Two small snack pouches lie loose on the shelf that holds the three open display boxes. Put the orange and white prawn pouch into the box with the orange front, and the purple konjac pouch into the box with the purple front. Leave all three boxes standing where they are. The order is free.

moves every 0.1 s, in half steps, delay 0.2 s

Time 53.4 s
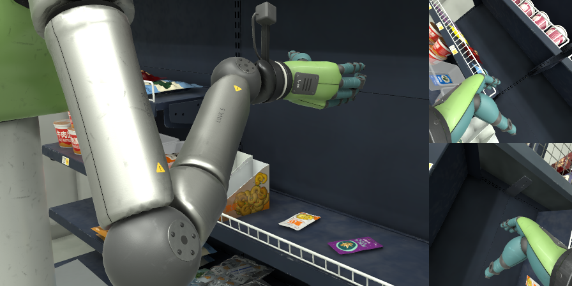C514 R547516479532490594593522471096t515488623i521606624m504606625r487607622l472604602e483551369 L430529584599487508509509401096t515512623i521394624m504394625r487393622l472396602e319533504

hold
Rt507504501i500503499m500501500
Rt537527501i501509496m500509499r500504499
Rt558557487i503525486m500522495r499513495l497504497
Rt550582467i505530479m500539482r497528485l494509493
Rt510588453i505530475m500535479r496531480l490516486
Rt486561464i503516485r496521484l491516485
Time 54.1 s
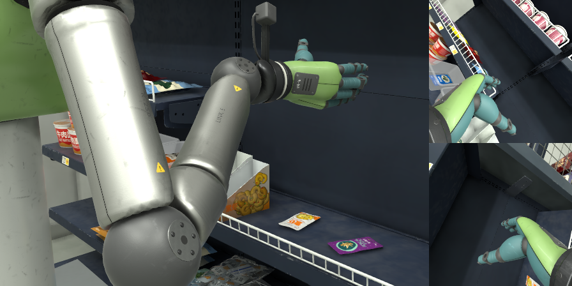C514 R547516479531490594593522471089t552512624i522615620m504617624r487612620l471605602e483551369 L430529584599487508509509401096t515512623i521394624m504394625r487393622l472396602e319533504

Rt479531482i501505495l494508492
Rt488510496i501501498m501499501r499502498
Rt496497506i501491508m501476517r500489509l499499500
Rt491489513i502484513m501419517r503443521l503475513
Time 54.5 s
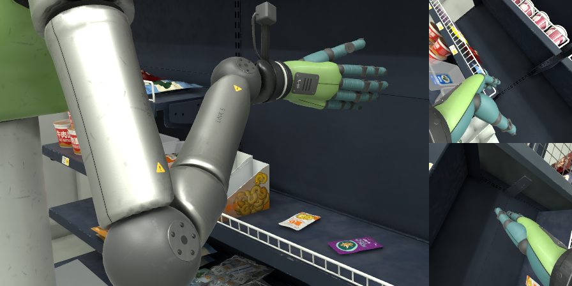C514 R547516479531490594593522471033t563599577i527642600m504651604r483642601l462619590e483551369 L430529584599487508509509401096t515512623i521394624m504394625r487393622l472396602e319533504

Rt483483516i502477517m501395476r507403494l511434504
Rt474482511i502482512m501419445r507413452l516423471
Rt482488506m501468448r506454439l511449450
Rt490495502i500491504m500496477
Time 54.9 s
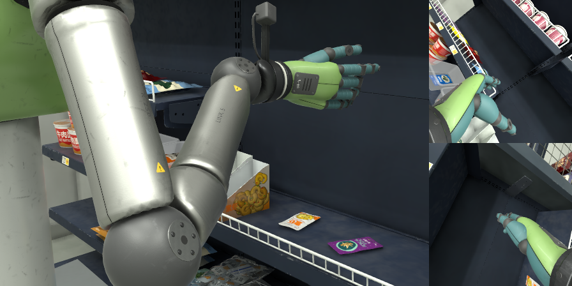C514 R547516479531490594593522471000t546588592i529622615m505552605r486561612l470569604e483551369 L430529584599487508509509401096t515512623i521394624m504394625r487393622l472396602e319533504

Rt499497500m500500493l503501484
Rt500498500m500501495r500501497l501501495
R500510506496496500500e500500500
R499526516490490501500t500499500e502500502
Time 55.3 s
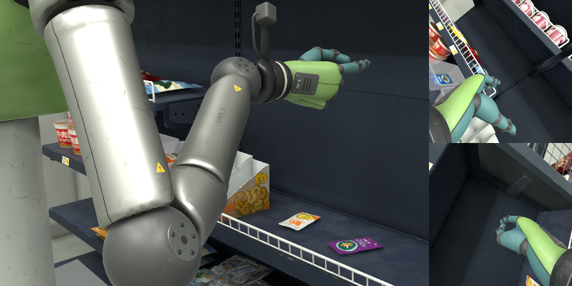C514 R547516479531490594593522471000t532580595i529611621m505539568r490537560l478537556e483551369 L430529584599487508509509401096t515512623i521394624m504394625r487393622l472396602e319533504

R499542528484484503500e520492499
R498556540478478503500e546478492
R496564546472476503500e565468491
R495564548472474501500e568466498
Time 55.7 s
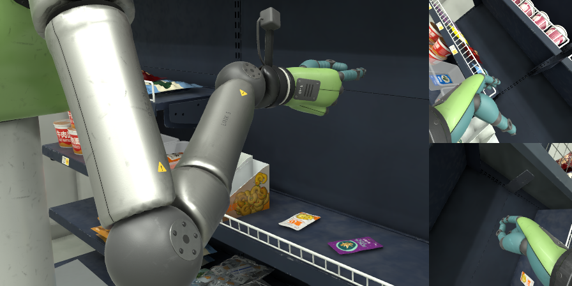C514 R547523484523499597595521478000t533578595i529610621m506540564r490538559l478537554e488549369 L429529584599487508509509401096t515512623i521394624m504394625r487393622l472396602e319533504

R495564548472474501500e568468506
R498564546472476499500e565468513
R497564548472474497500
R495562550472474497500
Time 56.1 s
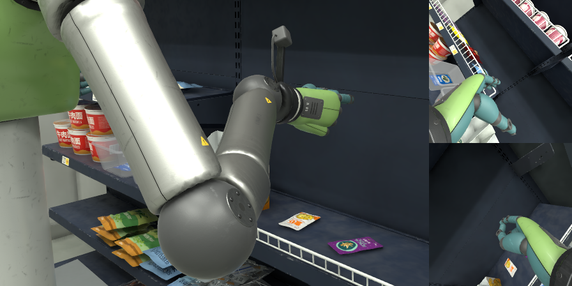C514 R545536494506517598598518491000t533578594i529610621m506540564r490538559l478537554e499544369 L430529584599487508509509401096t515512623i521394624m504394625r487393622l472396602e319533504

R495562550472474497500
R497562548472474495500
R497562548472474493500
R495562550472476493500
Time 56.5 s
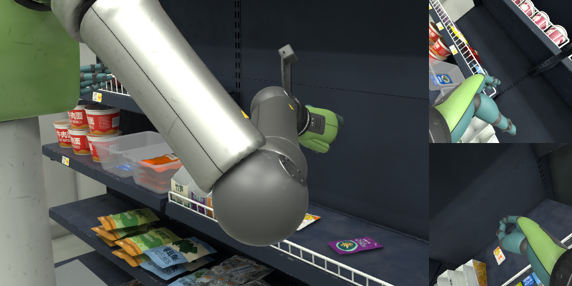C514 R544551505488537592599516506000t533578595i529610621m506540564r490538559l478537554e511539375 L430529584599487508510509401096t515512623i521394624m504394625r487393622l472396602e320533504

R493562552474476493500e541482560
R495564552474474491500
R495562552475474489500
R493562550475476487500
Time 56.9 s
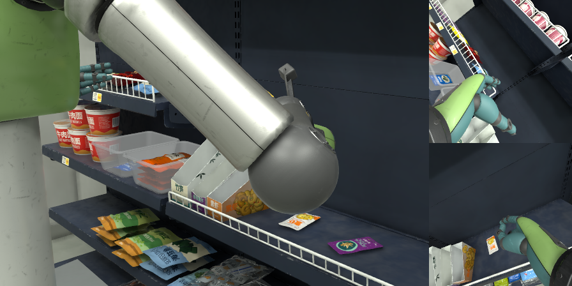C514 R543566516474556579597513522000t533578594i529610621m506540564r490538559l478537554e521535387 L430529584599487508510509401096t515512623i521394624m504394625r487393622l472396602e320533504

R493564552475476487500
R495564550475474487500
R495564550477474485500
R493564550479476485500e506488584
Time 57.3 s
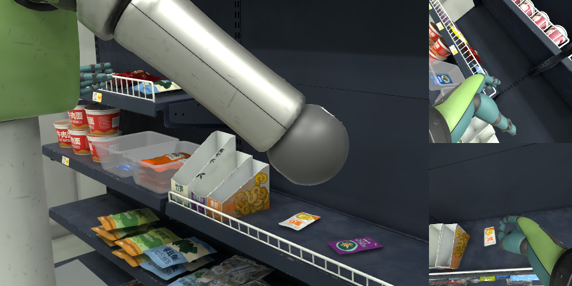C514 R541581527467572561592510538000t533578594i529610621m506540564r490538559l478537554e526533403 L430529584599487508510509401096t515512623i521394624m504394625r487393622l472396602e320533504

R491568550479476483500
R493570548479476481500
R492570544483478485500
R494566538489486489500
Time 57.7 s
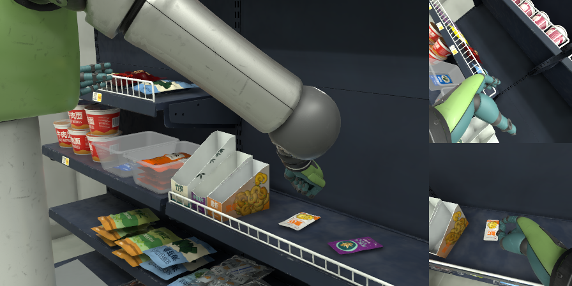C514 R540596537466585540584508554000t533578594i529610621m506540564r490538559l478537554e528530422 L430529584599487508510509401096t515512623i521394624m504394625r487393622l472396602e320533504

R497558528494494494500
R497546518
R499530510
R500516506500500498500
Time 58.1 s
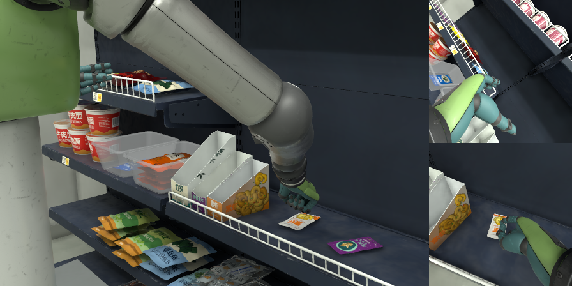C514 R538612545469591528577507563000t533578594i529610621m506540564r490538559l478537554e520532441 L430529584599487508510509401096t515512623i521394624m504394625r487393622l472396602e319533504

R500508504
hold
hold
hold
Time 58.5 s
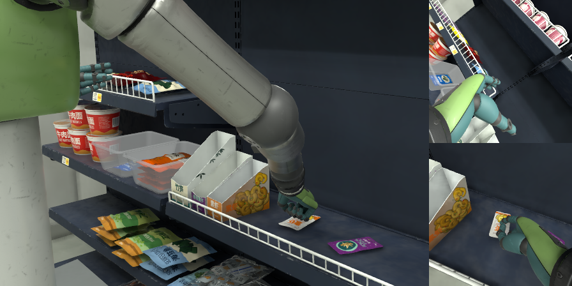C514 R538616547470591528577507563000t533578594i529610621m506540564r490538559l478537554e518532443 L429529584599487508509509401096t515512623i521394624m504394625r487393622l472396602e319533504

R500502500
R500506500
R500510502
R498510502
R498508502
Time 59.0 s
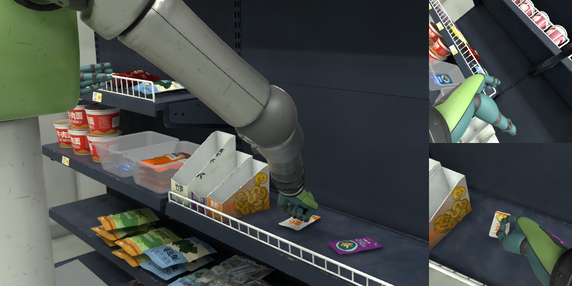C514 R538616547470591528578507563000t533578594i529610621m506540564r490538559l478537554e517533443 L430529584599487508509509401096t515512623i521394624m504394625r487393622l472396602e319533504

R500508500
R500510502
R500510502
R500510502
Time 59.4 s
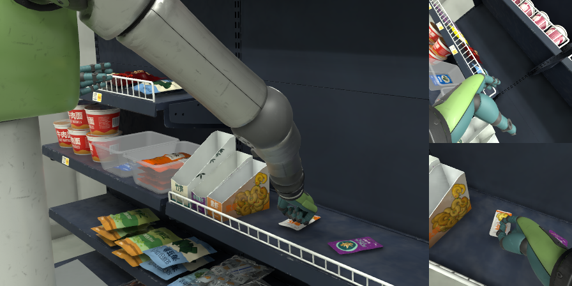C514 R538618547470591528578507563000t533578594i529610621m506540564r490538559l478537554e516533445 L430529584599487508509509401096t515512623i521394624m504394625r487393622l472396602e319533504

R498510500500500502500
R500510500
R500510500
R500500500
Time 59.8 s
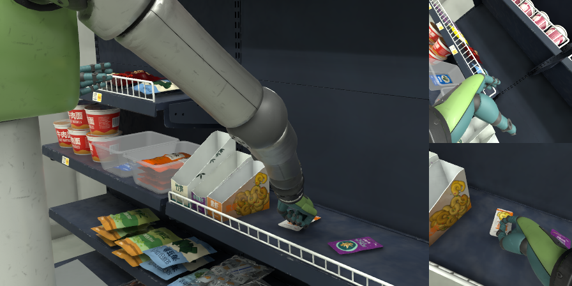C514 R538620547469591528577507563000t533578594i529610621m506540564r490538559l478537554e514533447 L429529584599487508509509401096t515512623i521394624m504394625r487393622l472396602e319533504

Ri498499501
hold
hold
hold
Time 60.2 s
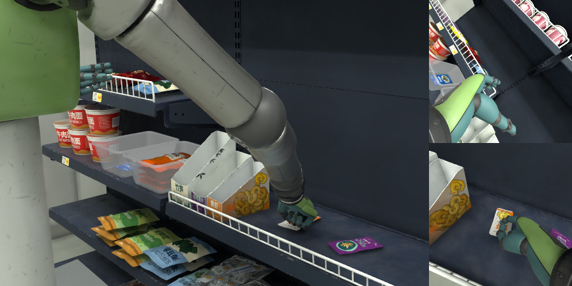C514 R538621547469591528577507563000t533578594i529610621m506540564r490538559l478537554e514534447 L430529584599487508509509401096t515512623i521394624m504394625r487393622l472396602e319533504

hold
Ri499499500
hold
R498500498
R494500494498494500500
R489502487498486500500
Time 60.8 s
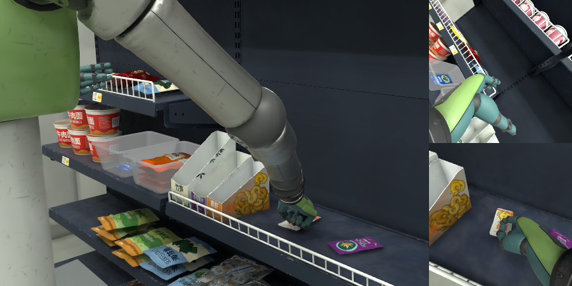C514 R538621547469591528577507563000t533578594i528610621m506540564r490538559l478537554e514534447 L429529584599487508509509401096t515512623i521394624m504394625r487393622l472396602e319533504

R481502479500478500500i500499500
R471502472500470500500
R470500470500468500500
R470500470500468502500i500498501
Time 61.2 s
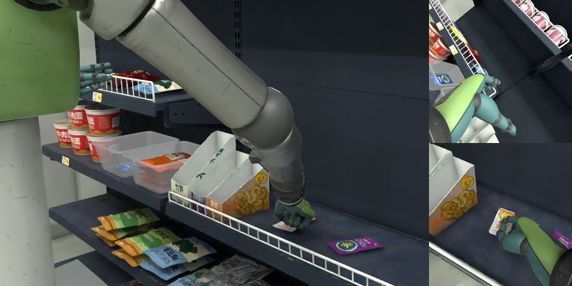C514 R534621543466591522566507574000t533578594i529611621m506540564r490538559l478537554e517533442 L430529584599487508509509401096t515512623i521394624m504394625r487393622l472396602e319533504

R475500475498472502500
R481500479498478500500
R485500485500484500500
R490502491500490502500
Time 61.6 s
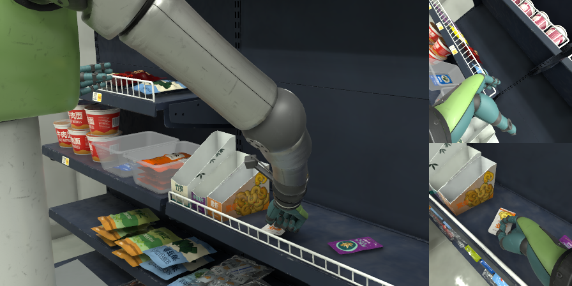C514 R529621538462591515551507586000t533578594i529610621m506540564r490538559l478537554e520533438 L430529584599487508509509401096t515512623i521394624m504394625r487393622l472396602e319533504

R494502496
Ri499498501
hold
hold
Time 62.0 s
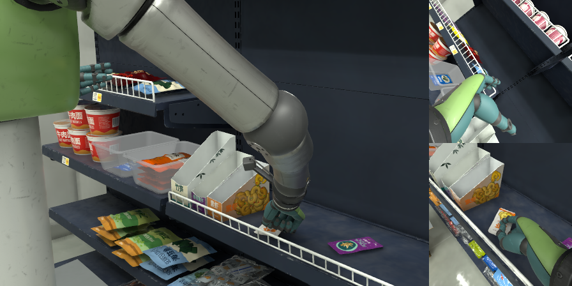C514 R527621536461591513546507589000t533578594i529610621m506540564r490538559l478537554e520533436 L429529584599487508509509401096t515512623i521394624m504394625r487393622l472396602e319533504

hold
hold
hold
hold
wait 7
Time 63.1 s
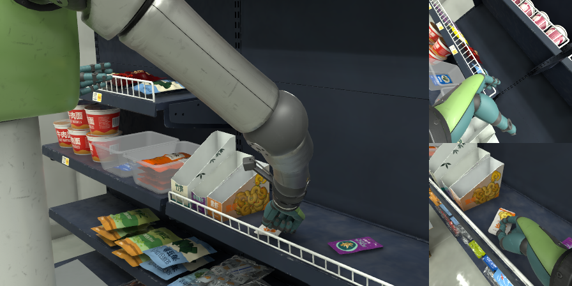C514 R527621536461591513546507589000t533578594i529610621m506540564r490538559l478537554e520533436 L429529584599487508509509401096t515512623i521394624m504394625r487393622l472396602e319533504

Ri499497501
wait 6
Ri499498500
hold
hold
Ri499499501
hold
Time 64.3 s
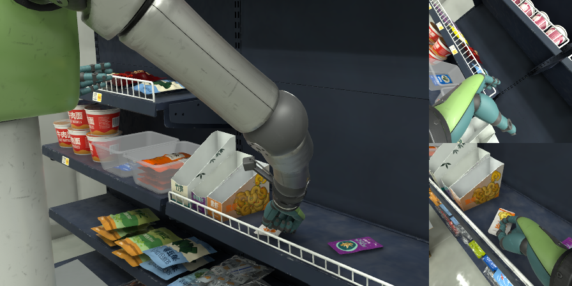C514 R527621536461591513546507589000t533578594i529609621m506540564r490538559l478537554e520533436 L429529584599487508509509401096t515512623i521394624m504394625r487393622l472396602e319533504

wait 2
Ri499499501
hold
Ri499499500
R500502500498498500500
Ri499500500
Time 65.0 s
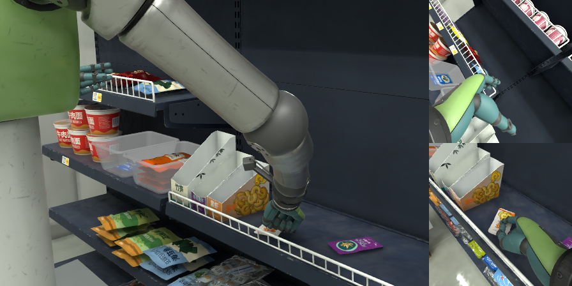C514 R527621536461591513546507589000t533578594i529609622m506540564r490538559l478537554e520533436 L429529584599487508509509401096t515512623i521394624m504394625r487393622l472396602e319533504

hold
hold
hold
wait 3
Ri499499500
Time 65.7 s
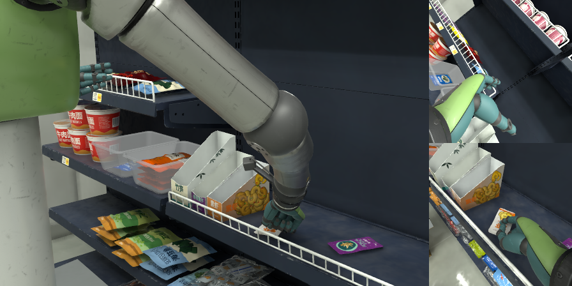C514 R527621536461591513545507589000t533578594i529610621m506540564r490538559l478537554e520533436 L429529584599487508509509401096t515512623i521394624m504394625r487393622l472396602e319533504

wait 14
Li501500500r500513502l500503502
Li502500500m501500500r501546492l502524507
Li502500500m502500500r502561468l506556494
Lr502549450l507561465
Lr501520456l504538454
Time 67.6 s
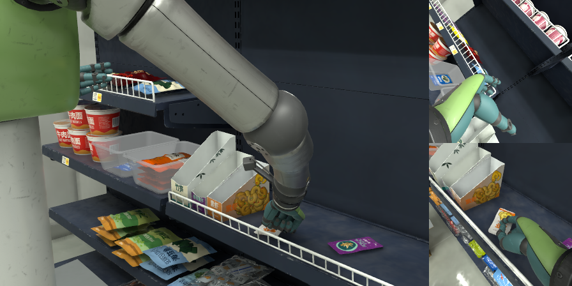C514 R527621536461591513545507589000t533578594i529610621m506540564r490538559l478537554e520533436 L429529584599487508509509401096t515512623i522395624m504394625r488425620l473411608e319533504

Lr501504476l501510464
Ll500500488
Lr501501497l501500497
Lr500500498l501500498
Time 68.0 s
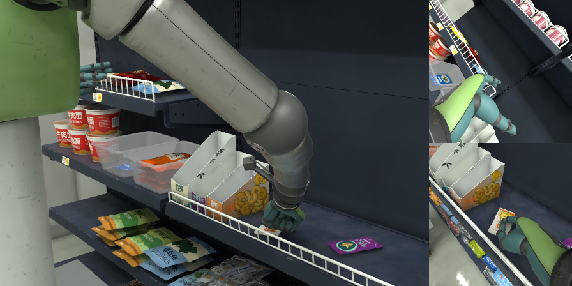C514 R527621536461591513545507589000t533578594i529610621m506540564r490538559l478537554e520533436 L429529584599487508509509401096t515512623i523394624m506394625r490459569l478462563e319533504

Ll501500498
Ll500499499
Ll500499499
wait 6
R508480494 L522512495500502506500t500498501i500505501m500502500
R523460489498502500500e533472478 L547524488499506512500t500493501i500511501m500508500
R547452476498510502500i501500500e542464468 L569536482501510518500t500489501i501514501m500512500
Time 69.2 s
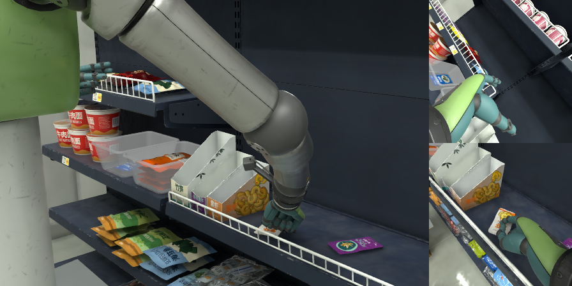C514 R527621536461591513545507589000t533578594i529610621m506540564r490538559l478537554e520533436 L429529584599487508509509401096t515512623i523394624m506394625r490460566l479461560e319533504

R566454463496516504500e540466460 L583546478501512522500t500488501i501512500m500512500
R579466454494520506500i501501500e532472460 L591548475501512524500t500488500i500511500m500512500
R585476452494522506500e524478465 L594548473501512524500t500488500i500504500m500512500
R587486450494520504500e517484473 L593548475501512524500t500495500i500505500m500505500
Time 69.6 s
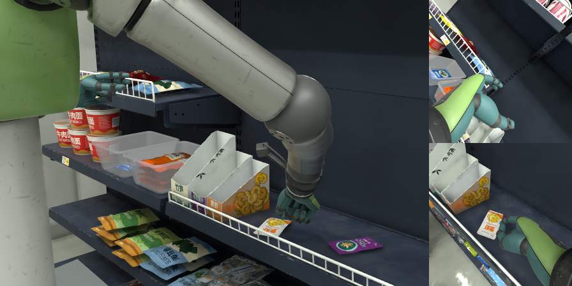C514 R536612530461591513551509586000t533578595i529609622m506540564r490538559l478537554e528527429 L444537580600499502502510401079t515501624i524409626m506405625r490460566l479461560e332545501

R587494452494520504500e511490481 L591550477501512526500t500495500m500505500
R576506458494518504500e505498490 L591550477503512526500t500497500i500502500m500501500e576530508
R562514465496514502500e498504500 L591550475503512524500t500487499i499505500m500506499r500500498l500499498e555518529
R541520476498508502500e494508508 L589552477505512524500t499500500i500501500m501501500r500500499l501500500e550514537
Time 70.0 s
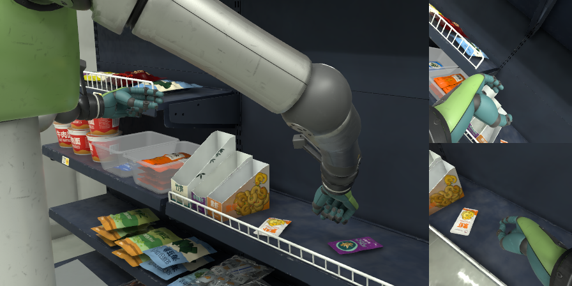C514 R555608520460590515564515576000t533578594i529610621m506540564r490538559l478537554e532523423 L464548574598518493491511401061t515492625i524416626m506415625r490460566l479461560e355559495

R527522485 L589554477505512524500t500493500i500505500m500505500r500500499l500500499e552510539
R514518493 L589554477505512524500t500504500i500498500m500499500r500500501l500500501e554508541
R504512498 L587556477505512524500t500503500m500499500e556506543
R500506500 L587560477505514524500e556502547
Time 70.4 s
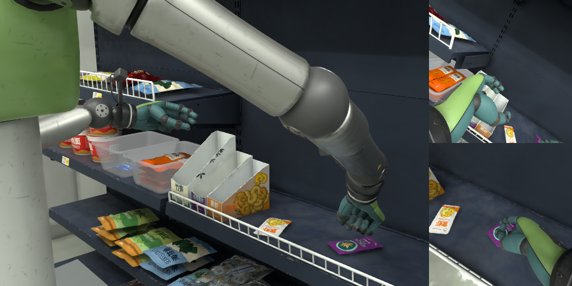C514 R565612514459590516568518571000t533578594i529610621m506540564r490538559l478537554e531525424 L484560568592536485480511403052t515486624i524419626m506419625r490460565l479461559e367562503

L583560478507514522500e556498549
L581562478507512522500e560494545
L581568478507512524500
L577572480507512524500
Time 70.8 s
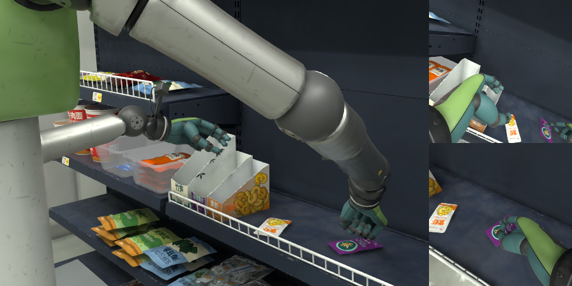C514 R566614514460590516568518571000t533578594i529610621m506540564r490538559l478537554e530526425 L503574563583552478468511406056t515488624i523418626m506418625r490460566l478461560e379562513

L573576480509512522500
L567580481509512520500
L559582483507510518500
L549578485505508514500
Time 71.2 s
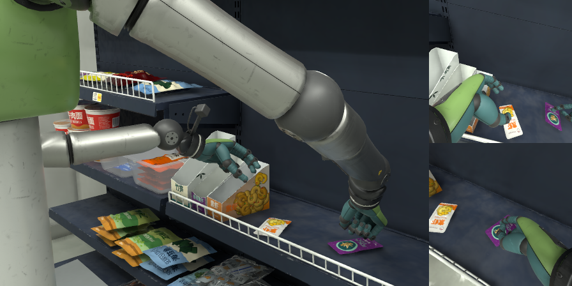C514 R566614514460590516568518571000t533578594i529610621m506540564r490538559l478537554e530526425 L520591558570567474457510410056t515489624i523418626m506418625r490460566l478461560e396561518

L535568488504504508500
L522554493
L514540495
L506524498
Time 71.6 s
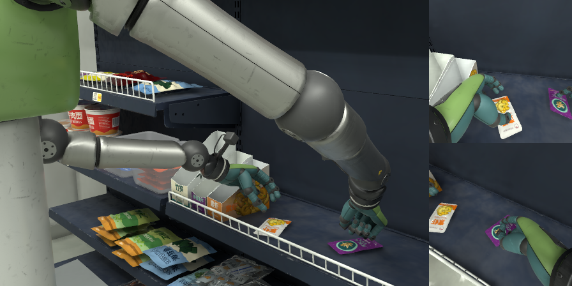C514 R566613514460590516568518571000t533578594i529610621m506540564r490538559l478537554e530526425 L531608555561575473451509413056t515489624i523418626m506418625r490460566l478461560e411557519

L504512500
L502506500
hold
hold
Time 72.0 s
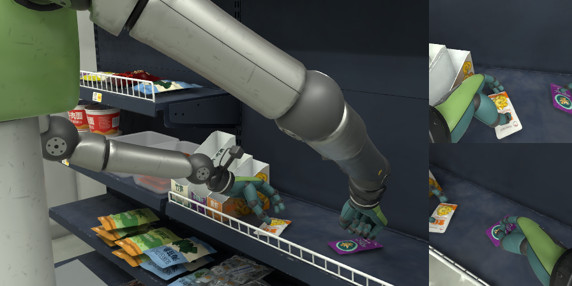C514 R566613514460590516568518571000t533578594i529610621m506540564r490538559l478537554e530526425 L533614554561575474451509413056t515489624i523418626m506418625r490460566l478461560e415556518

hold
L500504498
L500508496500500502500
L500508496
L500506496
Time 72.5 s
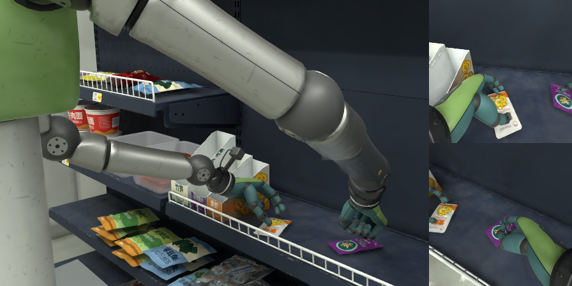C514 R566613514460590516568518571000t533578594i529610621m506540564r490538559l478537554e530526425 L533615554561575474451509413056t515489624i523418626m506418625r490460566l478461560e416556518

L500508496
L500510496
L500508496
L500506496
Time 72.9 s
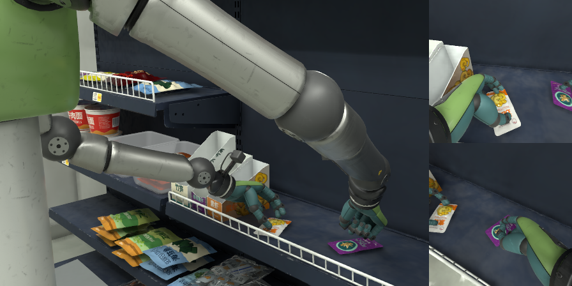C514 R566613514460590516568518571000t533578594i529610621m506540564r490538559l478537554e530526425 L533617553560576474451508413056t515489624i523418626m506418625r490460566l478461560e417556517

L500508498
L500510498
L500510500
L500512500
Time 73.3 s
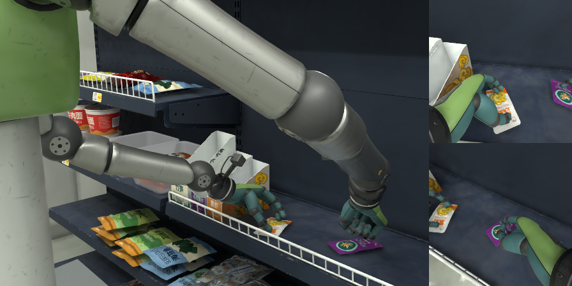C514 R566613514460590516568518571000t533578594i529610621m506540564r490538559l478537554e530526425 L533619552560575474451509413056t515489624i523418626m506418625r490460566l478461560e417556516

L500500500
hold
hold
hold
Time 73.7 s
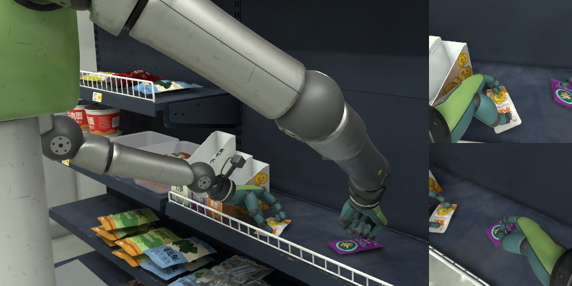C514 R566613514460590516568518571000t533578594i529610621m506540564r490538559l478537554e530526425 L533619552560576474451508413056t516488624i523418626m506418625r490460566l478461560e418556516

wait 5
L500502498t499499500i500501500m500501500
L500502498502500498500t499495500i500505500m500505500
L500504500504500498500
Lt500495500i500505500m500505500e498500504
L498504500502500498500t499496500i500505500m500505500
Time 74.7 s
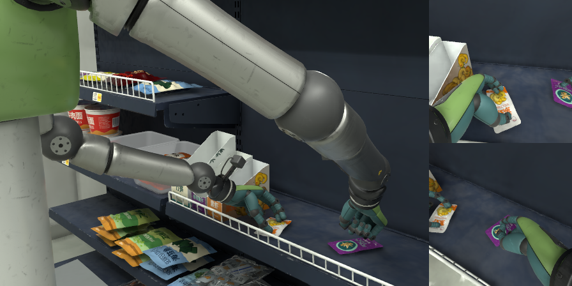C514 R566613514460590516568518571000t533578594i529610621m506540564r490538559l478537554e530526425 L533619552561575474451509413053t515487624i523419626m506419625r490460566l478461560e418556516

Lt499496500i500505500m500505500
L500504500504500500500t498496500i500506500m500505500
L500504500504500500500t498496500i500506500m500505500
L498504500504500498500t498495500i500506500m500505500
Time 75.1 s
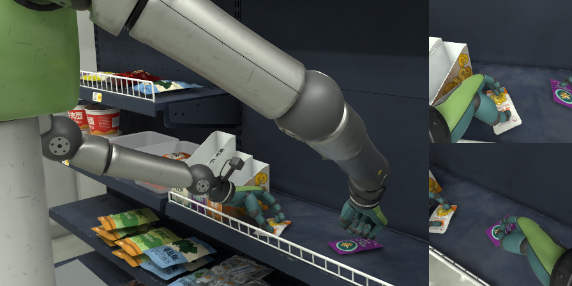C514 R566613514460590516568518571000t533578594i529610621m506540564r490538559l478537554e530526425 L533619552562575475451511413043t517483625i523426626m506425625r490460566l478461560e417556516

L498504500t498495500i500506500m500505500e498500500
L498504500504500498500t498494500i500506500m500505500e498500500
L498504500506500498500t498494500i500506500m500506500e500502494
L498504498506500498500t498493500i500506500m500506500e501502490
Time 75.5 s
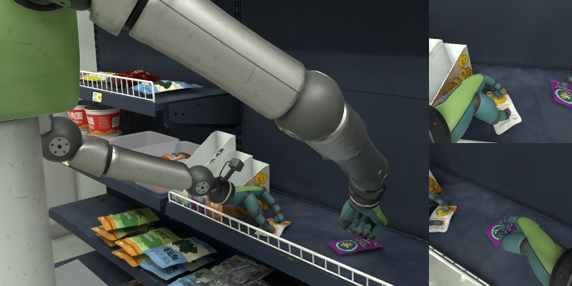C514 R566613514460590516568518571000t533578594i529610621m506540564r490538559l478537554e530526425 L533619552562575477451514414034t517480625i523433626m507430626r490460566l478461560e417556515

L498504500504500498500t498493499i500506499m500506499e503502490
L500504500504500498500t498493499i500506499m500507499e502502492
Lt498493500i500506500e500500496
Lt498495500m500505500
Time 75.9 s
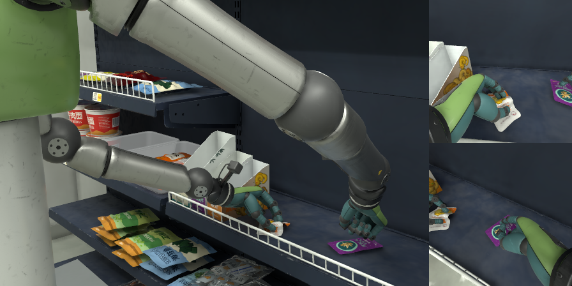C514 R566613514460590516568518571000t533578594i529610621m506540564r490538559l478537554e530526425 L533619552563575480451518414021t517474625i523440626m507436626r490460566l478461560e417556514

L498502502t498494500i500505500m500505500
Lt498493499i500506499m499506499
Lt499493499i500506499m499506499e498500504
Lt500493499i500506499m500506499
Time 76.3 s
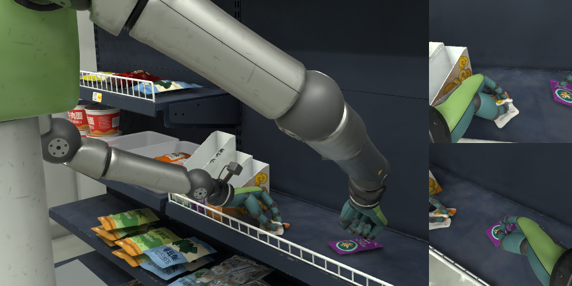C514 R566613514460590516568518571000t533578594i529610621m506540564r490538559l478537554e530526425 L533619552564574480452519415011t516469625i524446626m507441626r490460566l478461560e417556514

Lt500493500m500506500
Lt500497500m500506500
Lt500495499m499503499
L500504498500500500500t501489497i498506498m499506498r500500499l501500499
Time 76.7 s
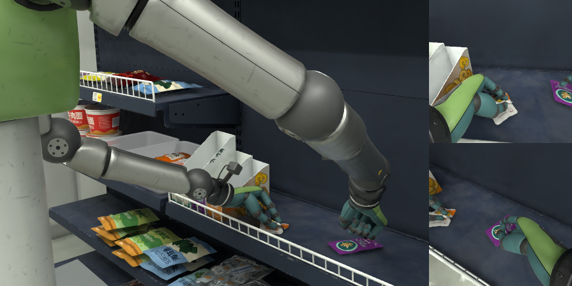C514 R566613514460590516568518571000t533578594i529610621m506540564r490538559l478537554e530526425 L533619552564574481452519415003t515465625i525449626m507445626r490460566l478461560e417556514

Lt501485495i497507497m499507496r500500497l501500497
hold
Lt502487496r500500497l501500497
L498500500r500500497l501500498
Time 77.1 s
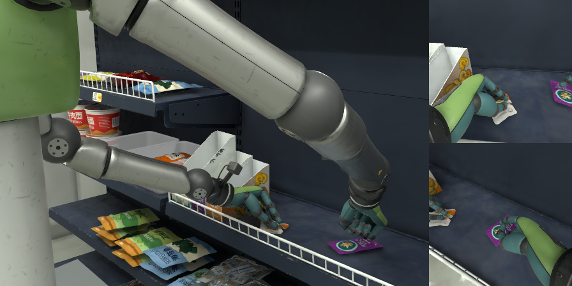C514 R566613514460590516568518571000t533578595i529610621m506540564r490538559l478537554e530526425 L533619552564574481452520415000t514464625i525451625m506447626r490460565l479461559e417556514

L498490502l500500498
L498476502r500500497l500500498
L500460502506498498500l500500498e478506507
L498452502512498501500r500499497l500499498e476508495
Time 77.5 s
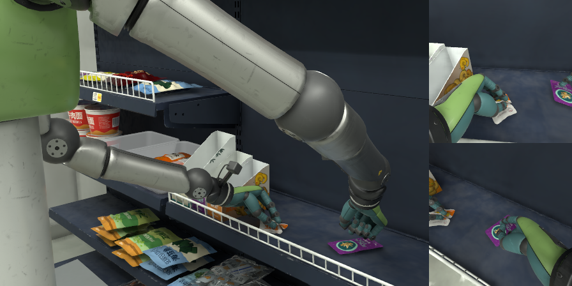C514 R566613514460590516568518571000t533578594i529610621m506540564r490538559l478537554e530526425 L533618552564575481452520415000t513463625i524450625m506447626r490460561l479461555e416557515

L496450502520500501500l500499498
L494450508528500501500r500499498l500499498
L491448512532498504500r500499498
L487444515534498508500l500499499
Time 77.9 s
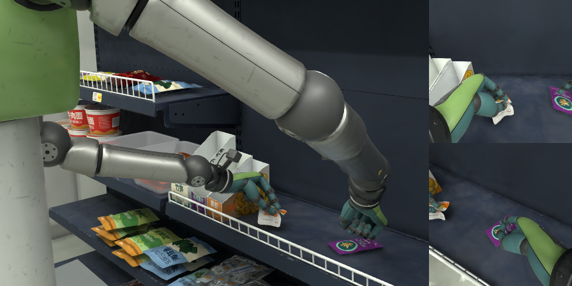C514 R566613514460590516568518571000t533578594i529610621m506540564r490538559l478537554e530526425 L532608553564576488452527416000t513463625i524451625m506447626r490459558l479460553e411559513

L485444521536498510500r499499499
L481450525533500514500r499499499
L478454531531500516500r500498499e479500527
L474458537531500518500e473496551
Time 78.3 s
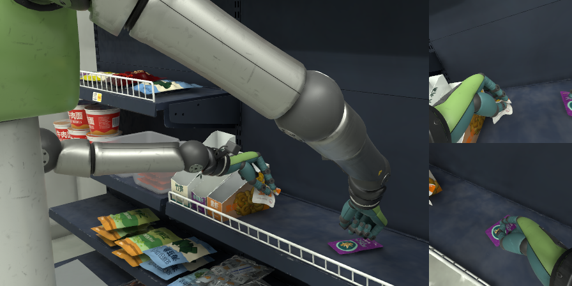C514 R566613514460590516568518571000t533578594i529610621m506540564r490538559l478537554e530526425 L529597557560580509451545425000t513463625i524451625m506447626r490458556l478459551e408560508

L474464541531500520500r500499500e472488573
L470470546529502524500e472480581
L467476548525502527500e478480567
L468482546521502527500e486486541
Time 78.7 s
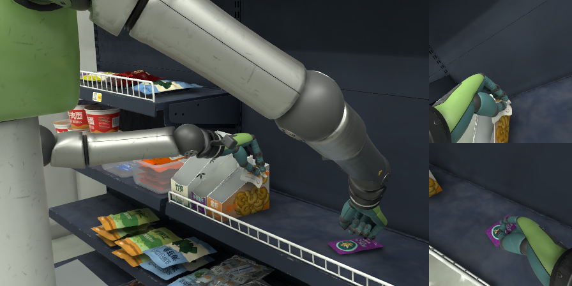C514 R566614514460590516568518571000t533578594i529610621m506540564r490538559l478537554e530526425 L523587567547583531443555439000t513463625i524451625m506447626r490457556l478458551e401558523

L470488542517502523500e488488531
L474492537513502521500
L480496529509500517500
L489498519505500510500
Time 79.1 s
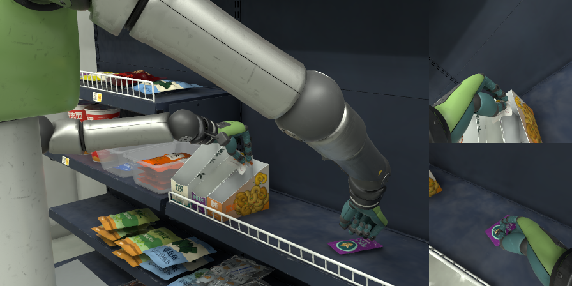C514 R566613514460590516568518571000t533578594i529610621m506540564r490538559l478537554e530526425 L516583576533584542433553447000t513463625i524451625m506447626r490457556l478458551e399556530

L493500512504500506500
L496500508502500504500
hold
hold
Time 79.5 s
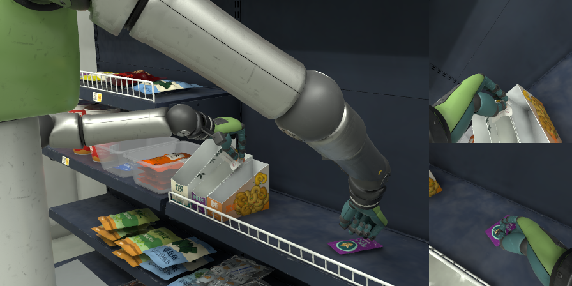C514 R566613514460590516568518571000t533578594i529610621m506540564r490538559l478537554e530526425 L513583581526585546428549450000t513463625i524451625m506447626r490457556l478458551e398554534

hold
hold
L500502498
L496516494
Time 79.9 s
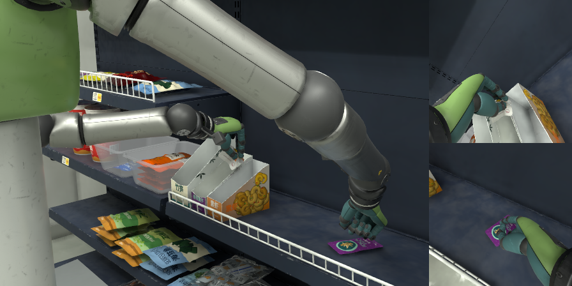C514 R566613514460590516568518571000t533578594i529610621m506540564r490538559l478537554e530526425 L512583582525585547428548450000t513463625i524451625m506447626r490457556l478458551e398554534

L495536490
L495554488500502500500
L497566490
L496572494
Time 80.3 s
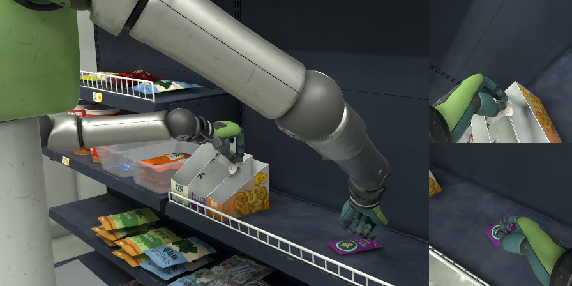C514 R566613514460590516568518571000t533578594i529610621m506540564r490538559l478537554e530526425 L512587581525585547428548450000t513462625i524451625m506447626r490457556l478458551e397555532

L498570496e511506481
L498560496
L498546498
L498534498
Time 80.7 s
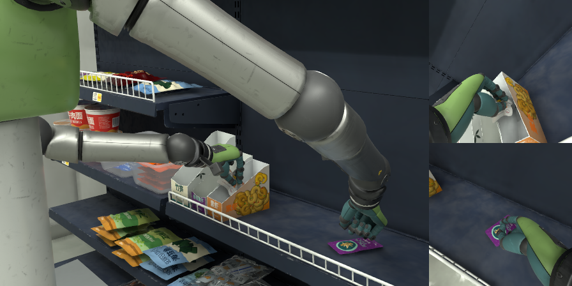C514 R566613514460590516568518571000t533578594i529610621m506540564r490538559l478537554e530526425 L511602579525585546428548451000t513462625i524451625m506447626r490457556l478458551e399557527

L500524500
L500516500
L500508502t503491498i498506498m500505498
Lt503493498i499505498r500501502l501501501
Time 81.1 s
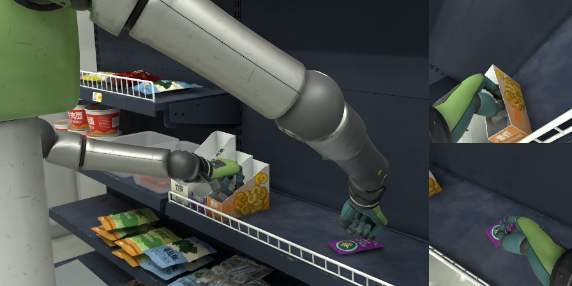C514 R566613514460590516568518571000t533578594i529610621m506540564r490538559l478537554e530526425 L511610579525585546428548451000t513462625i524451625m506447626r490457556l478458551e401558525

Lr500502503l501501502
Ll501501503
Lm499504498r500501502
hold
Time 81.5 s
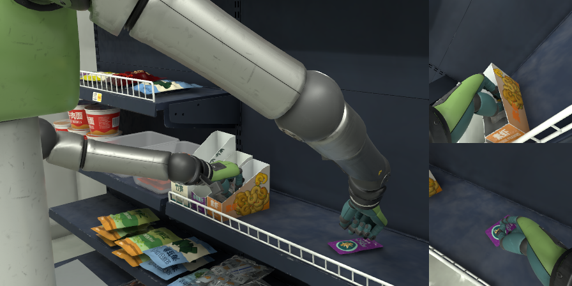C514 R566613514460590516568518571000t533578594i529610621m506540564r490538559l478537554e530526425 L511611579525585546428548451000t513463625i525452625m507447626r490458558l479459552e401558524

Lr500500501
L500500500i499502499m500503498r500500501
Lt503496499i500496501m500498499r500500502l500500502
Lt503503499i500489501m500492499r500500503
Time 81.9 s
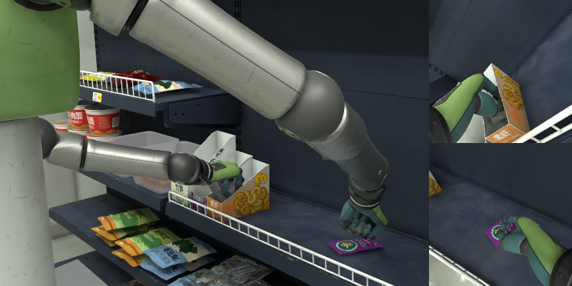C514 R566613514460590516568518571000t533578594i529610621m506540564r490538559l478537554e530526425 L511611579525585546428548451000t512464625i524453624m506448626r490459560l479460554e401558524

Lt503507499i500483501m500489499r500499504
Lt502508500i500484501m500490500r500500502l500500502
Lt500505500i499490499m500495500r500500502
Li499497499l500500502
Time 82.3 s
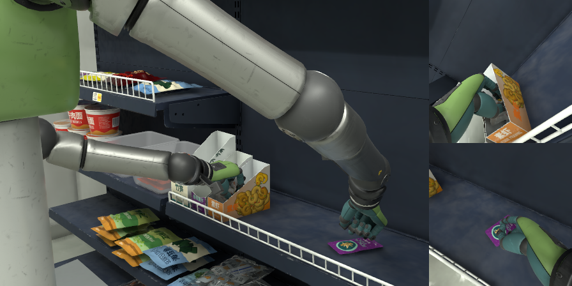C514 R566613514460590516568518571000t533578594i529610621m506540564r490538559l478537554e530526425 L511611579525585546428548451008t515466624i524445626m506441625r490458563l478460556e401558524

Li500500499r500501501
Lr500501501
Ll500501501
Lr500501501
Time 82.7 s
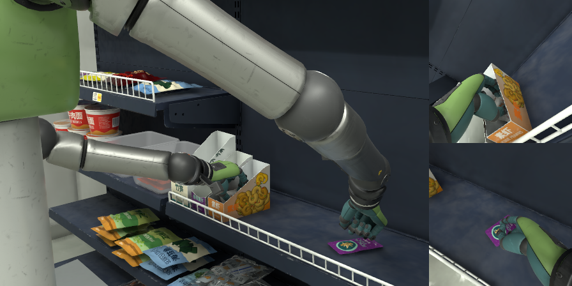C514 R566613514460590516568518571000t533578594i529610621m506540564r490538559l478537554e530526425 L511611579525585546428548451020t515471624i524435625m506436625r490460566l478461559e401558524

hold
Ll501500501
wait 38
R500502500
R500506500
R500510498
R500510498
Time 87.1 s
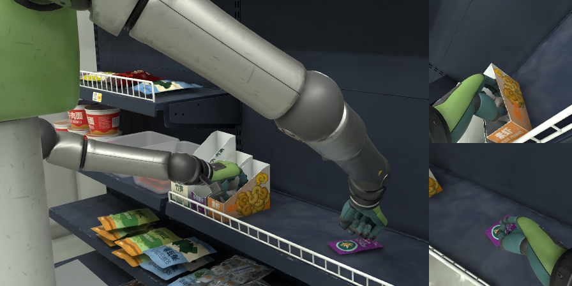C514 R566614514460590516568518571000t533578594i529610621m506540564r490538559l478537554e530526425 L511611579525585546428548451020t515471624i524435625m506436625r490460566l479461560e401558524

R500510500
R498510500500502500500
R498510500
R500510498
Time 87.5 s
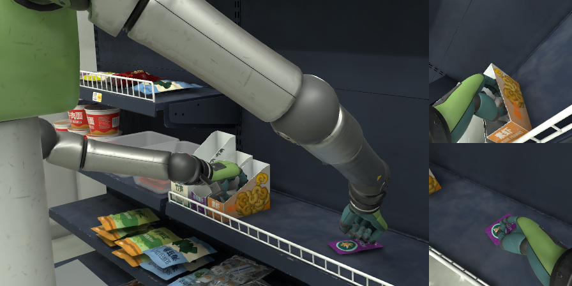C514 R566616513460590516568518571000t533578594i529610621m506540564r490538559l478537554e529527426 L511611579525585546428548451020t515471624i524435625m506436625r490460566l479461560e401558524

R500510500
R500510500
R500510500
R500510500
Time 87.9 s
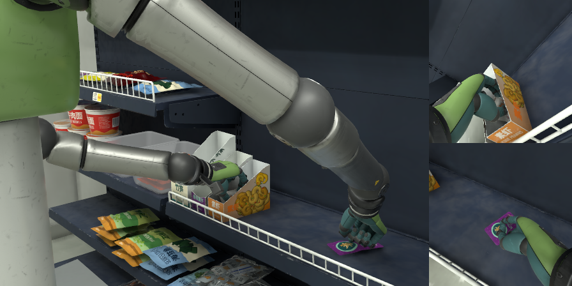C514 R566618513460590517569518570000t533578594i529610621m506540564r490538559l478537554e528528427 L511611579525585546428548451020t515471624i524435625m506436625r490460566l479461560e401558524

R500510500
R500498498i499499500
hold
Ri498498500
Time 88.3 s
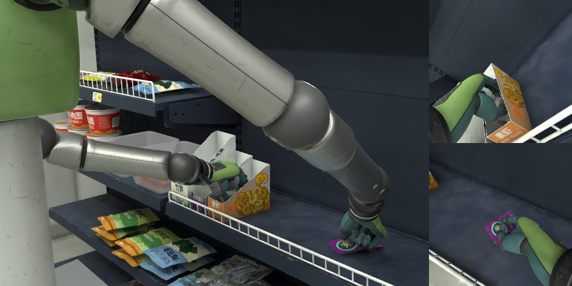C514 R566619513460590517569517570000t533578594i530611621m506540564r490538559l478537554e526529429 L511611579525585546428549451020t515471624i524435625m506436625r490460566l479461560e401558524

Ri499500500
R500500502
hold
hold
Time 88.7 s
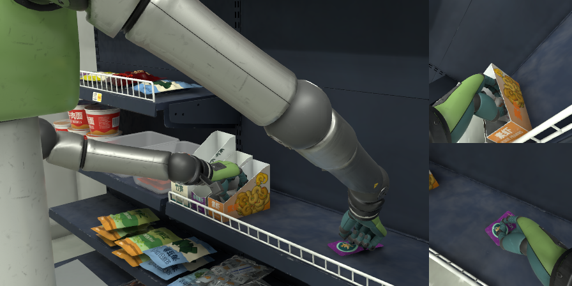C514 R566619513460590517569518570000t533578594i528610621m506540564r490538559l478537554e527529428 L511611579525585546428548451020t515471624i524435625m506436625r490460566l479461560e401558524

hold
R488500507500498500500i501500500 L498478500t500506500i500494500m500494500
R475500517500494500500 L496456498t500512500i500489500m500488500
R460500528500490500500 L492434498t500516500i500484500m500484500
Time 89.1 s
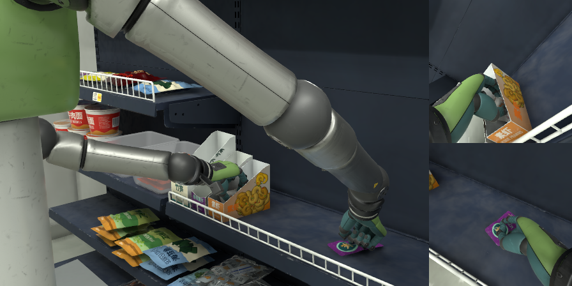C514 R565619513460590517569518570000t533578594i528610621m506540564r490538559l478537554e527529428 L511611579525585546428548451021t515471624i524435625m506436625r490460566l479461560e401558524

R452502536500488500500 L486420495t500513500i500488500m500487500
R448500539500488500500 L474416493e456494528
R446500539500486500500 L466424490e453492526
R448500537500486500500 L460440490e453494518
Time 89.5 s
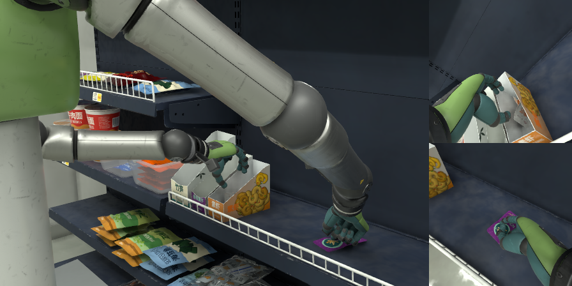C514 R556619520459590514563517575000t533578594i529610621m506540564r490538559l478537554e526530430 L508595578525585546428549451053t515487624i524419625m506419625r490460566l479461560e395557528

R448500537500488500500 L459456488e455496510
R448500537500488500500 L464472490e464496506
R446500539502488500500i499500500 L472482493
R448502537500488500500 L482492495
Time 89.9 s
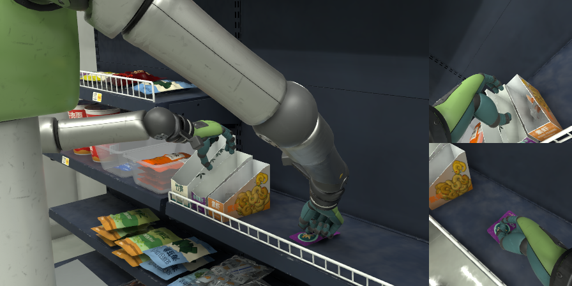C514 R545619528458590510556517581000t533578594i529610621m506540564r490538559l478537554e524530435 L500583575525585546428549451056t515489624i524418625m506417625r490460566l479461560e385556532

R446500537500486500500 L488496497
R458500532500490500500
R469502524500492500500i501500500
R477500517500494500500
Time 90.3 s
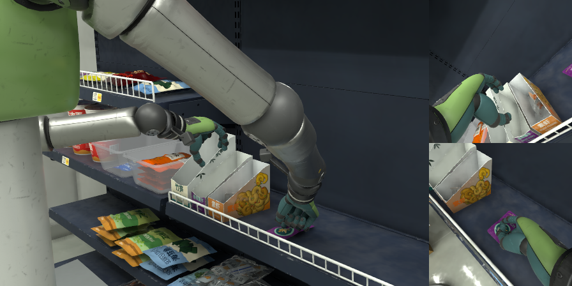C514 R533619537457590506547517587000t533578594i528610621m506540564r490538559l478537554e520531442 L496581574525585546428548451056t515489624i524418625m506417625r490460566l479461560e380556532

R483500511500496500500
R492500506
hold
hold
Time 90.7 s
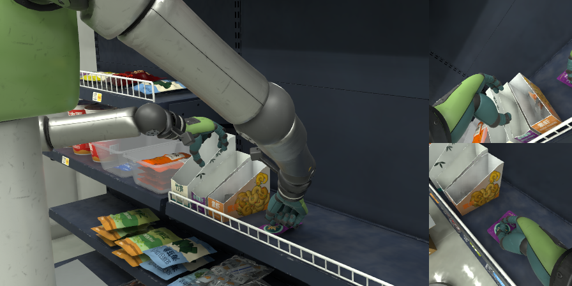C514 R529619540457590504544517588000t533578594i529610621m506540564r490538559l478537554e517532445 L496581574525585546428548451056t515489624i524418625m506417625r490460566l479461560e380556532

hold
hold
hold
hold
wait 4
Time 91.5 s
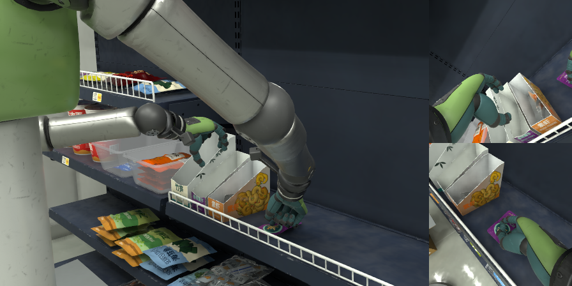C514 R529619540457590504544517588000t533578594i529610621m506540564r490538559l478537554e517532446 L496581574525585546428548451056t515489624i524418625m506417625r490460566l479461560e380556532

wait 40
R500496500 L502502500
R500476494e527482483 L510508495494502494500
R499454484 L521516489489504487500
R498436466 L533526484483506483500
R493424446 L543532478479508481500
R492424431 L547530476475508481500
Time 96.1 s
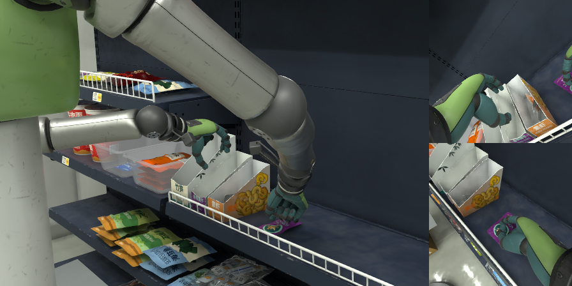C514 R528612538457590504544517588000t533578595i529610621m506540564r490538559l478537554e526526437 L499584573532586541430550449056t515489624i524418625m506417625r490460566l479461560e382557530

R492428425 L549528477471508482500
R492436421 L549526477471508486500
R492438417e531458409 L551526477468508490500
R491440413e523456409 L551526477468508494500
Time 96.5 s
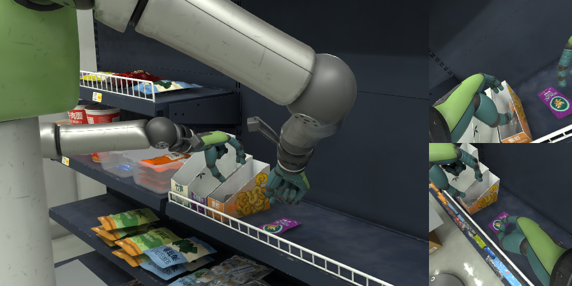C514 R527596523458590505544516588000t533578594i529610621m506540564r490538559l478537554e536517416 L510590567545587521433548443056t515489624i524418625m506417625r490460566l479461560e389557529

R491444413 L551526477468508498500
R492454423 L551530479468508500500
R493462436 L551534479468508504500
R497472452 L547538478468508508500
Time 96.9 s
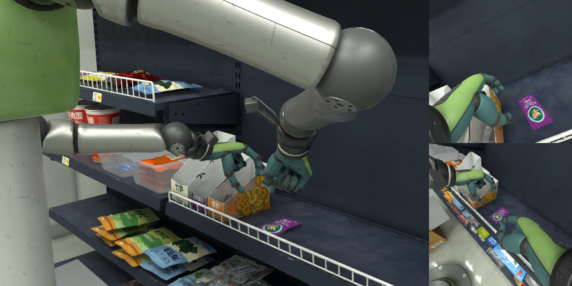C514 R525585506458591505544516588000t533578595i529610621m506540564r490538559l478537554e540510401 L521596561548587500431538438056t515489624i524418625m506417625r490460566l479461560e396555533

R498480466 L545542480469508510500
R499488478 L539546486473506513500
R499494488500500502500 L529544489479506511500
L518538493490504507500e550472509
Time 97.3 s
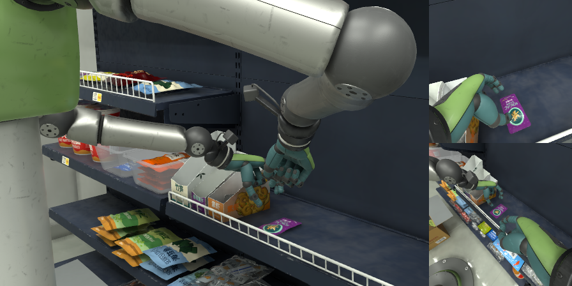C514 R523578494458590505544516588000t533578594i529610621m506540564r490538559l478537554e539505388 L532606555542587473425516435056t515489624i524418625m506417625r490460566l479461560e414545541

L510532497496500504500
R500500500 L506520496
L504512498
L502506498
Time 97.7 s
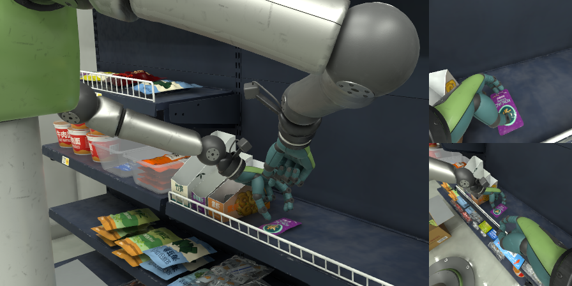C514 R523577493457590505544517588000t533578594i529610621m506540564r490538559l478537554e539505388 L536613553537586466423508436056t515489624i524418625m506417625r490460566l479461560e422541542

hold
hold
hold
L498502500
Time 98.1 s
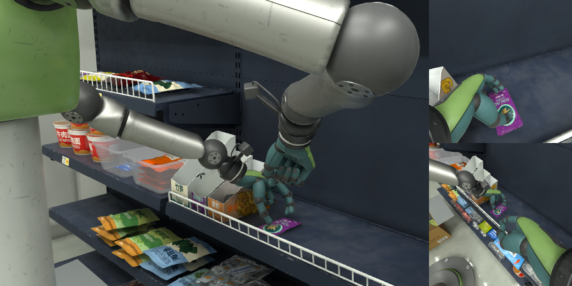C514 R523577493457590505544517588000t533578594i529610621m506540564r490538559l478537554e539505388 L536615553537586466424507436056t515489624i524418625m506417625r490460566l479461560e423541541

L498506498
L498508496500498500500
L498510496
L498510498
L500510500
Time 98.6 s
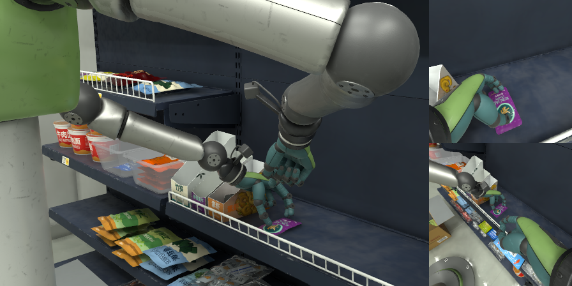C514 R523577493457590505544517588000t533578594i529610621m506540564r490538559l478537554e539505388 L536616552537586466424507435056t515489624i524418625m506417625r490460566l479461560e423542540

L500508500
L500508500
L500510500
L500510498
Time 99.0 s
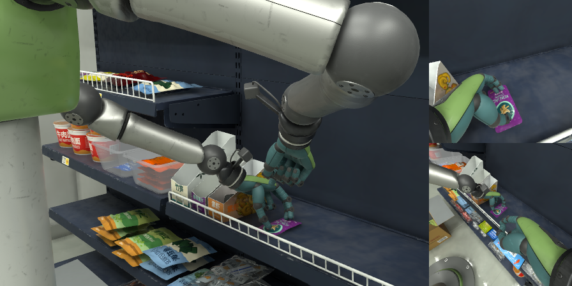C514 R523577493457590505544517588000t533578594i529610621m506540564r490538559l478537554e539505388 L536618552537586466424507435056t515489624i524418625m506417625r490460566l479461560e424542539

L500510500
L500500500
Lm500500501
hold
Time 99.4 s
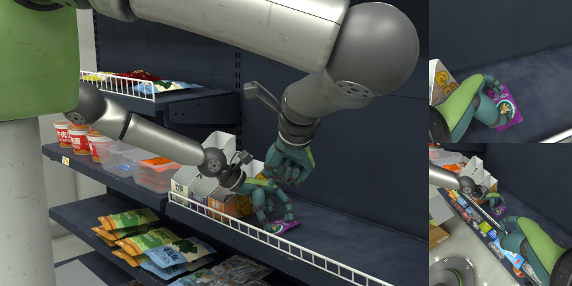C514 R523577493457590505544517588000t533578594i529610621m506540564r490538559l478537554e539505388 L536620552537586466424507435056t516489624i524418625m506417625r490460566l479461560e425541539

hold
hold
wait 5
L498502500t500496500i500504500m500504499
L498504500502500498500t500495500i500505500m500505499
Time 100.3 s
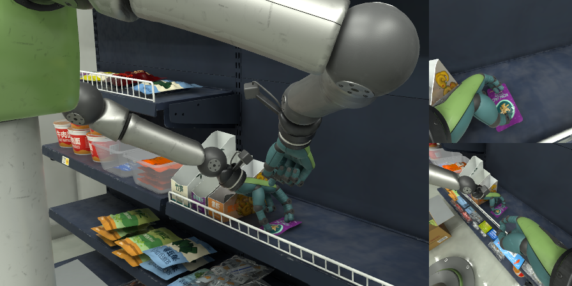C514 R523577493457590505544517588000t533578594i529610621m506540564r490538559l478537554e539505388 L536619552537586466424507435056t515489624i524418625m506418626r490460566l479461560e425542539

Lt500495500i500505500m500505500
L500504498502500498500t499495500i500505500m500504500
Lt499495500i500504500m500505500
L498504500502500498500i500504500m500505500
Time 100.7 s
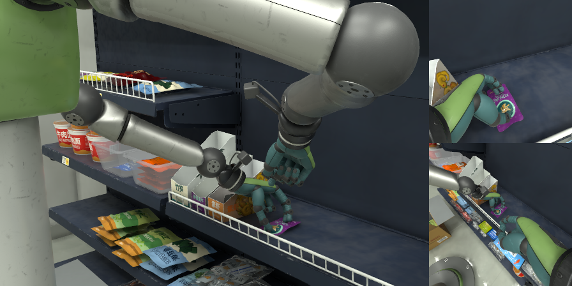C514 R523577493457590505544517588000t533578594i529610621m506540564r490538559l478537554e539505388 L536620552538586467424509435048t516486624i524423625m506422625r490460566l479461560e424542539

Lt499496500i500504500m500505500
L500504500502498498500t498495500i500504500m500505500
L500504500i500504500m500505500
L498506498502500496500t498495500i500504501m500505500
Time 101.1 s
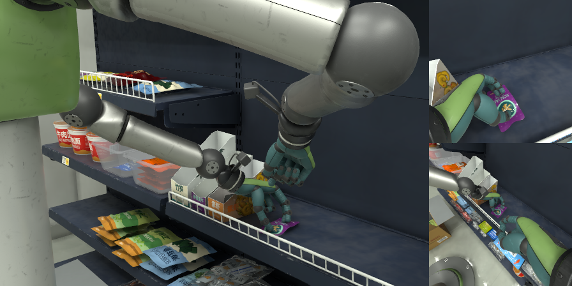C514 R523577493457590505544517588000t533578594i529610621m506540564r490538559l478537554e539505388 L536619552539586468424510435041t517484625i524429625m506427625r490460566l479461560e424543538

Lt498494500i500504501m500505500
L498506500504500496500i500505500m500506500
L500506500504500496500t498494500i500507500m500506500
L498506498504500496500t498494499i500507499m500506499
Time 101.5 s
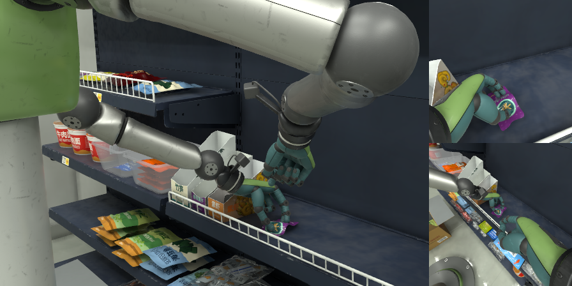C514 R523577493457590505544517588000t533578594i529610621m506540564r490538559l478537554e539505388 L536619552541586469425513435033t517480625i524433626m506432626r490460566l479461560e423544537

Lt498493500i500506500m500506500
L500504500502500498500t497494500i500506500m500506500
Lt497495500i500505500m500506500
Lt497494499i499506499m500507499
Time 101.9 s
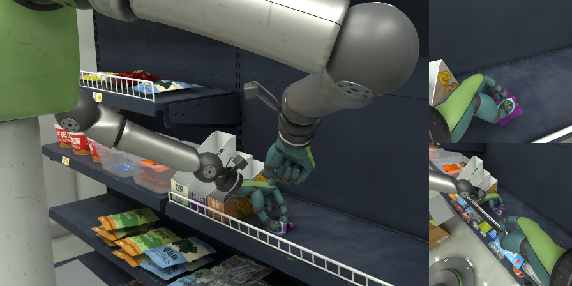C514 R523577493457590505544517588000t533578594i529610621m506540564r490538559l478537554e539505388 L536619552543585471425516436020t518474625i524441626m507438626r490460566l479461560e422545536

Lt498493499i499506499m500507499
Li500505500m500506500
L498502498t499495500i500505500m500506500
Lt500495500i500505499m499506499
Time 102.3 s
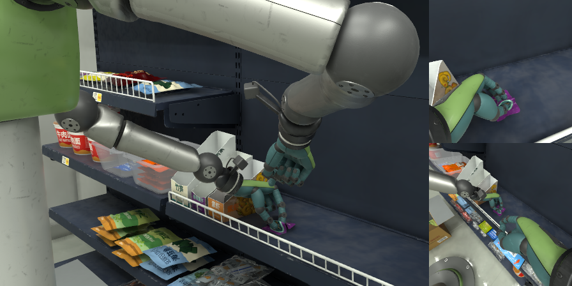C514 R523577493457590505544517588000t533578594i529610621m506540564r490538559l478537554e539505388 L536619552544585471425517436007t515469624i524447625m507445626r490460566l479461560e422545536

Lt500494500m499507499
Lt500493500
Lt500496499i499502500m500503499
Lt501490497i498505498m499505497r500499499l500500499
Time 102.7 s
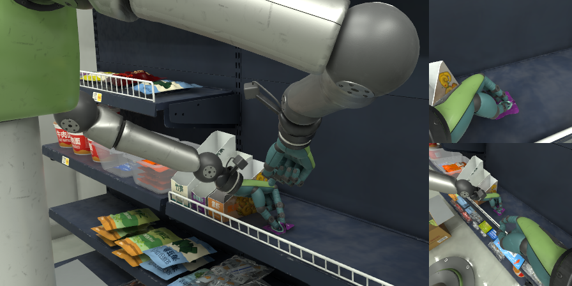C514 R523577493457590505544517588000t533578594i529610621m506540564r490538559l478537554e539505388 L536619552544585471425517436002t515466625i525450625m507449627r490460566l479461560e422545536

Lt501486496i497508497m499508496r500500497l500500497
hold
Lr500500497l501500497
Lr500500497l501499498
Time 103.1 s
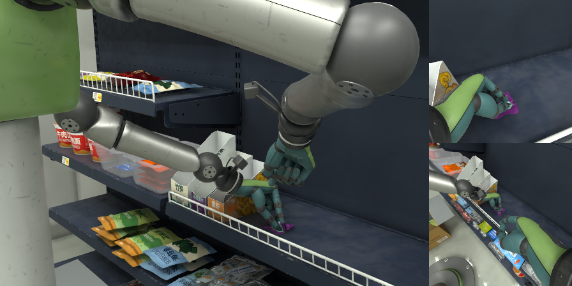C514 R523577493457590505544517588000t533578594i529610621m506540564r490538559l478537554e539505388 L536619552544585471425517436001t514467626i524452625m506450626r490460564l479461558e422545536

Lr500500497l501499498
Lr500500497l500500498
Lr500500497l500500498
Ll500500498
Lr500499498l500500498
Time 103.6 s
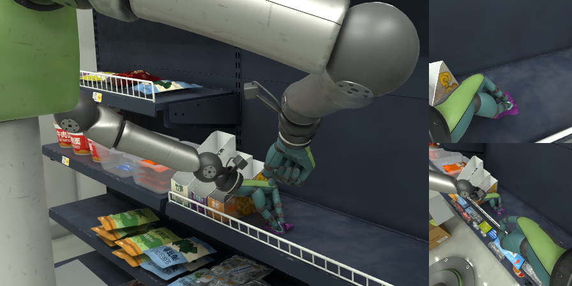C514 R523577493457590505544517588000t533578594i529610621m506540564r490538559l478537554e539505388 L536619552544585471425517436001t514467626i524452625m507450626r490460560l479460555e422545536

Ll500499498
L498500498r499499498
L498490500r499499499
L498474502t502487496i499505498m499506497l500499499
L498456504502500500500t502489497i499504499m500504498r500498500l500499500
L492444506508498496500t501490497r500499501l500501501
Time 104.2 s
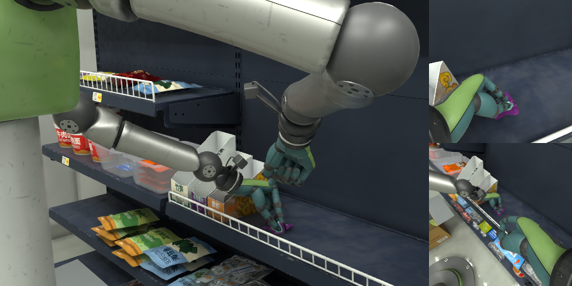C514 R523577493457590505544517588000t533578594i529610621m506540564r490538559l478537554e539505388 L535618552543585471425516436000t514467626i524452625m506451626r490459557l479459552e421546536

L485434513516496493500r500500502l501501502
L475428525526492491500r500501503l501501502
L464428536532490494500t501490498
L456434546534490496500t502489497m499505497r500500501
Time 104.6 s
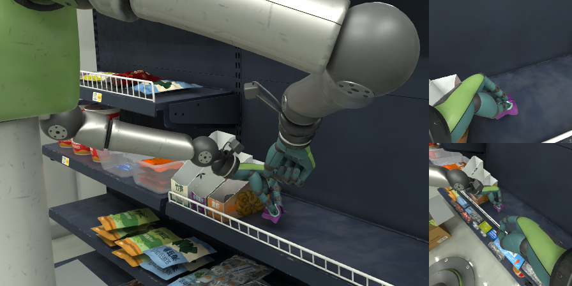C514 R523577493457590505544517588000t533578594i529610621m506540564r490538559l478537554e539505388 L534606554546586478427523436000t514466625i525451625m507451626r490458558l478459552e412550535

L449442553536490500500t502488497i498505498
L445454557538490504500m499506497r500499499l500500499
L445464559536492508500t502487496i498506498r500499498
L443472563533490514500t502486496r500499497l500499498e461498514
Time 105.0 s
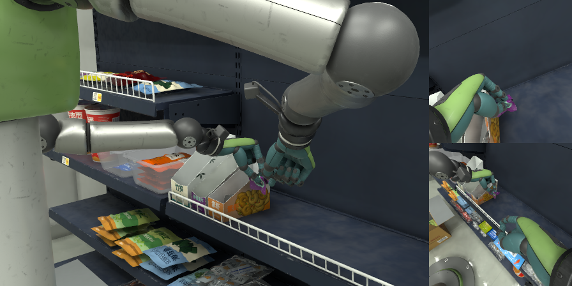C514 R523577493457590505544517588000t533578594i529610621m506540564r490538559l478537554e539505388 L524591565549587504432541439000t514466625i525452625m507451626r490459560l479459554e401556530

L443480565531490518500t501488496i498505498
L445486563529492520500t501491498i498504499m499505498r500500499
L451492556523492519500m499504498r500501501l500501501
L462496544517494515500r500501502l501501502
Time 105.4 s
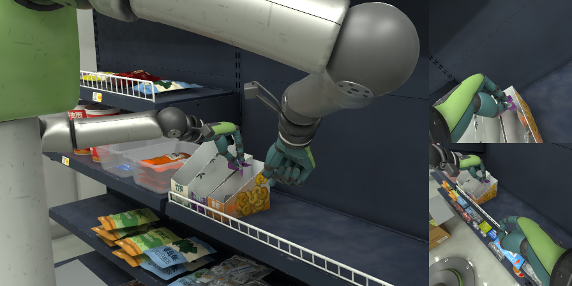C514 R523577493457590505544517588000t533578594i529610621m506540564r490538559l478537554e539505388 L511585580540587530432550446000t514466625i525452625m507451626r490457557l478459552e392556532

L470498534513494513500m499504498r500501503
L479500523507496510500l501500502
L487500513504498506500
L494500508
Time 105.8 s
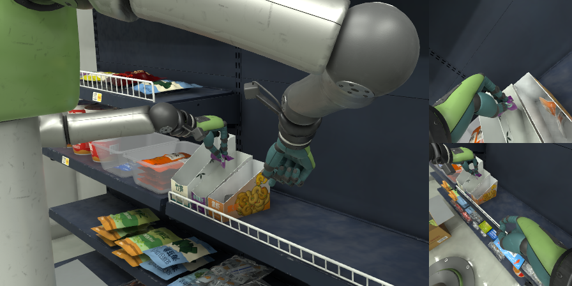C514 R523577493457590505544517588000t533578594i529610621m506540564r490538559l478537554e539505388 L502583591528585545429549450000t514467626i524453625m507451626r490459559l479459553e388554535

hold
L500500500
hold
hold
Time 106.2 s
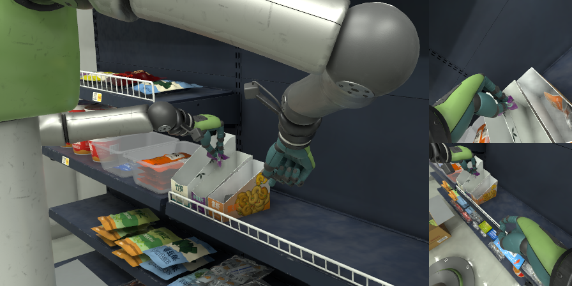C514 R523577493457590505544517588000t533578594i529610621m506540564r490538559l478537554e539505388 L500583593525585546428548450000t514467626i524453625m507452626r490459560l479459555e387554536

hold
L500518496
L500538494
L500554494502500500500
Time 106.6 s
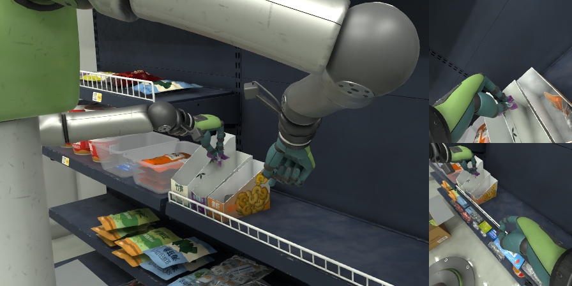C514 R523577493457590505544517588000t533578594i529610621m506540564r490538559l478537554e539505388 L500584593525585546428548450000t514467626i524453625m507452626r490459560l479459555e387554536

L498566496e511512477
L498572498
L500568500
L500558498
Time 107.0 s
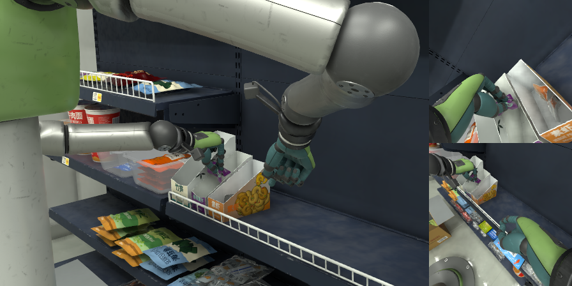C514 R523577493457590505544517588000t533578594i529610621m506540564r490538559l478537554e539505388 L500596592525585547428549450000t514467626i524453625m507452626r490459560l479459555e389556532

L498546498
L500534498
L500524500
L500514500
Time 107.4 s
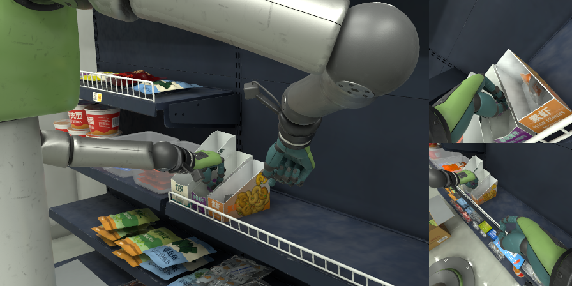C514 R523577493457590505544517588000t533578594i529610621m506540564r490538559l478537554e539505388 L500608592525585547428549450000t514467626i524453625m507452626r490459560l479459555e393558526

L500508500
L500504500
hold
hold
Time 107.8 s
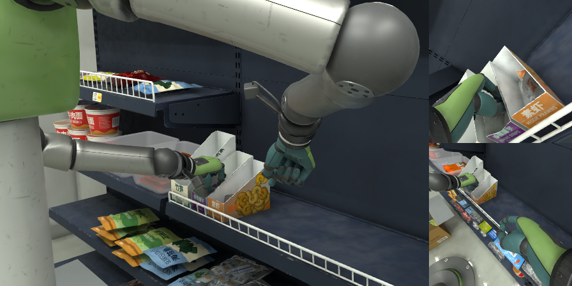C514 R523577493457590505544517588000t533578594i529610621m506540564r490538559l478537554e539505388 L500611592525585547428549450000t514467626i524453625m507452626r490459560l479459555e395559524

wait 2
Lt501491498i499500500m499501499r500500501l500500501
Lt501497498i500492501m500493499r500500502l500500502
Lt501503499i502485501m500485500r500500503
Lt501505499i501485501m500485500r499499503l500500502
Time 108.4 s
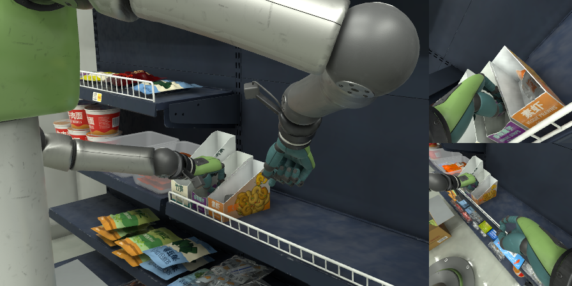C514 R523577493457590505544517588000t533578594i529610621m506540564r490538559l478537554e539505388 L500611592525585547428549450000t514467626i524452625m507451626r490459561l479459555e395559524

Li500486500r500500502
Li499494499m500497500r500500502l500500502
hold
Lr500501501l500501501
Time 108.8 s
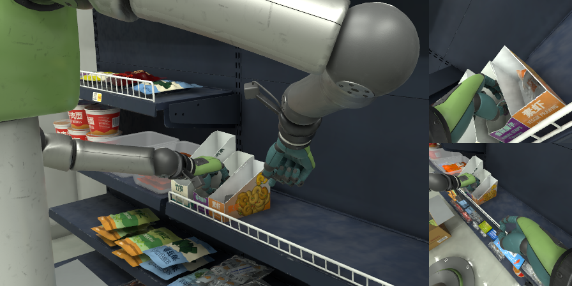C514 R523577493457590505544517588000t533578594i529610621m506540564r490538559l478537554e539505388 L500611592525585547428549450020t515470625i524435626m507436626r490458564l478460557e395559524

Lr500501501
hold
Ll501501501
hold
hold
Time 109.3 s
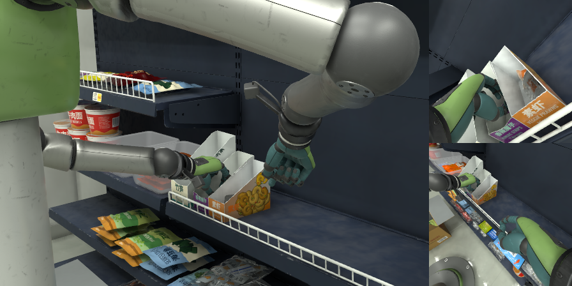C514 R523577493457590505544517588000t533578594i529610621m506540564r490538559l478537554e539505388 L500611592525585547428549450020t515471624i524436625m507436625r490460566l478461559e395559524

L498478500t500501500i500498500m500498500
L494452496t500507500i500493500m500493500
L487430489t500512500i500488500m500487500
L477418481t500516500i500484500m500484500e446490529
L466418470t500514500i500487500m500486500e439490523
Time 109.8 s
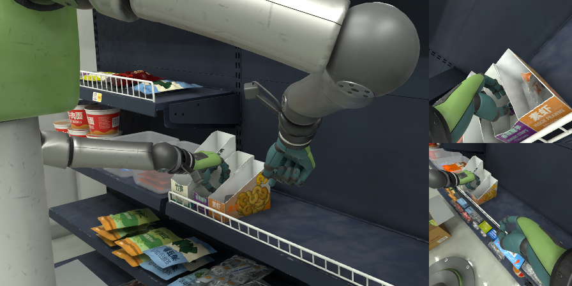C514 R523577493457590505544517588000t533578594i529610621m506540564r490538559l478537554e539505388 L499606592525585547428549450024t515473625i524433625m507434625r490460566l479461560e392558526

L456424462i500492500e435492511
L448438453e434494499
L443448449
L442460451
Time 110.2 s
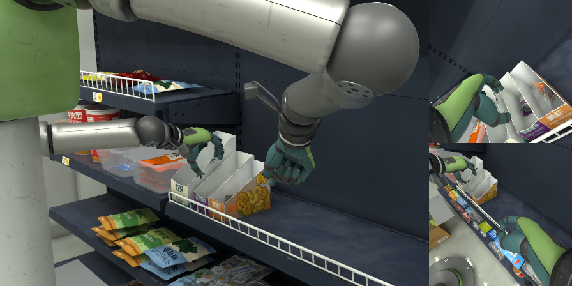C514 R523577493457590505544517588000t533578594i529610621m506540564r490538559l478537554e539505388 L492588585525585547428549450058t515489625i524417625m507416626r490460566l479461560e379557530

L450472459
L464482470
L473488479
L483494485
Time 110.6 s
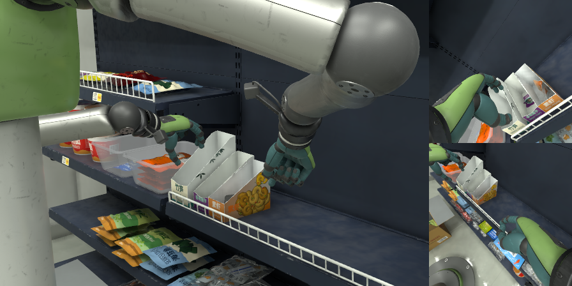C514 R523577493457590505544517588000t533578594i529610621m506540564r490538559l478537554e539505388 L480579575525585547428549451060t515491625i524416625m507415626r490460566l479461560e365555527

L490498491
hold
hold
hold
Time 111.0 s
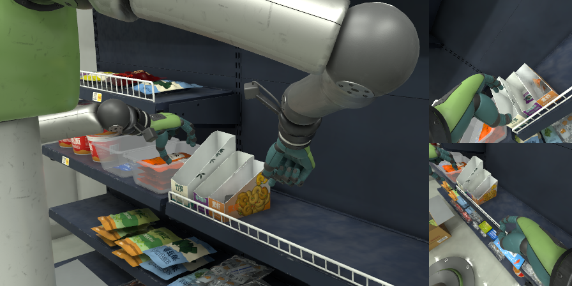C514 R523577493457590505544517588000t533578594i529610621m506540564r490538559l478537554e539505388 L475577571525585547428549450060t515491625i524416625m507415626r490460566l479461560e361555525

hold
hold
hold
hold
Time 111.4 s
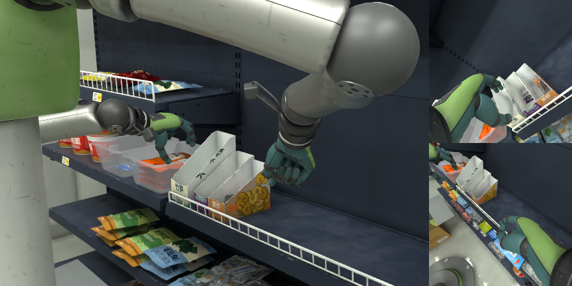C514 R523577493457590505544517588000t533578594i529610621m506540564r490538559l478537554e539505388 L475577571525585547428549450060t515491625i524416625m507415626r490460566l479461560e361555525

hold
hold
hold
hold
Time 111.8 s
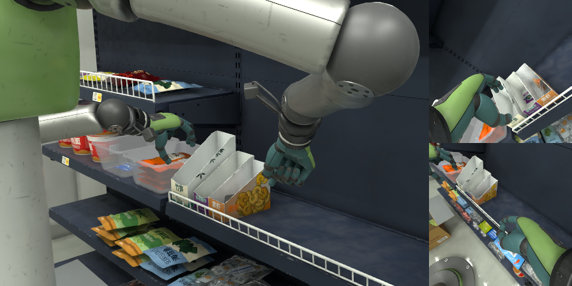C514 R523577493457590505544517588000t533578594i529610621m506540564r490538559l478537554e539505388 L475577571525585547428549450060t515491625i524416625m507415626r490460566l479461560e361555525

done
